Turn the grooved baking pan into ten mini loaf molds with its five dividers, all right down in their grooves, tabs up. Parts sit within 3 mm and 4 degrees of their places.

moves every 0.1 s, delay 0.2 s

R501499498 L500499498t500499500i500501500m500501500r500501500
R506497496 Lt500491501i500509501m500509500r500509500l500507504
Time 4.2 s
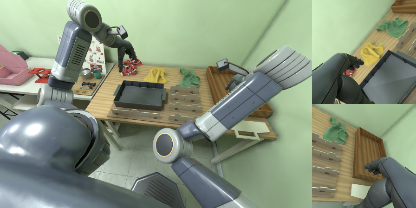C550 R574584327499600503549498587096t515488623i521606624m504606625r487607622l472604602e513583277 L466573373502600500456501410096t515512623i521394624m504394625r487393622l472396602e408576318

R514494491 Lt500489501i500513501m500512500r500512500l500509505
R525491485 Lt500485501i500514501m500512500r500512500l501509504
R534487480 Lt500487500i500512500m500512500r500512500l501510504
R540484478e521472518 Lt500488500i500511500m500512500r500512500l500508503
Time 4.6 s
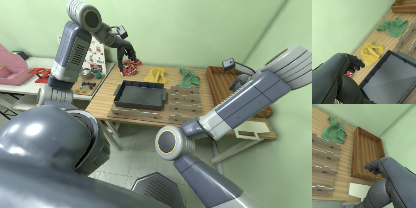C550 R580582324499600502548498587096t515488623i521606624m504606625r487607622l472604602e517581280 L466573373502600500456501410079t515501624i521407626m504405625r487405622l472404607e408576318

R542484477e521466517 Lt500487500i500510500m500512500r500512500l500513502
R541484477e520461514 Lt500488500i500512500m500512500r500512500l500513500
R540484477e526464513 Lt500490500i500512500m500512500r500512500l500510499
R540484477e526464510 Lt500491500i500512500m500512500r500512500l500509499
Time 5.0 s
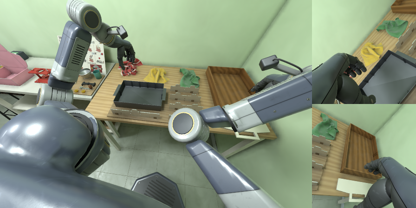C550 R598576315499600503548498587096t515488623i521606624m504606625r487607622l472604602e526567287 L466574373502600500456501410049t515485624i521421626m504420625r488420622l473419610e407576318

R541485477e530464507 Lt500491500i500506500m500510500r500510500l500505500
R541484477e536471506 Lt500496500i500505500m500505500r500505500l500506500
R541485476e538470502 L501500498t500497500m500503500r500503500l500505500
R536486480e531471499 Li500503499
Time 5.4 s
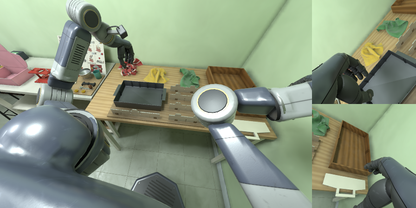C550 R615569306499600502548498587096t515488623i521606624m504606625r487607622l472604602e540552290 L466573373502600500456501410028t515475625i521432626m504433625r488432622l472428609e407576318

R527489484e523480498 Lt501491498i500506499m500503499
R515493490 Lt500497499i500502499m500501499
R506497495 Lt500493498i500503499m500502499
Lt499503501i500497501m500499501
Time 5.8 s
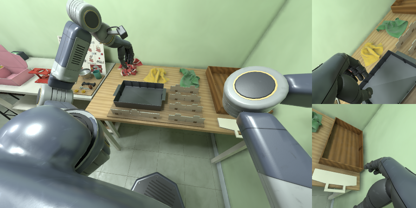C550 R627564299499600503548498587096t515488623i521606624m504606625r487607622l472604602e550543290 L466573373502600500456501410018t516469623i521437625m504435625r488434622l472432609e407576318

Li500497501m500499501
hold
hold
hold
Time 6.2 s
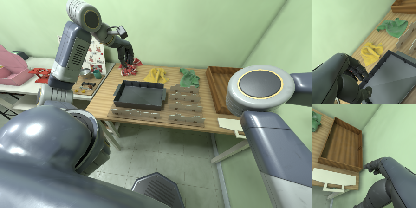C550 R627564299499600502548498587096t515488623i521606624m504606625r487607622l472604602e551543290 L466573373502600500456501410023t515472624i521434625m504434625r488434622l472432609e407576318

R501500497 L501498497
hold
hold
R500500498 L501499498
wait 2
B502497507
B506491521
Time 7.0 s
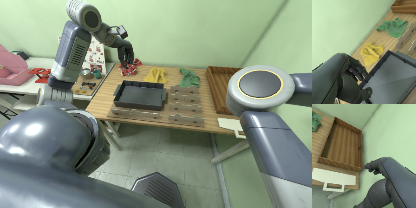C550 R627564299499600502548498587096t515488623i521606624m504606625r487607622l472604602e551543290 L466573373502600500456501410023t515472624i521434625m504434625r488434622l472432609e407576318

B511484537
B515479550
B518475560
B520472567
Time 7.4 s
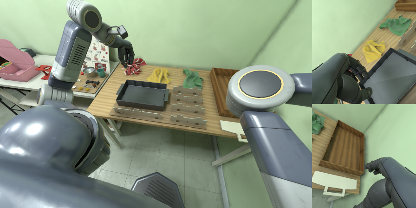C550 R628564299499600503548498587096t515488623i521606624m504606625r487607622l472604602e552543290 L467573373502600500456501410023t515472624i521434625m504434625r488434622l472432609e409576319

B521470570
B521471570
B520473566
B517477557
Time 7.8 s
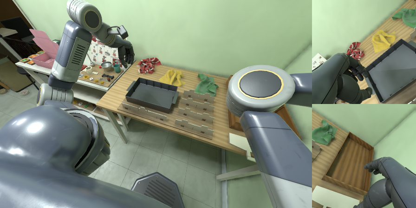C550 R627564299499600502548498587096t515488623i521606624m504606625r487607622l472604602e551543292 L466573373502600500456501410023t515472624i521434625m504434625r488434622l472432609e407576316

B514481546
B509487532
B505493517
hold
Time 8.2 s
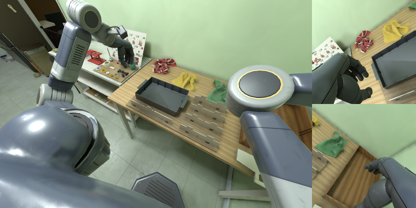C550 R627565299499600502548498587096t515488623i521606624m504606625r487607622l472604602e550543290 L466573373502600500456501410023t515472624i521434625m504434625r488434622l472432609e407576318

hold
hold
hold
hold
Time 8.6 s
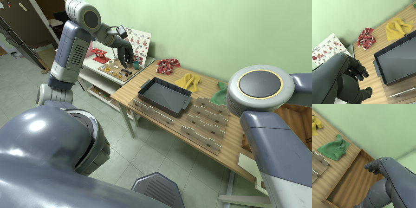C550 R627564299499600503548498587096t515488623i521606624m504606625r487607622l472604602e551543290 L466573373502600500456501410023t515472624i521434625m504434625r488434622l472432609e407576318

hold
hold
hold
hold
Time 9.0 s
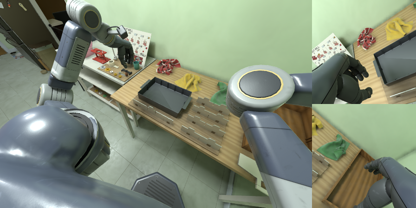C550 R627564299499600502548498587096t515488623i521606624m504606625r487607622l472604602e551543290 L466573373502600500456501410023t515472624i521434625m504434625r488434622l472432609e407576318

L502499499
L506499502500500498500
L513498507501501496500
L521497511501502494500
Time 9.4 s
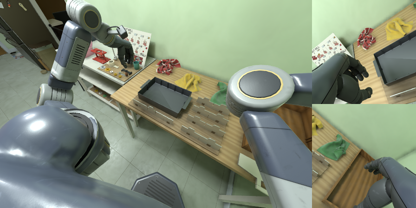C550 R627564299499600502548498587096t515488623i521606624m504606625r487607622l472604602e551543290 L466573373502600500456501410023t515472624i521434625m504434625r488434622l472432609e408576318

L530497516501503492500e521508516
L538498519501503489500e528512519
L547500521500503487500e533513520
L554501522499503486500e538514520
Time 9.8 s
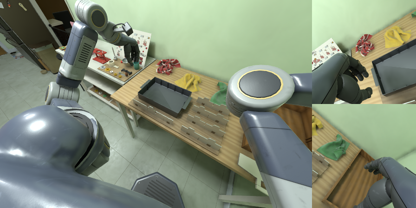C550 R627564299499600502548498587096t515488623i521606624m504606625r487607622l472604602e551543290 L478572380513599501453507412023t515472624i521434625m504434625r488434622l472432609e416579325

L560504521499504486500e543515518
L566508519498504486500e548516516
L572514515496503486500e551518512
L576519511495503487500e552518508
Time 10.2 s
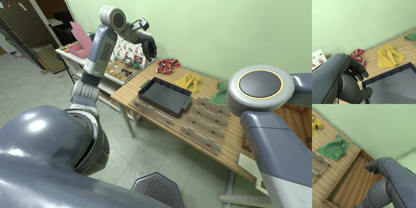C550 R627564299499600502549498587096t515488623i521606624m504606625r487607622l472604602e551543290 L499573388530595498451513414023t515472624i521434625m504434625r488434622l472432609e429584331

L577524505494503489500e553517503
L577529498493503491500e552517498
L576534491493502492500e550517494
L572537484493502494500e547516490
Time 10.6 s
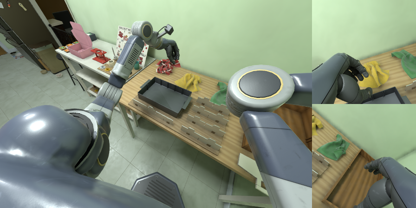C550 R627564299499600502548498587096t515488623i521606624m504606625r487607622l472604602e551543290 L531581394547588488449515415023t515472624i521434625m504434625r488434622l472432609e451590335

L566538479494503496500e543515487
L559538476494503497500e538513485
L551537474495502498500e532511485
L542532475496501499500e526509486
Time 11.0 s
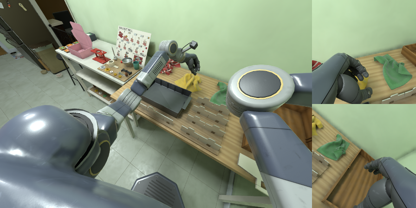C550 R627564299499600502548498587096t515488623i521606624m504606625r487607622l472604602e550543290 L566599386553581475446510417023t515472624i521434625m504434625r488434622l472432609e475598329

L532527478497501500500e521507489
L522520482498502500500e515505491
L513512488499501500500
L505505494
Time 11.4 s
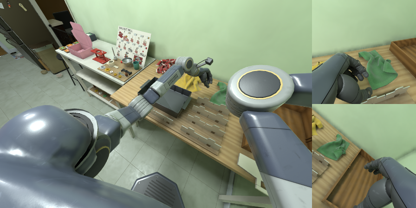C550 R627564299499600503548498587096t515488623i521606624m504606625r487607622l472604602e550543290 L583613376553579468444505418023t515472624i521434625m504434625r488434622l472432609e484602324

hold
L499499499
hold
hold
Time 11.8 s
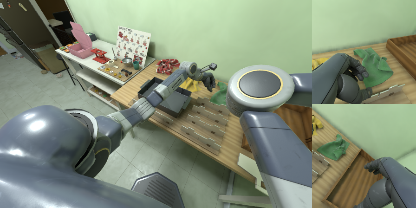C550 R627564299499600503548498587096t515488623i521606624m504606625r487607622l472604602e550543290 L585615374553578468443504418023t515472624i521434625m504434625r488434622l472432609e485603323

hold
hold
L498499500
hold
L498499499
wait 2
L504504496
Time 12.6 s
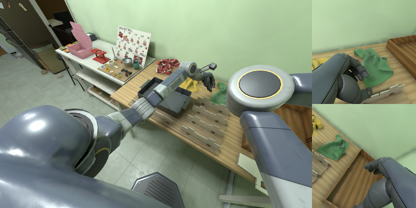C550 R627564299499600503548498587096t515488623i521606624m504606625r487607622l472604602e550543290 L585615374553578468443504418023t515472624i521434625m504434625r488434622l472432609e484603323

L508510493
L507521493
L505528495
L502527496
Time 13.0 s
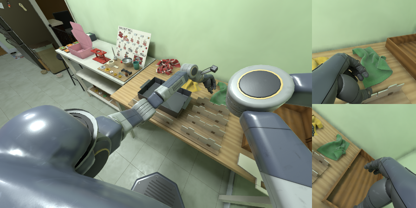C550 R627564299499600503548498587096t515488623i521606624m504606625r487607622l472604602e550543290 L588620373553578468443504418023t515472624i521434625m504434625r488434622l472432609e485604322

L500519498
L499509499500500500500
hold
L499499499
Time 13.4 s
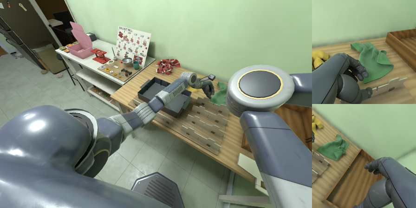C550 R627564299499600503548498587096t515488623i521606624m504606625r487607622l472604602e550543290 L588629372553578467443504418023t515472624i521434625m504434625r488434622l472432609e485607320

hold
L500501499t500496500i500504500m500504500r500504500l500504500
L504509496t500495500i500505500m500505500r500505500l500505500
L508519493t500495500i500505500m500505500r500505500
L509526493t500495500i500505500m500505500r500505500l500505500
L508526494t500496500i500505500m500505500r500505500l500504500
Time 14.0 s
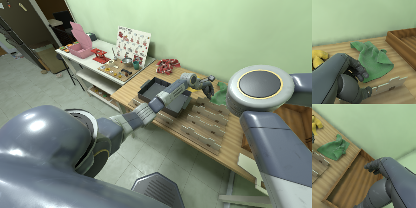C550 R627564299499600503548498587096t515488623i521606624m504606625r487607622l472604602e550543290 L590632371553578467443504418015t515469624i521438625m504438626r488437622l472436609e487608318

L505521495t500496500i500506500m500506500r500505500l500505500
L502513496t500496500i500506500m500506500r500505500l500505500
L500505498t500495500i500506500m500506500r500505500l500505500
Lt500495500r500505500l500505500
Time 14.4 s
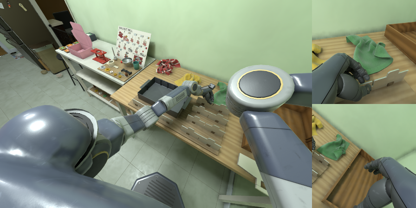C550 R627564299499600503548498587096t515488623i521606624m504606625r487607622l472604602e550543290 L593642369553578467443504418006t515464624i521443626m504443626r488443622l472440609e488609316

Lt501494498i500504498m500502499r500507500l501507500
Lt502481492i499511495m500505496
Lt504469484i498517491m501508494r501505498
Lt504466482i498518491m501509495r502508496
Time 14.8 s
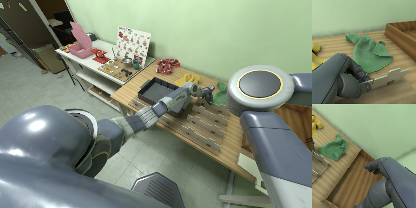C550 R627564299499600503548498587096t515488623i521606624m504606625r487607622l472604602e550543290 L593643369553578467443504418000t515462625i521447626m504447626r487448622l472447609e489609316

L498499498i497518491m501509495
Lm500509496r501506497l500502499
Li497519491
Lr501507497
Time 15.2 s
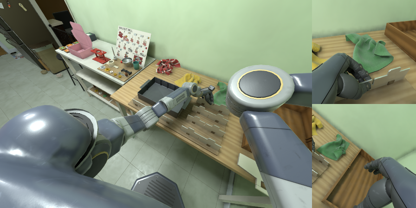C550 R627564298499600502548498587096t515488623i521606624m504606625r487607622l472604602e550543290 L593643369553579467443504418000t516460624i522448625m505448625r488449623l473449609e489609316

Lt504468483l497492502
Ll497490502
Ll497489502
Ll499496500
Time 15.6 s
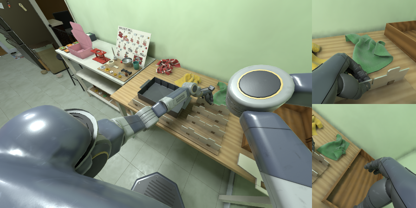C550 R627564298499600503548498587096t515488623i521606624m504606625r487607622l472604602e550543290 L593643369553579467443504418000t515460624i520448625m504448625r487449623l471448610e488609316

Ll500501500
Ll500503499
Ll500503500
hold
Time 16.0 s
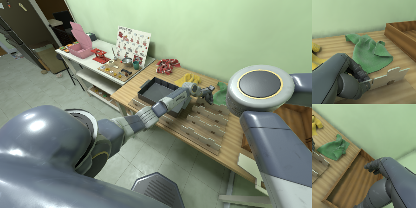C550 R627564298499600503548498587096t515488623i521606624m504606625r487607622l472604602e550543290 L593643369553578467443504418000t515460624i520448626m504448625r487448623l469440611e488609316

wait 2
L498488499
L498475499
L496459499500499500500
L491451500500497500500e494492511
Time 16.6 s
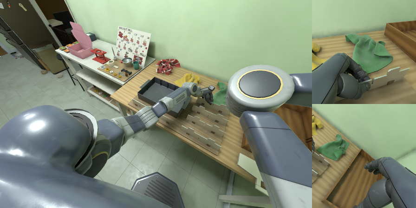C550 R627564298499600502548498587096t515488623i521606624m504606625r487607622l472604602e550543290 L593642369553579467443504418000t515460624i520448626m504448625r487448623l469442611e488609316

L479453504500492500500r501504498
L467462508500486500500r501503499
L460475510501483500500
L457486511501482501500
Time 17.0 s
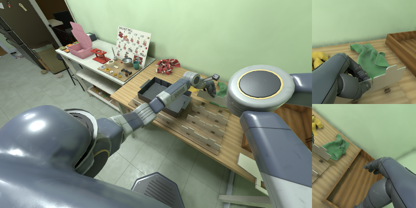C550 R627564299499600503548498587096t515488623i521606624m504606625r487607622l472604602e550543290 L589623370554579471448504415000t516459624i520447626m504449625r488452621l469442611e485607319

L456494511501482501500
L456497511502482500500
L456499510502481501500
L456500510501481501500
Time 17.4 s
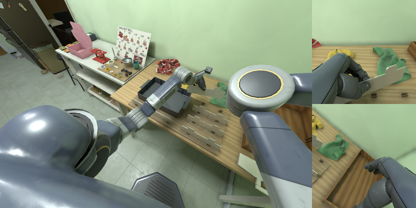C550 R627564299499600503548498587096t515488623i521606624m504606625r487607622l472604602e550543290 L569616376560580490475506403000t516459624i520447626m504449625r488452622l469442611e474616315

L457500511501481501500
L457500511502482501500e487509490
L457500511502482501500
L457500511501481501500
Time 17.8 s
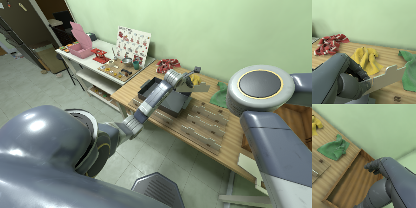C550 R627564299499600502548498587096t515488623i521606624m504606625r487607622l472604602e550543290 L550616382559580509504508400000t516459624i520447626m504449625r488452622l469442611e468622309

L457500511501481501500
L458500511502482501500
L458500510502482501500
L458500510501481500500
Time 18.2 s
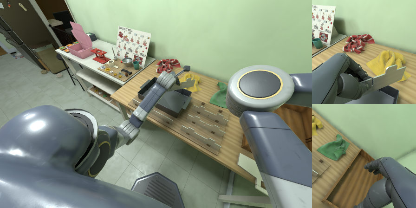C550 R627564299499600502548498587096t515488623i521606624m504606625r487607622l472604602e551543290 L531616388553580526531511406000t516459624i520447626m504449625r488452622l469442611e465625305

L458500511501481500500
L458501511502481501500e495501499
L458503511502481501500
L460505511501482501500
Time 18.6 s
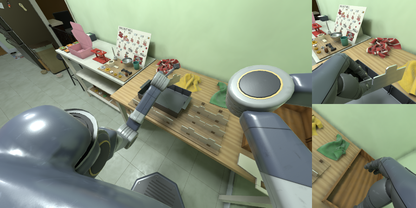C550 R627564299499600502548498587096t515488623i521606624m504606625r487607622l472604602e551543290 L513616394543580542556513418000t516459624i520447626m504449625r488452622l469442611e463627302

L466509509501485501500
L473512507501488501500
L483513504501492500500
L492512501501496500500
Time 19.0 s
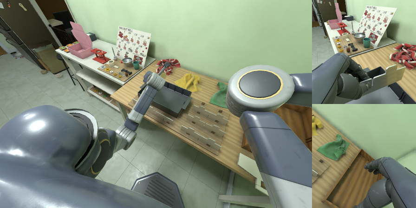C550 R627564299499600502548498587096t515488623i521606624m504606625r487607622l472604602e551543290 L496620399530580553574515435000t516459624i520447626m504449625r488452622l469442611e462628301

L498507499
hold
hold
hold
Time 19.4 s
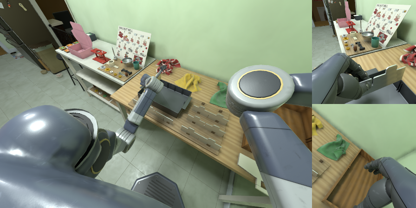C550 R627564299499600502548498587096t515488623i521606624m504606625r487607622l472604602e551543290 L493624400527579555578516439000t516459624i520447626m504449625r488452622l469442611e462629299

hold
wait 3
L501501498503501502500
L502505498505502504500
L502508498
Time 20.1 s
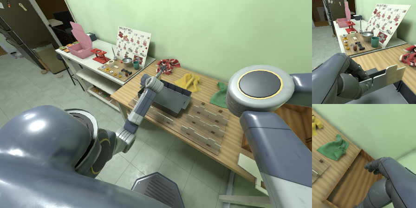C550 R627564299499600502548498587096t515488623i521606624m504606625r487607622l472604602e551543290 L493624400527579555577516439000t516459624i520447626m504449625r488452622l469442611e462629299

L501509499501501501500
L501507500501501500500
L500504500502500499500
L500502499
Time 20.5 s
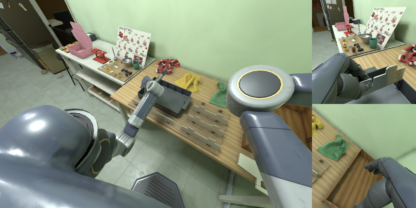C550 R627564299499600502548498587096t515488623i521606624m504606625r487607622l472604602e551543290 L494628400526577558575521438000t516459624i520447626m504449625r488452622l469442611e461630295

L500503498502500499500
L499504498502500499500
L499505498502500499500
L499506498
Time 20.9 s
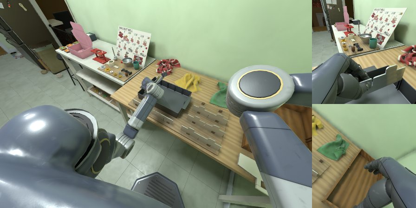C550 R627564299499600503548498587096t515488623i521606624m504606625r487607622l472604602e551543290 L494630400527575560576522439000t516459624i520447626m504449625r488452622l469442611e460631293

L499507498
L500509498
L500510499
L500511499
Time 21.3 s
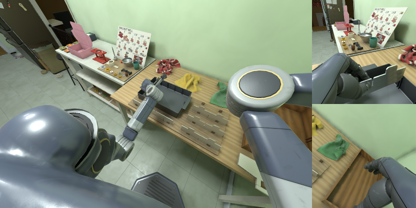C550 R627564299499600502548498587096t515488623i521606624m504606625r487607622l472604602e551543290 L493633400527575561576522439000t516459624i520447626m504449625r488452622l469442611e460632291

L500513499
L500513498
L500512498
L500510499
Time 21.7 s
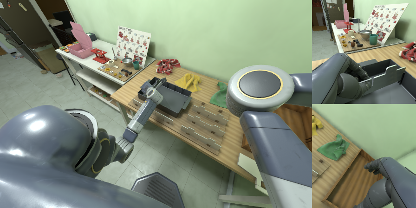C550 R627564299499600502548498587096t515488623i521606624m504606625r487607622l472604602e551543290 L494639400527575561576522439000t516459624i520447626m504449625r488452622l469442611e460633288

L500507499
L500502499
hold
hold
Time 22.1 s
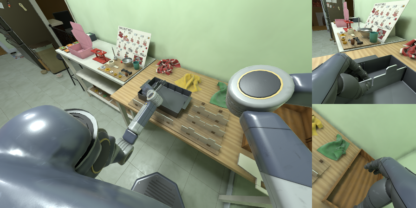C550 R627564299499600503548498587096t515488623i521606624m504606625r487607622l472604602e551543290 L494642400527575561576522439000t516459624i520446626m504449625r488452622l469442611e460633288

L500501499t501483493i500511496m500504498r500502499
Lt499500500i500501500m500501500r500501500
Lt500501500i500499500m500498500r500498500l500498500
L500498499t500503500i499498500m500497500r500497500l501496500
L500489499t500503499i499497499m500496499r500496500l501495500
L500477498t499508500i500489500m500491500r500488500l501492499
L502464496500502500500t499510500i500488499m500489500l501491499e499496513
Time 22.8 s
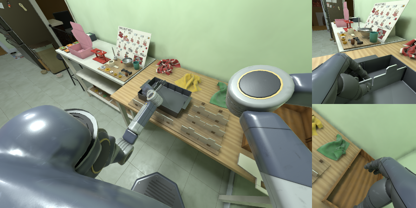C550 R627564299499600502548498587096t515488623i521606624m504606625r487607622l472604602e551543290 L494641400527575561576522439003t516462624i520443626m504446625r488449622l470439611e460633288

L506456493500504499500t499508501i501492500r500487500l502495499e499495516
L515462485499510500500i501498499m500495500r500493500l502497499
L523475477498515500500l501500499
L527486473497517500500i500501500
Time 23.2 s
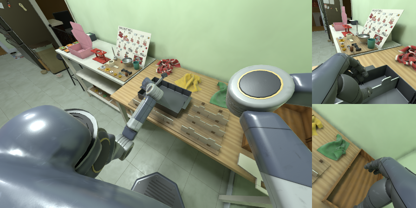C550 R627564299499600503548498587096t515488623i521606624m504606625r487607622l472604602e551543290 L496626398530575559573522435022t515471624i520433626m504436625r488436622l472431610e460631292

L528492472498518500500
L528496473498518500500
L528498474497518500500
L528499474497519500500
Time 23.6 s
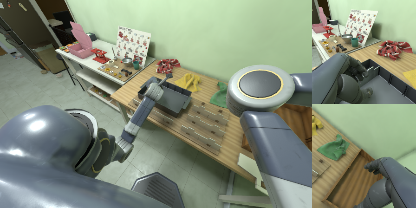C550 R627564299499600503548498587096t515488623i521606624m504606625r487607622l472604602e551543290 L508621386544577547554519418023t515472625i521434626m504434625r488434622l472431609e459632290

L528500473498518500500
L528499473498518500500
L529499474497518500500
L528500474497518500500
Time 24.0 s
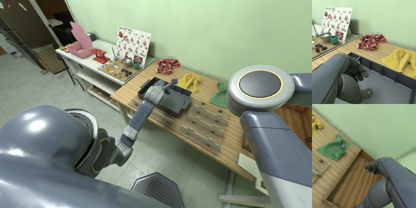C550 R627564299499600502548498587096t515488623i521606624m504606625r487607622l472604602e551543290 L523621372555579528526516405023t515472625i521434626m504434625r488434622l472431609e459633286

L528499474498518500500
L528499474498518499500e498498506
L529499474497518499500
L528500474497518500500
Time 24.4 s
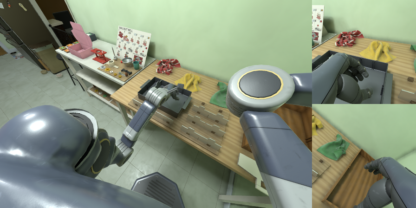C550 R627564299499600502548498587096t515488623i521606624m504606625r487607622l472604602e551543290 L534621362560579512503512401023t515472625i521434626m504434625r488434622l472431609e459633287

L529500474498518500500
L529501474498518500500
L529502474498518500500
L529504474497518500500
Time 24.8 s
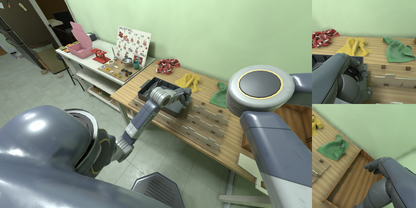C550 R627564299499600503548498587096t515488623i521606624m504606625r487607622l472604602e551543290 L547621350560579492476509403023t515472625i521434626m504434625r488434622l472431609e460632290

L528506475497517500500
L525509478498515500500
L519511482499512500500
L512512488499507499500
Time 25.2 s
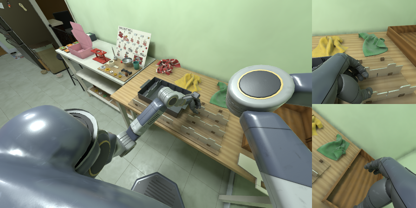C550 R627564299499600502548498587096t515488623i521606624m504606625r487607622l472604602e551543290 L560624338555579472449504414023t515472625i521434626m504434625r488434622l472431609e463630296

L506511494499503499500
L501507497
hold
L499500499
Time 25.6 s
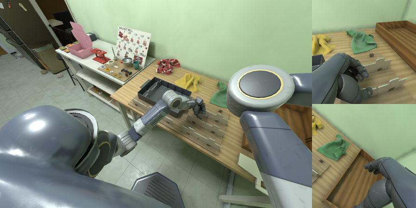C550 R627564299499600503548498587096t515488623i521606624m504606625r487607622l472604602e550543290 L564629334553578467443504418023t515472625i521434626m504434625r488434622l472431609e463630295

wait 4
L499500500
hold
hold
hold
L504510496501501500500t500494500i500506500m500504500r499506500l500505500
L508520493
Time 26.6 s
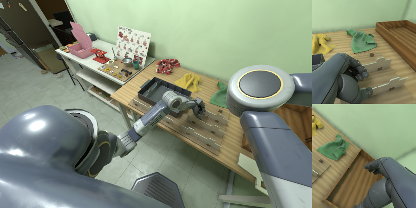C550 R627564299499600503548498587096t515488623i521606624m504606625r487607622l472604602e551543290 L564629335553578467444504417023t515472625i521434626m504434625r488434622l472431609e463630295

L509526492i500506500m500504501r500506500l500505500
L508526494t500495500i500506500m500504501r500506500l500505500
L505521496t500495500i500506500m500505500r500506500l500505500e497501496
L503514497t500495500i500507500m500506500r500506499l500505500
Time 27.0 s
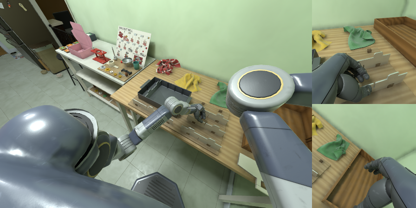C550 R627564299499600503548498587096t515488623i521606624m504606625r487607622l472604602e550543290 L567639332553578467443504418011t515466625i521441626m504439626r487441622l472437609e462632291

Lt500495500i500507500m500506500r500506499l500505500
Lt500495500m500506500l500505500
L499500499t500494498i500506498m500502499r500506500l500508500
L499500499t502481492i499511495m500504497r501503499
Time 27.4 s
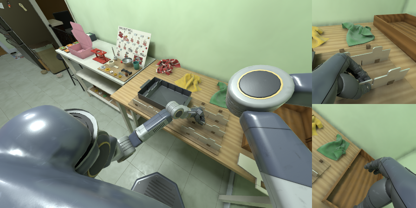C550 R627564299499600503548498587096t515488623i521606624m504606625r487607622l472604602e551543290 L568643332553578467443504418000t515462625i521447626m504446626r487447622l472444609e462632290

Lt504468484i498516493m501506496r501505498
Lt504465481i498517491m501507496r501506497
Lt504464481i499518491m501507496r501505498l501502499
Li499520491m500507497
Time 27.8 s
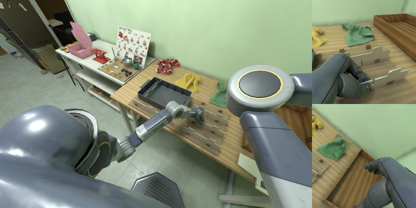C550 R627564299499600502548498587096t515488623i521606624m504606625r487607622l472604602e550543290 L568643332553578467443505418000t515461624i520449626m504448624r487449622l472449609e461632290

Lt504466482r502506497
Li498521490
Ll497492502
Ll497490502
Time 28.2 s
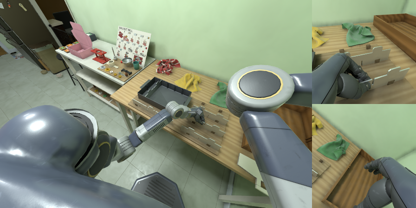C550 R627564299499600502548498587096t515488623i521606624m504606625r487607622l472604602e550543290 L568643332553578467443505418000t516460624i521448626m504448625r488449622l472449609e461632290

Li498521490m501508496l497490502
Ll498496500
Ll499501500
Ll500503499
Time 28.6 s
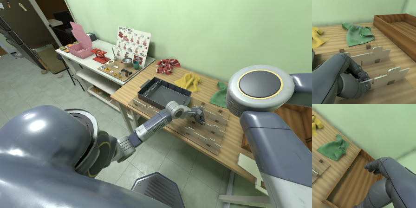C550 R627564299499600503548498587096t515488623i521606624m504606625r487607622l472604602e550543290 L568643332553578468443505418000t516460624i521448626m504448625r488449622l469439611e461632290

hold
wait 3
L499488498
L499475498
L498460499500499500500
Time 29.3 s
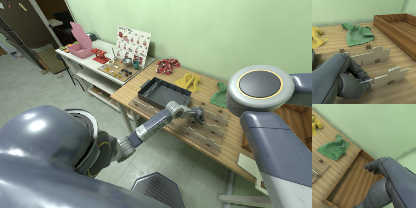C550 R627564299499600503548498587096t515488623i521606624m504606625r487607622l472604602e550543290 L568643332553578468443505418000t516460624i522448626m505448625r488449622l469442610e461632290

L496452501500497500500
L492453507500491500500
L488462512501485501500
L485474515501483501500
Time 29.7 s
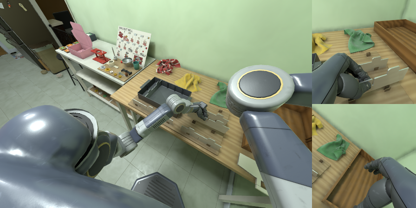C550 R627564299499600503548498587096t515488623i521606624m504606625r487607622l472604602e551543290 L567626332554578470446505416000t516460624i522448626m505449624r488450621l469442610e465629298

L484485515501482500500
L484494515502482500500
L485497515502482501500
L485499515502481501500
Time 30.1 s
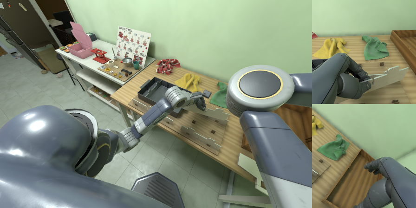C550 R627564299499600502548498587096t515488623i521606624m504606625r487607622l472604602e550543290 L562617339559579483466505406000t516460624i522448626m505449624r488450621l469442610e467628299

L485499515502481500500
L485499514501482500500e501500501
L485499514501482501500
L485499515502481501500
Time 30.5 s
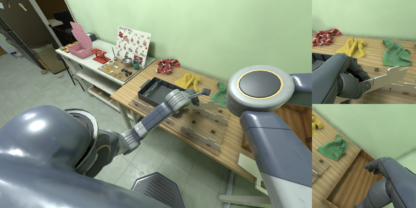C550 R627564299499600503548498587096t515488623i521606624m504606625r487607622l472604602e550543290 L555616348560580505497508400000t516460624i522448626m505449624r488450621l469442610e467629297

L486500515502482501500
L486499515502482501500
L486499515501482501500
L486500515501481500500
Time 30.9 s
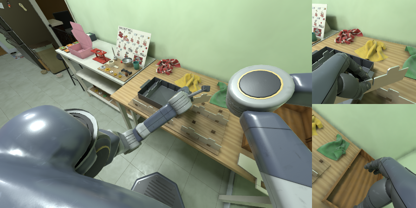C550 R627564299499600502548498587096t515488623i521606624m504606625r487607622l472604602e551543290 L549616354556580520521510403000t516460624i522448626m505449624r488450621l469442610e469629297

L486499515502481500500
L486499515502482501500
L486501515502482501500
L486503515501481501500
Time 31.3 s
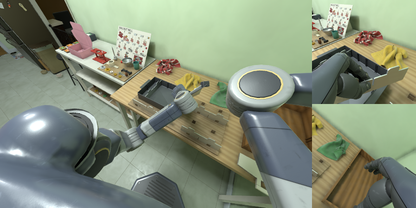C550 R627564299499600503548498587096t515488623i521606624m504606625r487607622l472604602e550543290 L542616363546580539550513414000t516460624i522448626m505449624r488450621l469442610e473626300

L487505515501482501500
L488508513502485500500e505495507
L491512510501488500500
L493513506501492500500
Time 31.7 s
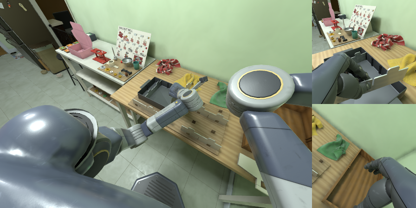C550 R627564299499600503548498587096t515488623i521606624m504606625r487607622l472604602e550543290 L536618370532580551571515431000t516460624i522448626m505449624r488450621l469442610e477624303

L497512502501496500500
L498508500
hold
hold
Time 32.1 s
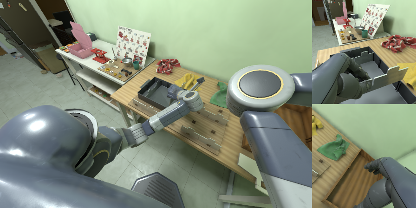C550 R627564299499600502548498587096t515488623i521606624m504606625r487607622l472604602e550543290 L533623373527579555578516439000t516460624i522448626m505449624r488450621l469442610e477624302

hold
L498501499499499499500
L497504499498498497500
L497508499
L498509499
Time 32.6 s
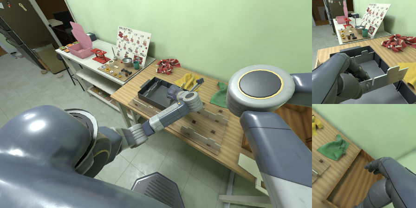C550 R627564299499600503548498587096t515488623i521606624m504606625r487607622l472604602e550543290 L533624373527579554579514440000t516460624i522448626m505449624r488450621l469442610e476625302

L500507500501500500500
L501504501502500499500
L500503499502500498500
L499503498502500498500
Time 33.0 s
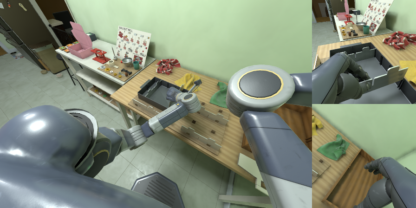C550 R627564299499600503548498587096t515488623i521606624m504606625r487607622l472604602e551543290 L533628373528579554579513440000t516460624i522448626m505449624r488450621l469442610e476626301

L499504497502500499500
L498504498
L498506498501500499500
L499508499
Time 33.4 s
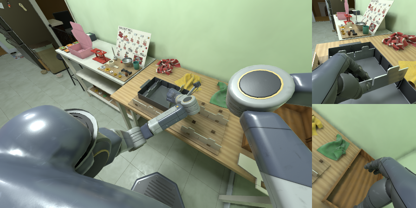C550 R627564299499600502548498587096t515488623i521606624m504606625r487607622l472604602e550543290 L533630373529577556580513441000t516460624i522448626m505449624r488450621l469442610e474627299

L500509499
L499510499
L499511499
L499512499
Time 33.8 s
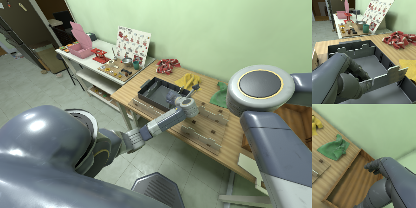C550 R627564299499600503548498587096t515488623i521606624m504606625r487607622l472604602e550543290 L533633373530576557580513441000t516460624i522448626m505449624r488450621l469442610e473628297

L499513499
L499513499
L499510499
L499507499
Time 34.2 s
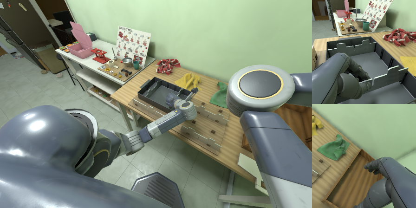C550 R627564299499600503548498587096t515488623i521606624m504606625r487607622l472604602e550543290 L533639373530576557580513441000t516460624i522448626m505449624r488450621l469442610e472629295

hold
hold
L499501499t502474488i498516493m500505497r500503499
Lt500491497i499506498m500502499r500501500
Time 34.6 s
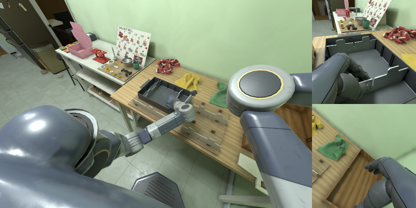C550 R627564299499600503548498587096t515488623i521606624m504606625r487607622l472604602e550543290 L533642373530576557580513441000t516460624i521447626m505448624r488450621l469442610e471629295

Lt500501500i500499500m500499500r500499500l500499500
L499498499t500502500i501498500m500498500r500498500l500497500
L499489499t500503500i500497500m500497500r500496500l500496500
L499477499t500503500i500496500m500496500r500495500l500495500
L497462498500502500500t499511499i500486500m500489500r500487500l501492499
L494455498500505500500t499509500i500488500m500490501e499494512
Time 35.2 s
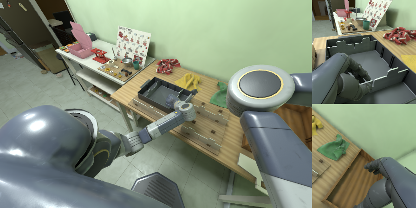C550 R627564299499600502548498587096t515488623i521606624m504606625r487607622l472604602e550543290 L532639373530576557580513441003t516464625i521445626m505446624r488447621l469439610e472629295

L487463497500511499500t499506500i500493499m499492501r500491500l503495499
L481477495499516499500
L478488494499518498500r500498500l502500500
L478493495500518498500
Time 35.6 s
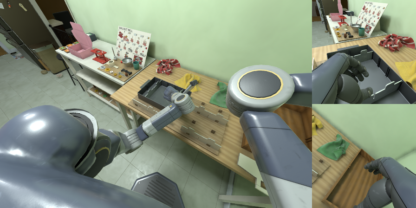C550 R627564299499600503548498587096t515488623i521606624m504606625r487607622l472604602e550543290 L528623371539577551570511429023t515472624i521434626m504435625r488435621l472431609e468629296

L479497495500518498500
L480498494499519498500
L480499494499519499500
L479500495500518499500
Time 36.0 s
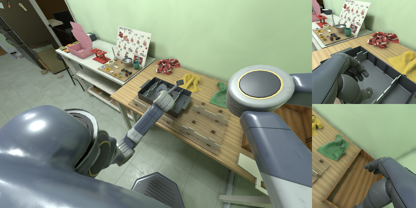C550 R627564299499600503548498587096t515488623i521606624m504606625r487607622l472604602e551543290 L520621369554576537548508413023t515472624i521434625m504435625r488434621l472432609e459634284

L479500495499518499500
L480500495499518498500
L481500495499519498500
L481500495499519498500
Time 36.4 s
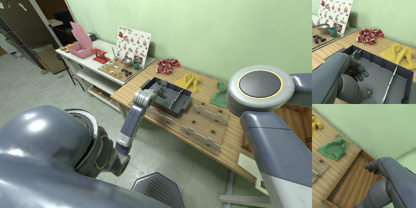C550 R627564299499600503548498587096t515488623i521606624m504606625r487607622l472604602e551543290 L511621367563575520523506403023t515472624i521434625m504435625r488434621l472432609e456635276

L481499495500519499500
L481500495500519499500
L481500495499519498500
L481500494499519498500
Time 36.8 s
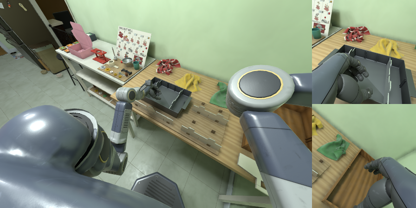C550 R627564299499600502548498587096t515488623i521606624m504606625r487607622l472604602e551543290 L503621364568573500495505400023t515472624i521434625m504435625r488434621l472432609e455635278

L481500494499518499500
L482501495499518499500
L482503495499519498500
L482506495499518498500
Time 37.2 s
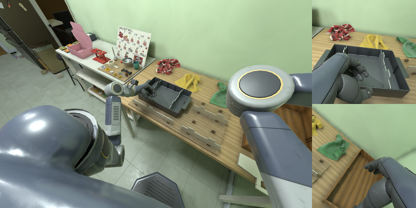C550 R627564299499600502548498587096t515488623i521606624m504606625r487607622l472604602e551543290 L495622362567571481468504405023t515472624i521434625m504435625r488434621l472432609e451633285

L484509496499515499500
L488511496499512499500
L493513497500508499500
L496512498500505500500e495499500
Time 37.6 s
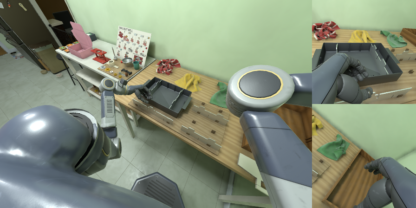C550 R627564299499600502548498587096t515488623i521606624m504606625r487607622l472604602e551543290 L488625359563569464447504415023t515472624i521434625m504435625r488434621l472432609e447631290

L499508498
hold
hold
hold
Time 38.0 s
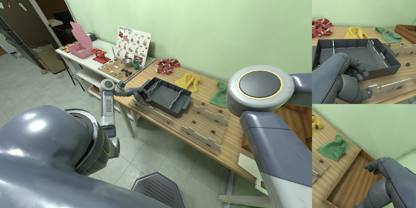C550 R627564299499600503548498587096t515488623i521606624m504606625r487607622l472604602e551543290 L487629359561569461443504418023t515472624i521434625m504435625r488434621l472432609e446631290

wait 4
L505506496t500495500i500505500m500505500r500504500l500505500
L509514493
L510519492t500495500i500505500m500505500r500504500l500505500
L509520493t500496500i500506500m500505500r500504500l500505500
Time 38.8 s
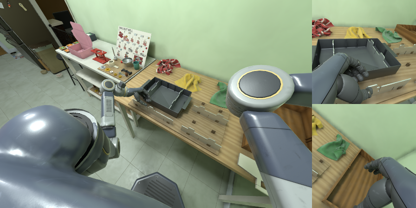C550 R627564299499600502548498587096t515488623i521606624m504606625r487607622l472604602e551543290 L488631358561569461443504418019t515470624i521436626m504437625r488436621l472434609e447632288

L506516495t500496500i500505500m500505500r500504500l500505500
L503510497t500496500i500506500m500505500r500504500l500505500
L501504498t500495500i500506500m500506500r500504500l500506500
Lt499495500i500506500m500506500r500504500l500505500
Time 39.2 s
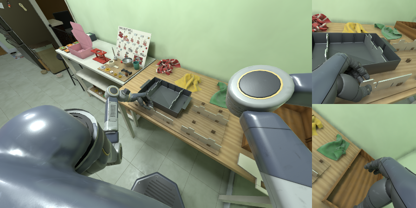C550 R627564299499600502548498587096t515488623i521606624m504606625r487607622l472604602e551543290 L491639356561569461443504418007t516465624i521443626m504443626r488441621l472440609e450633284

Lt499495500r500504500l500504500
Lt500493497i499505498m500502498r500509500l500506500
Lt502480491i498511495m501505496
Lt504469484i498517492m501509495
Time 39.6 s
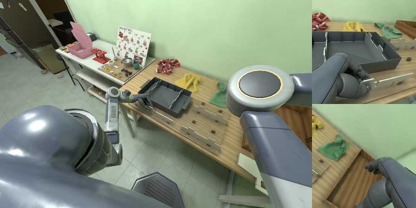C550 R627564299499600502548498587096t515488623i521606624m504606625r487607622l472604602e551543290 L491640356561569461444504418000t515462625i522447626m504447626r488445621l472446609e450633283

Lt505466482i499517491m501509495r501506497l501503499
Li499518491r501507497l502503499
Lm501509495
hold
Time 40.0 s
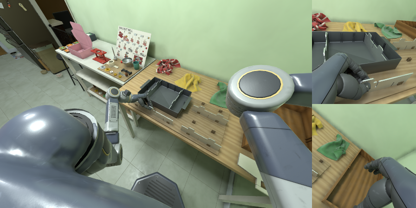C550 R627564299499600502548498587096t515488623i521606624m504606625r487607622l472604602e551543290 L491640356561569462443504418000t515460624i519448625m504448625r487449623l472449610e450633283

Ll497492502
Ll497491502
Lr501507497l498491501
Ll498496500
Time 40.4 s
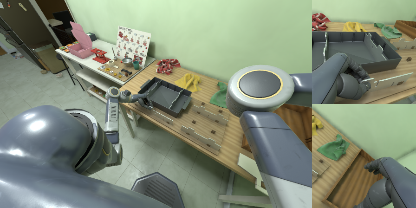C550 R627564299499600502548498587096t515488623i521606624m504606625r487607622l472604602e551543290 L491640356561569462443504418000t516460624i522448625m505448625r487449623l471446611e450633283

Ll499500500
Ll499502500
Lr502507496
hold
hold
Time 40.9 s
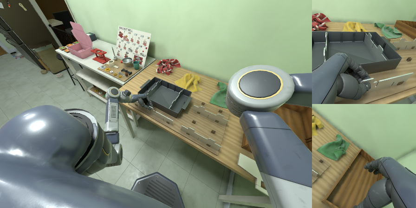C550 R627564299499600502548498587096t515488623i521606624m504606625r487607622l472604602e551543290 L491640356561569462443504418000t516460624i522448625m505448625r486449623l469441611e450633283

hold
L500488498
L500476498
L500462499
L501453501
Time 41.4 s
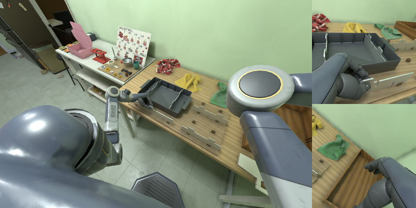C550 R627564299499600502548498587096t515488623i521606624m504606625r487607622l472604602e551543290 L492637356561569462443504418000t516460624i522448625m505448625r487449622l469442611e450633283

L506452508501500499500r501504498
L512457516502501499500i497520490
L519472527502501498500
L524486535503501498500
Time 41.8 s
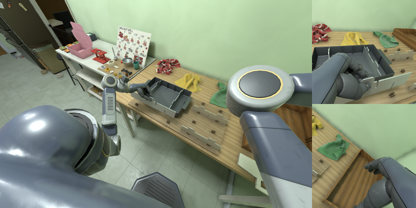C550 R627564299499600503548498587096t515488623i521606624m504606625r487607622l472604602e551543290 L494616360561569462443506418000t517460624i522447626m505449625r488451621l469442611e446628297

L527495539504501498500t503469483m500508496e502484529
L528499540504501497500e504483528
L528501540504501497500
L527504538504501498500
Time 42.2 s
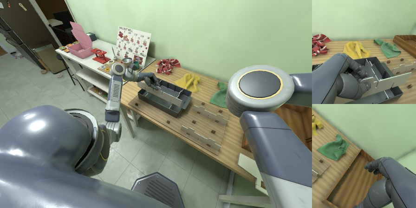C550 R627564299499600502548498587096t515488623i521606624m504606625r487607622l472604602e551543290 L505612377563569464442511420000t517459623i522447626m504449625r488451621l469442611e447621309

L521511531504500499500
L514517521503499499500
L507518510
L502514502
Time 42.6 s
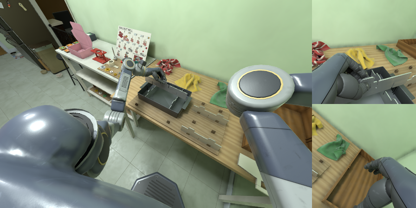C550 R627564299499600502548498587096t515488623i521606624m504606625r487607622l472604602e551543289 L515617390564569466441516421000t517459623i522447626m504449625r488451621l469442611e451615317

L500508499
hold
hold
hold
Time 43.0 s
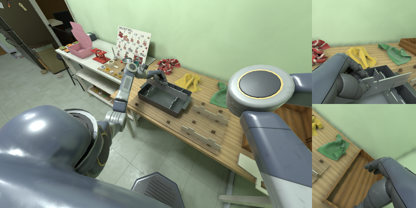C550 R627564299499600503548498587096t515488623i521606624m504606625r487607622l472604602e551543290 L515621391564569467441516421000t517459623i522447626m504449625r488451621l469442611e452616317

L499500498502500499500
L499502498503500499500
L499506498502500499500
L500508498
L501507497
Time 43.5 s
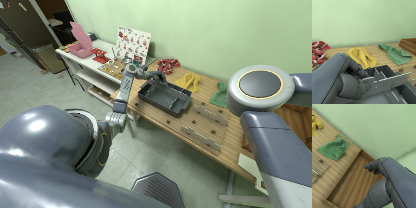C550 R627564299499600502548498587096t515488623i521606624m504606625r487607622l472604602e551543290 L515623391565569469442519421000t517459623i522447626m504449625r488451621l469442611e452617315

L502504497500500499500
L501502498499500499500
L500502499499500499500
L499503499499500499500
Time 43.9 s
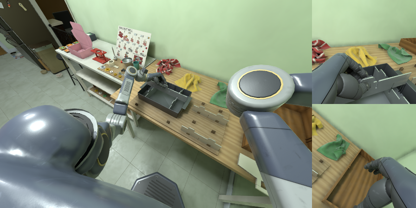C550 R627564299499600502548498587096t515488623i521606624m504606625r487607622l472604602e551543290 L515625391566568468442519421000t517459623i522447626m504449625r488451621l469442611e452618314

L499505499
L500506499500500499500
L500507499
L500508499
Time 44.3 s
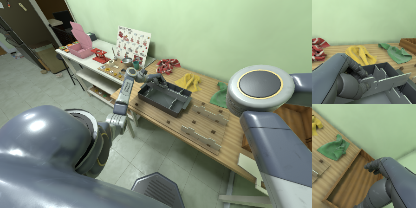C550 R627564299499600502548498587096t515488623i521606624m504606625r487607622l472604602e551543290 L515628391567567467442519421000t517459623i522447626m504449625r488451621l469442611e453618314

L500510499
L500511498
L500512498
L500513499
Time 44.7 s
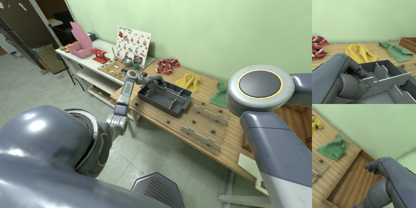C550 R627564299499600502548498587096t515488623i521606624m504606625r487607622l472604602e551543290 L515632391567567468442520421000t517459623i522447626m504449625r488451621l469442611e453619313

L500512499
L500510499
L500506499
L500502499
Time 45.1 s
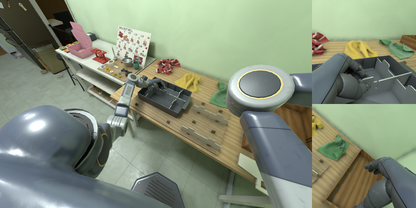C550 R627564299499600502548498587096t515488623i521606624m504606625r487607622l472604602e551543290 L515637391567567467442520421000t517459623i522447626m504449625r488451621l469442611e453620313

L499500498
hold
hold
L500499499
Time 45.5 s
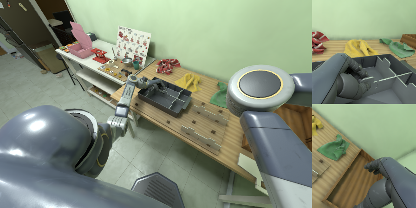C550 R627564299499600502548498587096t515488623i521606624m504606625r487607622l472604602e551543290 L515639391567567468442520421000t517459623i522447626m504449625r488451621l469442611e454620312

hold
L500500499t501484493i499511496m500504498r500502499
Lt500499500i500501500m500501500r500500501
Lt500501500i500498500m500498500r500498500l500498500
L501499498t500502500i500497500m500497500r500497500l501496500
L501493498t500503500i500496500m500496500r500496499l501495500
L500482498t499508500i500490500m500491500r500493499l502490499
L502470494t499510500i499490499m500489500r500488500
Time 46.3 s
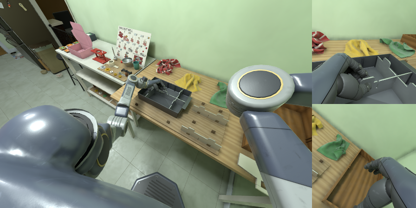C550 R627564299499600502548498587096t515488623i521606624m504606625r487607622l472604602e551543290 L515639391567567468442520421002t517462624i522444626m504446625r488449621l469439611e454620312

L506461486500500501500t499508500i499493499r500488501l501495499e495500499
L513463473500500502500t499504500r500491501l502498499
L519475460499500503500l501500499
L522487453499499504500m500499500l501500499
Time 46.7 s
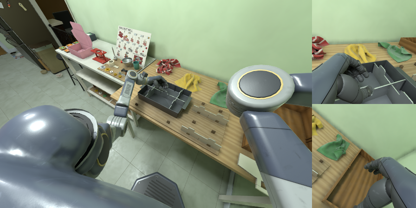C550 R627564299499600502548498587096t515488623i521606624m504606625r487607622l472604602e551543290 L517625387566568468442519421022t516471624i521434625m504436625r488436621l471431610e452621311

L523494451499499504500
L524498450499500503500
L524499450499500503500
L523499450499500504500
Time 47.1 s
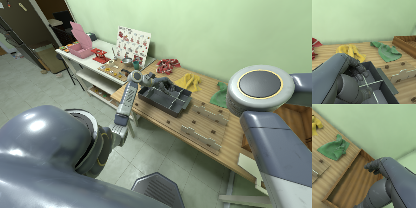C550 R627564299499600502548498587096t515488623i521606624m504606625r487607622l472604602e551543290 L525621370563571468442515420023t515472624i521434625m504434625r488434622l472431609e454627302

L523498450499500504500
L523499451499499504500
L524500451499499504500
L523501451500500504500
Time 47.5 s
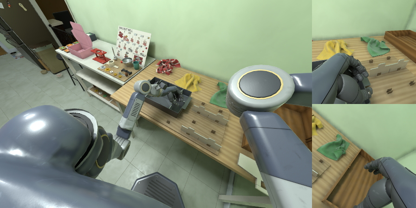C550 R627564299499600502548498587096t515488623i521606624m504606625r487607622l472604602e551543290 L536621346559574467442510419023t515472624i521434625m504434625r488434622l472431609e457633288

L523503451500500504500
L521507456499500503500
L516511465499500502500
L510513476499500502500
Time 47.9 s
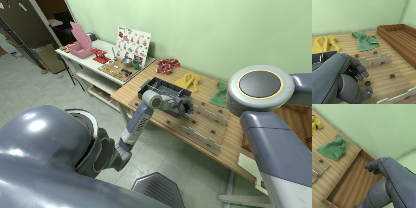C550 R627564299499600502548498587096t515488623i521606624m504606625r487607622l472604602e551543290 L546622325555577468443506418023t515472624i521434625m504434625r488434622l472431609e458635279

L505514487
L502511495
hold
hold
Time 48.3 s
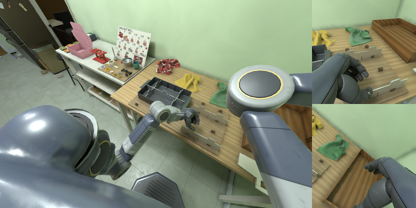C550 R627564299499600503548498587096t515488623i521606624m504606625r487607622l472604602e551543290 L550628317553578467443504418023t515472624i521434625m504434625r488434622l472431609e458636273

hold
hold
L499500499
hold
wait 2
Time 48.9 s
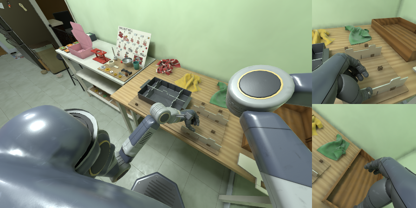C550 R627564299499600503548498587096t515488623i521606624m504606625r487607622l472604602e551543290 L550629317553578467443504418023t515472624i521434625m504434625r488434622l472431609e457636273

L503510496t500496500i500504500m500504500r500505500l500505500
L508521493
L509527492i500504500m500504500r500505500l500505500
L508527494t500497500i500505500m500504500r500505500l500505500
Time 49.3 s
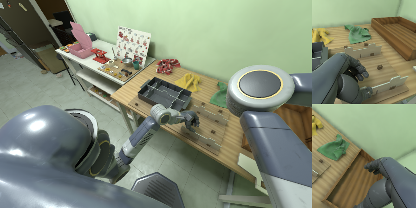C550 R627564299499600502548498587096t515488623i521606624m504606625r487607622l472604602e551543290 L552633315553578467443504418018t515469624i521437625m504437625r488437622l472435609e457636270

L505521496501499500500m500504500r500505500l500505500
L502514497t500497500i500505500m500504500r500505500l500505500
L500507498t499497500i500505500m500505500r500505500l500505500
Lt499497500i500505500m500505500r500505500l500505500
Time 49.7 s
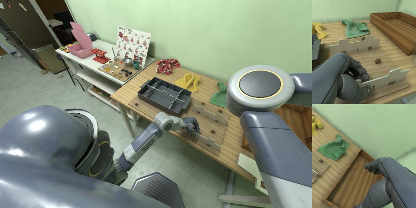C550 R627564299499600503548498587096t515488623i521606624m504606625r487607622l472604602e551543290 L554643314553578467443504418010t516467624i521442625m504442625r488443622l472441609e456636264

Lt500497500i500505500m500505500r500505500l500505500
Lt500497500i500505500m500505500
Lt500496501r500501499
Lt500499500i500502499m501501500r500502499l500503500
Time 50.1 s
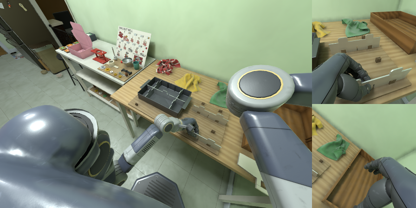C550 R627564299499600503548498587096t515488623i521606624m504606625r487607622l472604602e551543290 L555643314553578468443504418002t515463624i521446626m504446625r487447622l472446609e456636264

Lt501487495i499508496m501503497r500503499l500504500
Lt503475488i498514493m501507496r501504498
Lt505468483i498518491m501510495r501505498l501502499
Lr501505498l501503499
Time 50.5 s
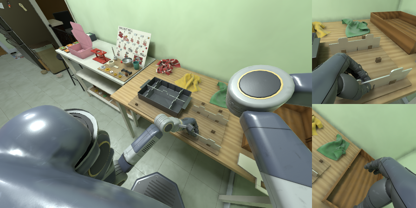C550 R627564299499600502548498587096t515488623i521606624m504606625r487607622l472604602e551543290 L555643314553578468443504418000t515462624i521448625m504448625r487448622l472449610e456636264

Lt504469484i499519491l497492502
Ll496488502
Ll496488502
Ll499495501
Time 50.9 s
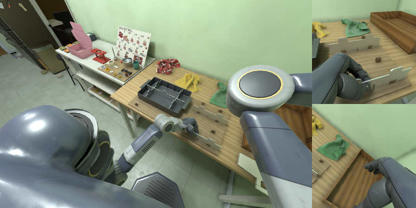C550 R627564299499600502548498587096t515488623i521606624m504606625r487607622l472604602e550543290 L554643314553579468443505418000t516460623i522448625m505448625r487448622l470443611e456636264

Ll500502500
Ll501504499
Ll501504499
hold
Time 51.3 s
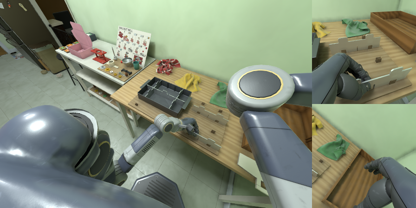C550 R627564299499600503548498587096t515488623i521606624m504606625r487607622l472604602e550543290 L554643314553579468443505418000t516460623i522448625m505448625r487448622l469440612e455636264

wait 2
L500488498
L499474499
L498460501500499500500
L496452504500497500500
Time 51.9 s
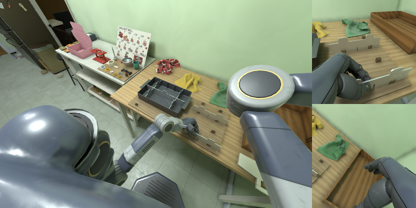C550 R627564299499600503548498587096t515488623i521606624m504606625r487607622l472604602e550543290 L555640314553579468443504418000t516460623i522449625m505448625r487448622l470442611e456636267

L490454513500492500500
L483463522501486500500e505495529
L479475528501483500500
L478486530501482500500
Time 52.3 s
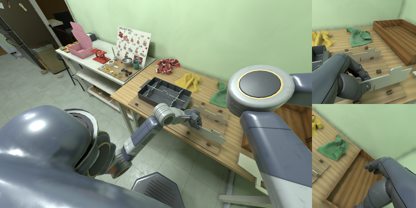C550 R627564299499600503548498587096t515488623i521606624m504606625r487607622l472604602e551543290 L552622318555579473451505413000t516460623i522448625m505449625r488450621l470442611e459635280

L478493530502482501500
L478497529502482501500
L479498529502481500500
L479499529502481500500
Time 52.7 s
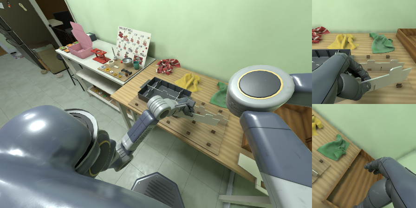C550 R627564299499600502548498587096t515488623i521606624m504606625r487607622l472604602e551543290 L544616330559580488472506404000t516460623i522448625m505449625r488450621l470442611e459634282

L479500530501482501500
L479499530501482501500
L479499530502481501500
L479499529502481501500
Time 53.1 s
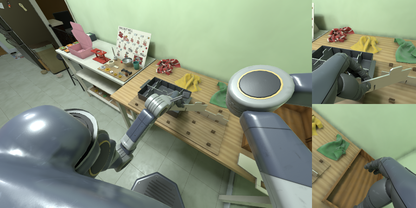C550 R627564299499600503548498587096t515488623i521606624m504606625r487607622l472604602e551543290 L534616346559580508503508400000t516460623i522448625m505449625r488450621l470442611e460634283

L480499529502481501500
L480499530502481500500
L480499530502482500500
L480499530501482501500
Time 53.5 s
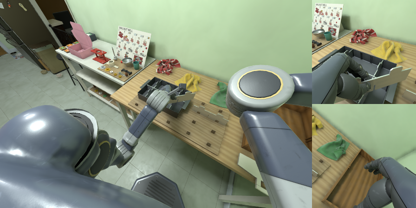C550 R627564299499600503548498587096t515488623i521606624m504606625r487607622l472604602e551543290 L525616360553581527531511406000t516460623i522448625m505449625r488450621l470442611e461633287

L480500529501481501500e503494519
L480501530502481501500
L480503530502481501500
L481505529502482500500
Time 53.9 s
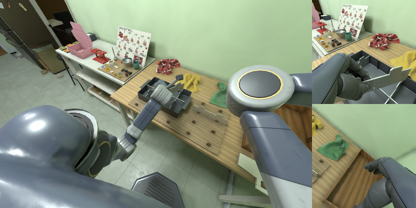C550 R627564299499600503548498587096t515488623i521606624m504606625r487607622l472604602e551543290 L515616374542580542556513418000t516460623i522448626m505449625r488450621l470442611e463631294

L483508525502485500500
L487511519501488501500
L492512511501492501500
L496512505501496500500
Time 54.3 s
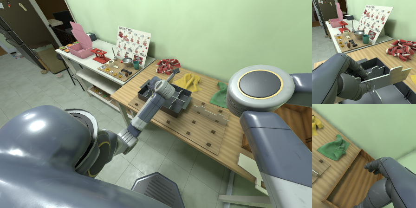C550 R627564299499600503548498587096t515488623i521606624m504606625r487607622l472604602e551543290 L508619386531580552573515433000t516460623i522448626m505449625r488450621l470442611e464629298

L498508501
hold
hold
hold
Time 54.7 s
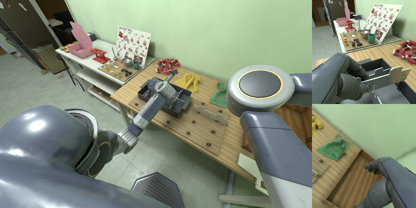C550 R627564299499600503548498587096t515488623i521606624m504606625r487607622l472604602e551543290 L506624390527579555578516439000t516460623i522448626m505449625r488450621l470442611e465629298

hold
hold
L500498498
hold
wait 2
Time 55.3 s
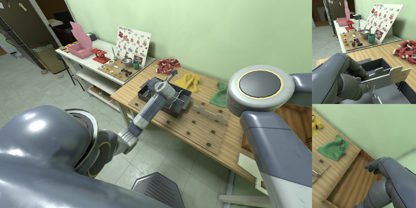C550 R627564299499600502548498587096t515488623i521606624m504606625r487607622l472604602e551543290 L506624390527579555578516439000t516460623i522448626m505449625r488450621l470442611e465629298

L500502499499496498500
L500505498498493497500
L499508498
L500509499
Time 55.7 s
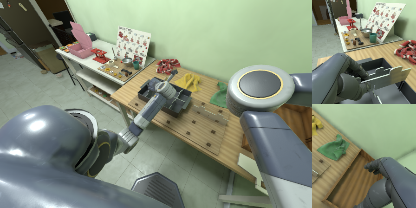C550 R627564299499600502548498587096t515488623i521606624m504606625r487607622l472604602e551543290 L506625390526580555581513443000t516460623i522448626m505449625r488450621l470442611e466628299

L500508500500500499500
L501504500501500499500
L500503500502500499500
L500503498502500498500
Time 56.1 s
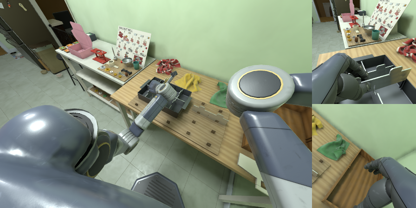C550 R627564299499600502548498587096t515488623i521606624m504606625r487607622l472604602e551543290 L506628390526579555582512444000t516460623i522448626m505449625r488450621l470442611e465629297

L499504497502500498500
L499504498
L499506498501500500500
L499507498
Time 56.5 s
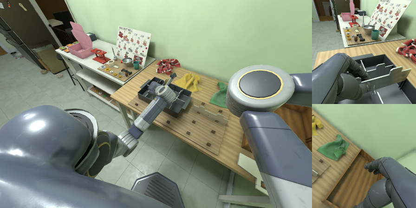C550 R627564299499600503548498587096t515488623i521606624m504606625r487607622l472604602e551543290 L506630390527577557582512444000t516460623i522448625m505449625r488450621l470442611e465630295

L500509498
L500511499
L500512499
L499512499
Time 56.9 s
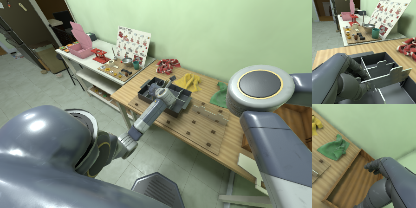C550 R627564299499600502548498587096t515488623i521606624m504606625r487607622l472604602e551543290 L506635389527577557582513444000t516460623i522448626m505449625r488450621l470442611e464631293

L500513499
L500513499
L500510498
L500506498
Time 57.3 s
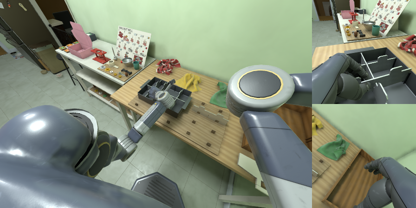C550 R627564299499600502548498587096t515488623i521606624m504606625r487607622l472604602e551543290 L506641389527577557582513444000t516460623i522448626m505449625r488450621l470442611e463632290

L500503498
hold
L500500499
hold
Lt502476489i497515493m500507496r500503499
L500501499t500492497i499505498m500502499r500501500
Lt500501500i501499500m500499500r500499500l500499500
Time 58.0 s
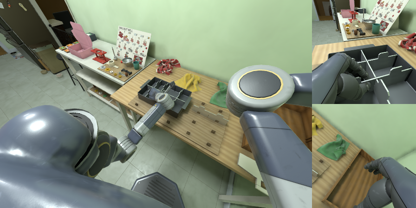C550 R627564299499600503548498587096t515488623i521606624m504606625r487607622l472604602e551543290 L506642390527577558582513444000t516460623i521447626m506448625r487449622l470442611e463632290

Lt500502500i501498500m500498500r500498500l500497500
L500498499t500503500i501497500m500497500r500496500l501496500
L500488499t500504500i500496500m500496500r500496500l501495500
L500475499t499511500i500489499m500488500r501491500l501490499e500496511
L503462497500502500500t499508501m499489500r501492499l501493499
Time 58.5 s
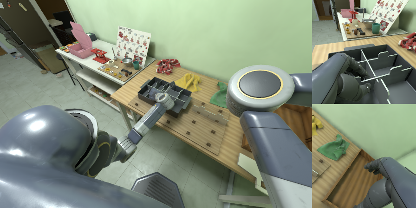C550 R627564299499600502548498587096t515488623i521606624m504606625r487607622l472604602e551543290 L506642389527577557582512444003t516463624i522444626m506445625r487446622l470439611e463632290

L507455495500506500500i499493500r500492500l501495499
L516463491500511500500r500494500l501499499
L523476487499516500500l501500499
L526487486499519500500
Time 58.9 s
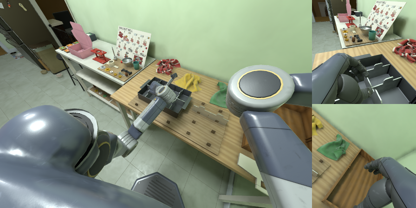C550 R627564299499600503548498587096t515488623i521606624m504606625r487607622l472604602e551543290 L510625387532577555577512437023t515472624i522434625m505434625r488436621l472431610e464630296

L527493486499519500500l500501500
L527496486499519500500
L527498485499519499500
L527499486499519499500
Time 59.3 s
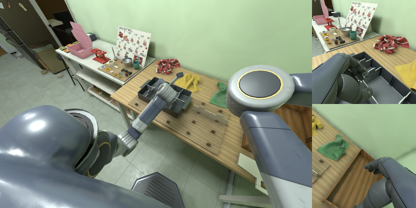C550 R627564299499600503548498587096t515488623i521606624m504606625r487607622l472604602e551543290 L522621381546578542556511418023t515472625i522434626m505434625r488434622l472432609e464630296

L527499486499519500500
L527499486499519500500e497498506
L528499486499518500500
L528499486499518500500
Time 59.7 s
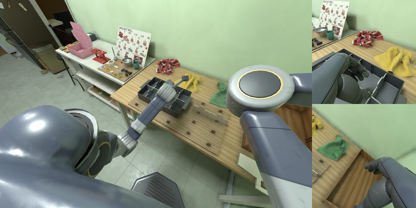C550 R627564299499600503548498587096t515488623i521606624m504606625r487607622l472604602e551543290 L535621374556579526530509405023t515472625i522434626m505434625r488434622l472432609e463630296

L528500486499519500500
L528500486499519500500
L528499486499519499500
L528499486499519499500
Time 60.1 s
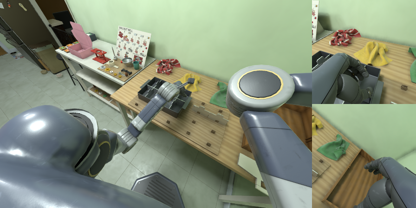C550 R627564299499600502548498587096t515488623i521606624m504606625r487607622l472604602e551543290 L546621369560579510506508401023t515472625i522434626m505434625r488434622l472432609e464629298

L528499487499519500500
L528501486499519500500
L528502486499519500500
L528503486499518500500
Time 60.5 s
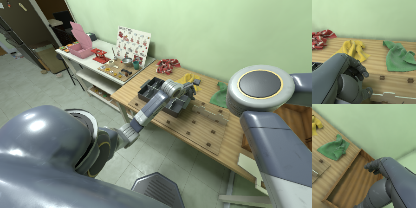C550 R627564299499600503548498587096t515488623i521606624m504606625r487607622l472604602e551543290 L560621362560579489474506404023t515472625i522434626m505434625r488434622l472432609e466625305

L528505487499518500500e507488516
L524509488499516500500e506489513
L518511491499512499500
L512513493499508499500
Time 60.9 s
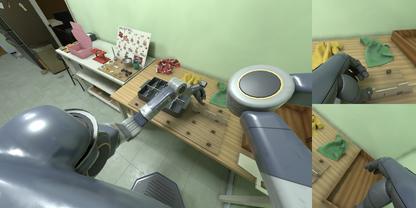C550 R627564299499600503549498587096t515488623i521606624m504606625r487607622l472604602e550543290 L571623356555579474452505412023t515472625i522434626m505434625r488434622l472432609e469622310

L506512496500504500500
L502507498
L500502499500500500500
hold
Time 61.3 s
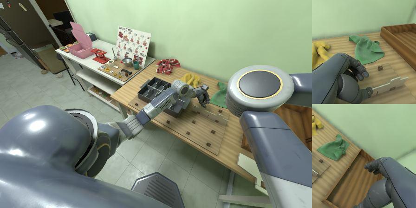C550 R627565299499600503548498587096t515488623i521606624m504606625r487607622l472604602e550543290 L575629354553578467443504418023t515472625i522434626m505434625r488434622l472432609e470620311

hold
hold
L503510496t500495500i499505500m499504500r500504500l500505500
L508521493i499506500m499505500r500505500
L510527492t500495500i500506500m500505500l500506500
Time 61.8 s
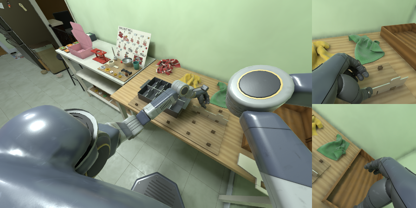C550 R627564299499600503548498587096t515488623i521606624m504606625r487607622l472604602e550543290 L576631353553578467443504418021t515471625i521435626m504435625r488435622l472433609e471621310

L508526494t500495500i500506500m500505500r500505500l500506500
L505521496t500495500i500506500m500505500r500505500l500506500
L502514497t500495500i500506500m500505500r500505500l500506500
L500506498t500495500i500507500m500506500r500505500l500506500
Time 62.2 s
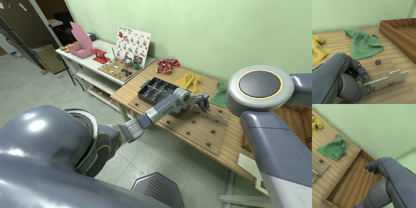C550 R627564299499600503548498587096t515488623i521606624m504606625r487607622l472604602e550543290 L579641351553578467443504418009t515465625i521442626m504440626r488440622l472440609e471622308

Lt500495500m500506500r500505500
Lt500499499i500503499m500501499r500506500l500504500
Lt501486494i499508496m500502498r500506500l500504500
Lt503473487i499515493m501505496r500503498
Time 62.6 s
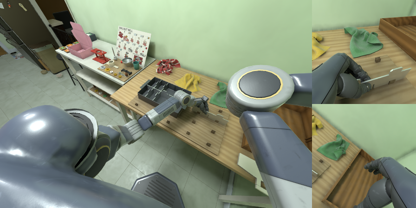C550 R627564299499600503548498587096t515488623i521606624m504606625r487607622l472604602e550543290 L580643351553578467443504418000t516462625i521447626m504447626r488447622l472446609e472623307

Lt504465482i498519491m501508496r501506497
Lt504467483l501503499
Lr501505498
hold
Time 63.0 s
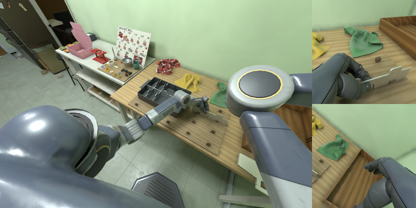C550 R627565299499600502548498587096t515488623i521606624m504606625r487607622l472604602e550543290 L580644351553578467443504418000t516460624i523448626m505447624r488448622l472449610e471623306

Li497520490l502502499
Ll497492502
Ll497490502
Ll498490502
Ll498496500
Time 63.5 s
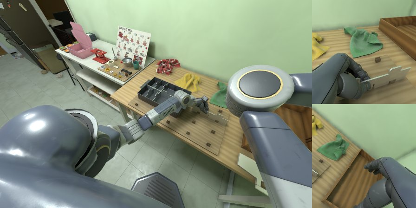C550 R627564299499600503548498587096t515488623i521606624m504606625r487607622l472604602e550543290 L580644351553578467443504418000t516459624i521447626m505447624r488448622l470443611e471623306

Ll499501500
Ll499503499
hold
hold
hold
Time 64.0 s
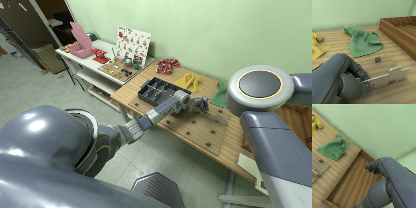C550 R627564299499600503548498587096t515488623i521606624m504606625r487607622l472604602e550543290 L580643351553578467443504418000t516459624i521447626m505447624r488448622l469441611e471623306

hold
L499488499
L499475499
L498460499500499500500
L495452500500497500500e503489515
L487453504501491500500r500503499
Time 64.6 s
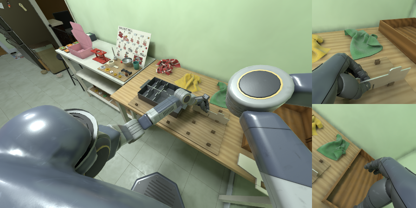C550 R627565299499600502548498587096t515488623i521606624m504606625r487607622l472604602e550543290 L580639351553578467443504418000t516459624i521447626m505447624r488448622l469442611e472622308

L478462508501486501500
L474475510501483501500
L474486511501482500500
L474494510501482500500
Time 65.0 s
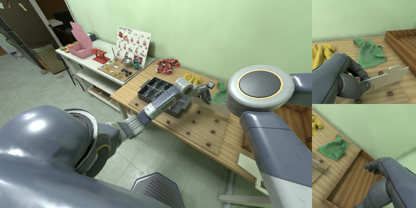C550 R627564299499600503548498587096t515488623i521606624m504606625r487607622l472604602e550543290 L573618354557579477457505410000t516459624i521447626m505448624r488450621l469442611e471620311

L474497510502481501500
L474498510502481501500
L474499510502482501500
L474500510501482501500
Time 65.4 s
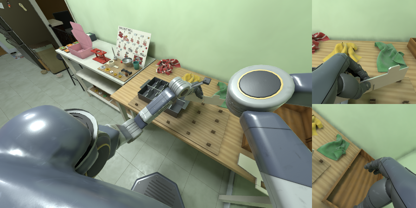C550 R627564299499600503548498587096t515488623i521606624m504606625r487607622l472604602e550543290 L562616360560580495483507402000t516459624i521447626m505448624r487450621l469442611e469624306

L474500510501482501500
L475500510502482501500e497503496
L475499510502482501500e498502498
L475499510502481500500e500501498
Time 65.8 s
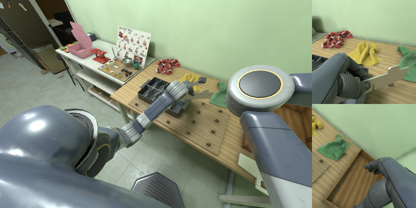C550 R627564299499600503548498587096t515488623i521606624m504606625r487607622l472604602e550543290 L552616364558580511507508401000t516459624i521447626m505448624r487450621l469442611e468626303

L475499510501481500500
L475500510501482501500
L476500511502482501500
L476500511502482501500
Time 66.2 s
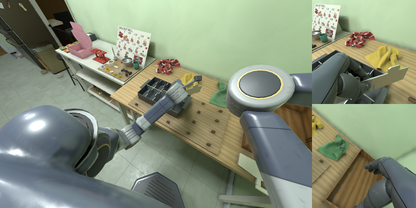C550 R627564299499600502548498587096t515488623i521606624m504606625r487607622l472604602e551543290 L541616370552580529535511407000t516459624i521447626m505448624r487450621l469442611e468626302

L476500510501481501500
L475502510501481501500
L476505510502482501500
L480509509502485500500
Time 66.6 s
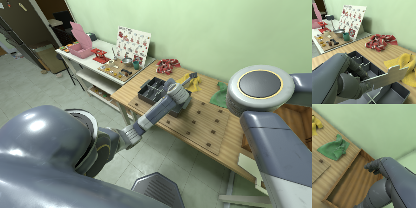C550 R627564299499600503548498587096t515488623i521606624m504606625r487607622l472604602e551543290 L529617376539580545562514422000t516459624i521447626m505448624r487450621l469442611e470626302

L484512507501488500500
L489513504500492501500
L494512502500496501500
L498508500
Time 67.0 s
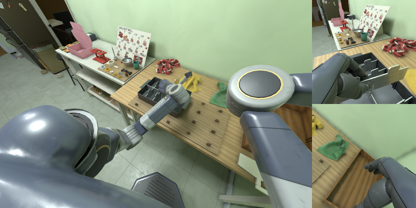C550 R627564299499600502548498587096t515488623i521606624m504606625r487607622l472604602e551543290 L521620380529579553575515436000t516459624i521447626m505448624r487450621l469442611e470626301

hold
hold
hold
L499501498502499499500
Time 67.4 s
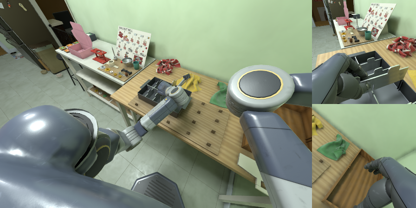C550 R627564299499600502548498587096t515488623i521606624m504606625r487607622l472604602e551543290 L519624381526580554577516439000t516459624i521447626m505448624r487450621l469442611e469627300

L499504497502498498500
L500508497
L500509498
L500507500501500500500
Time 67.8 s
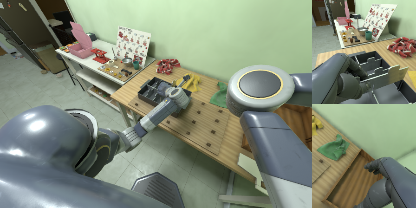C550 R627564299499600503548498587096t515488623i521606624m504606625r487607622l472604602e551543290 L519626381527578556579516440000t516459624i521447626m505448624r487450621l469442611e469628299

L500504501502500499500
L500503500502500498500
L499503498502500498500
L499503497502500499500
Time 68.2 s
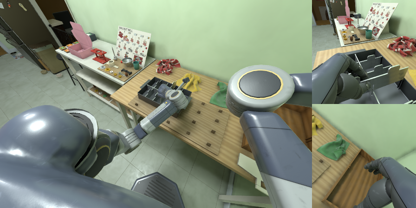C550 R627564299499600502548498587096t515488623i521606624m504606625r487607622l472604602e550543290 L520629381527577557579516441000t516459624i521447626m505448624r487450621l469442611e468629297

L499505497502500499500
L499506498
L499508499
L500509499
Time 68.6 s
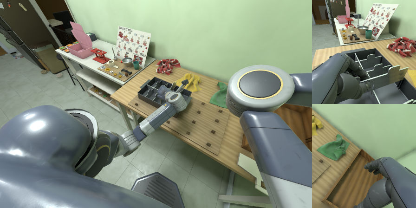C550 R627564299499600503548498587096t515488623i521606624m504606625r487607622l472604602e551543290 L519631381529575559579516441000t516459624i521447626m505448624r487450622l469442611e467630294

L500511499
L500511498
L499512498
L500513499e496501499
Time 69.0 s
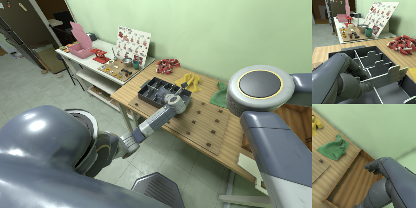C550 R627564299499600502548498587096t515488623i521606624m504606625r487607622l472604602e551543290 L519636381529575559579516441000t516459624i521447626m505448624r487450622l469442611e466631292

L500513499
L500510499
L500507498
hold
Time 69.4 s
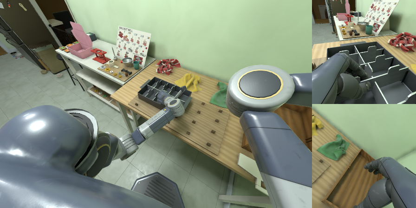C550 R627564299499600502548498587096t515488623i521606624m504606625r487607622l472604602e551543290 L519641381529575559579516441000t516459624i521446626m505448624r487450622l469442611e465631291

L500500499
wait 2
L500500499t501483493i499511495m500503498r500501499
L500501499t499500500i500501500m500501500r500501500
L500500499t500502500i500499500m500499500r500498500l500498500
L500497499t500503500i500498500m500497500r500497500l500496500
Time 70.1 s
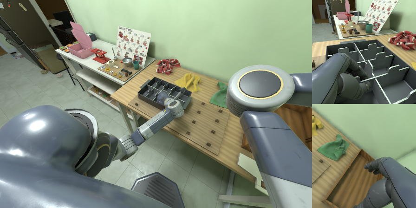C550 R627564299499600503548498587096t515488623i521606624m504606625r487607622l472604602e551543290 L519643381529575559579516441000t516459624i520445626m504447624r487449621l469442611e465632291

L500489499t500503500i500496500m500496500r500496500l500495500
L499477499t500508500i500488500m500492500r501493499l501492499
L499463498t499516500i500484499m500484500r500483500l503487499
L497453496501500500500t499523501i500481499m500479501r500481500l502482499
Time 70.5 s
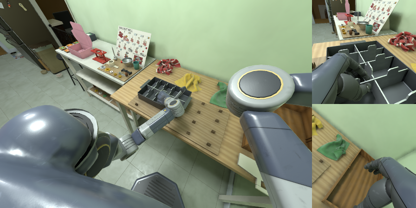C550 R627564299499600502548498587096t515488623i521606624m504606625r487607622l472604602e551543290 L520640381529575559579516441005t516463624i520442626m504444625r487446622l469438611e465631291

L493450490503500498500t499521500i500483499m500485501r500478501l501485500
L488455482506500496500t500513500m500487501r500485500l501488499
L481465472510500494500m500493500
L476475465512500492500r500496500l501497499
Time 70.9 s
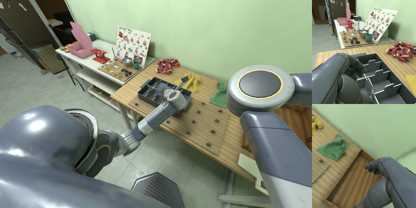C550 R627564299499600502548498587096t515488623i521606624m504606625r487607622l472604602e550543290 L518620378531573561579516441049t515486625i520420625m504423625r488423622l471418610e467629296

L476486465512499492500t500501500
L480495471511499493500
L486500479508500495500
L491501486505500497500
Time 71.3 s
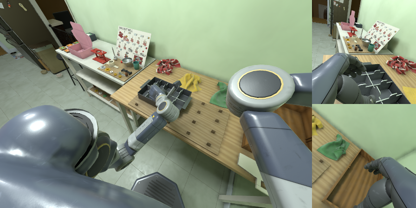C550 R627564299499600503548498587096t515488623i521606624m504606625r487607622l472604602e551543290 L509610365537558572581517444057t515489624i520417625m504417625r488417622l472414609e461634282

L496500493
L499500497501500499500
hold
L499500499
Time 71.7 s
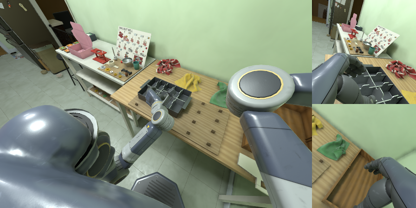C550 R627564299499600502548498587096t515488623i521606624m504606625r487607622l472604602e551543290 L506610360540551576582517445057t515489624i520417625m504417625r488417622l472414609e457636269

hold
hold
hold
hold
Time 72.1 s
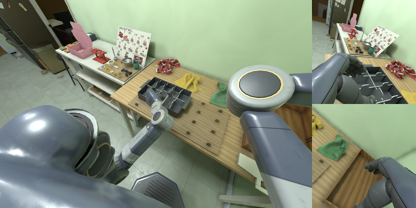C550 R627564299499600502548498587096t515488623i521606624m504606625r487607622l472604602e551543290 L506610360540551576582517445057t515489624i520417625m504417625r488417622l472414609e457636269

hold
hold
hold
hold
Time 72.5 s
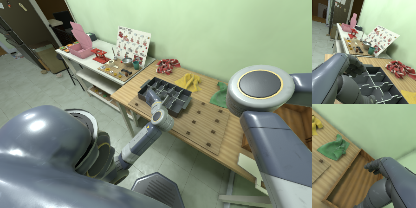C550 R627564299499600503548498587096t515488623i521606624m504606625r487607622l472604602e551543290 L506610360540551576582517445057t515489624i520417625m504417625r488417622l472414609e457636268

done
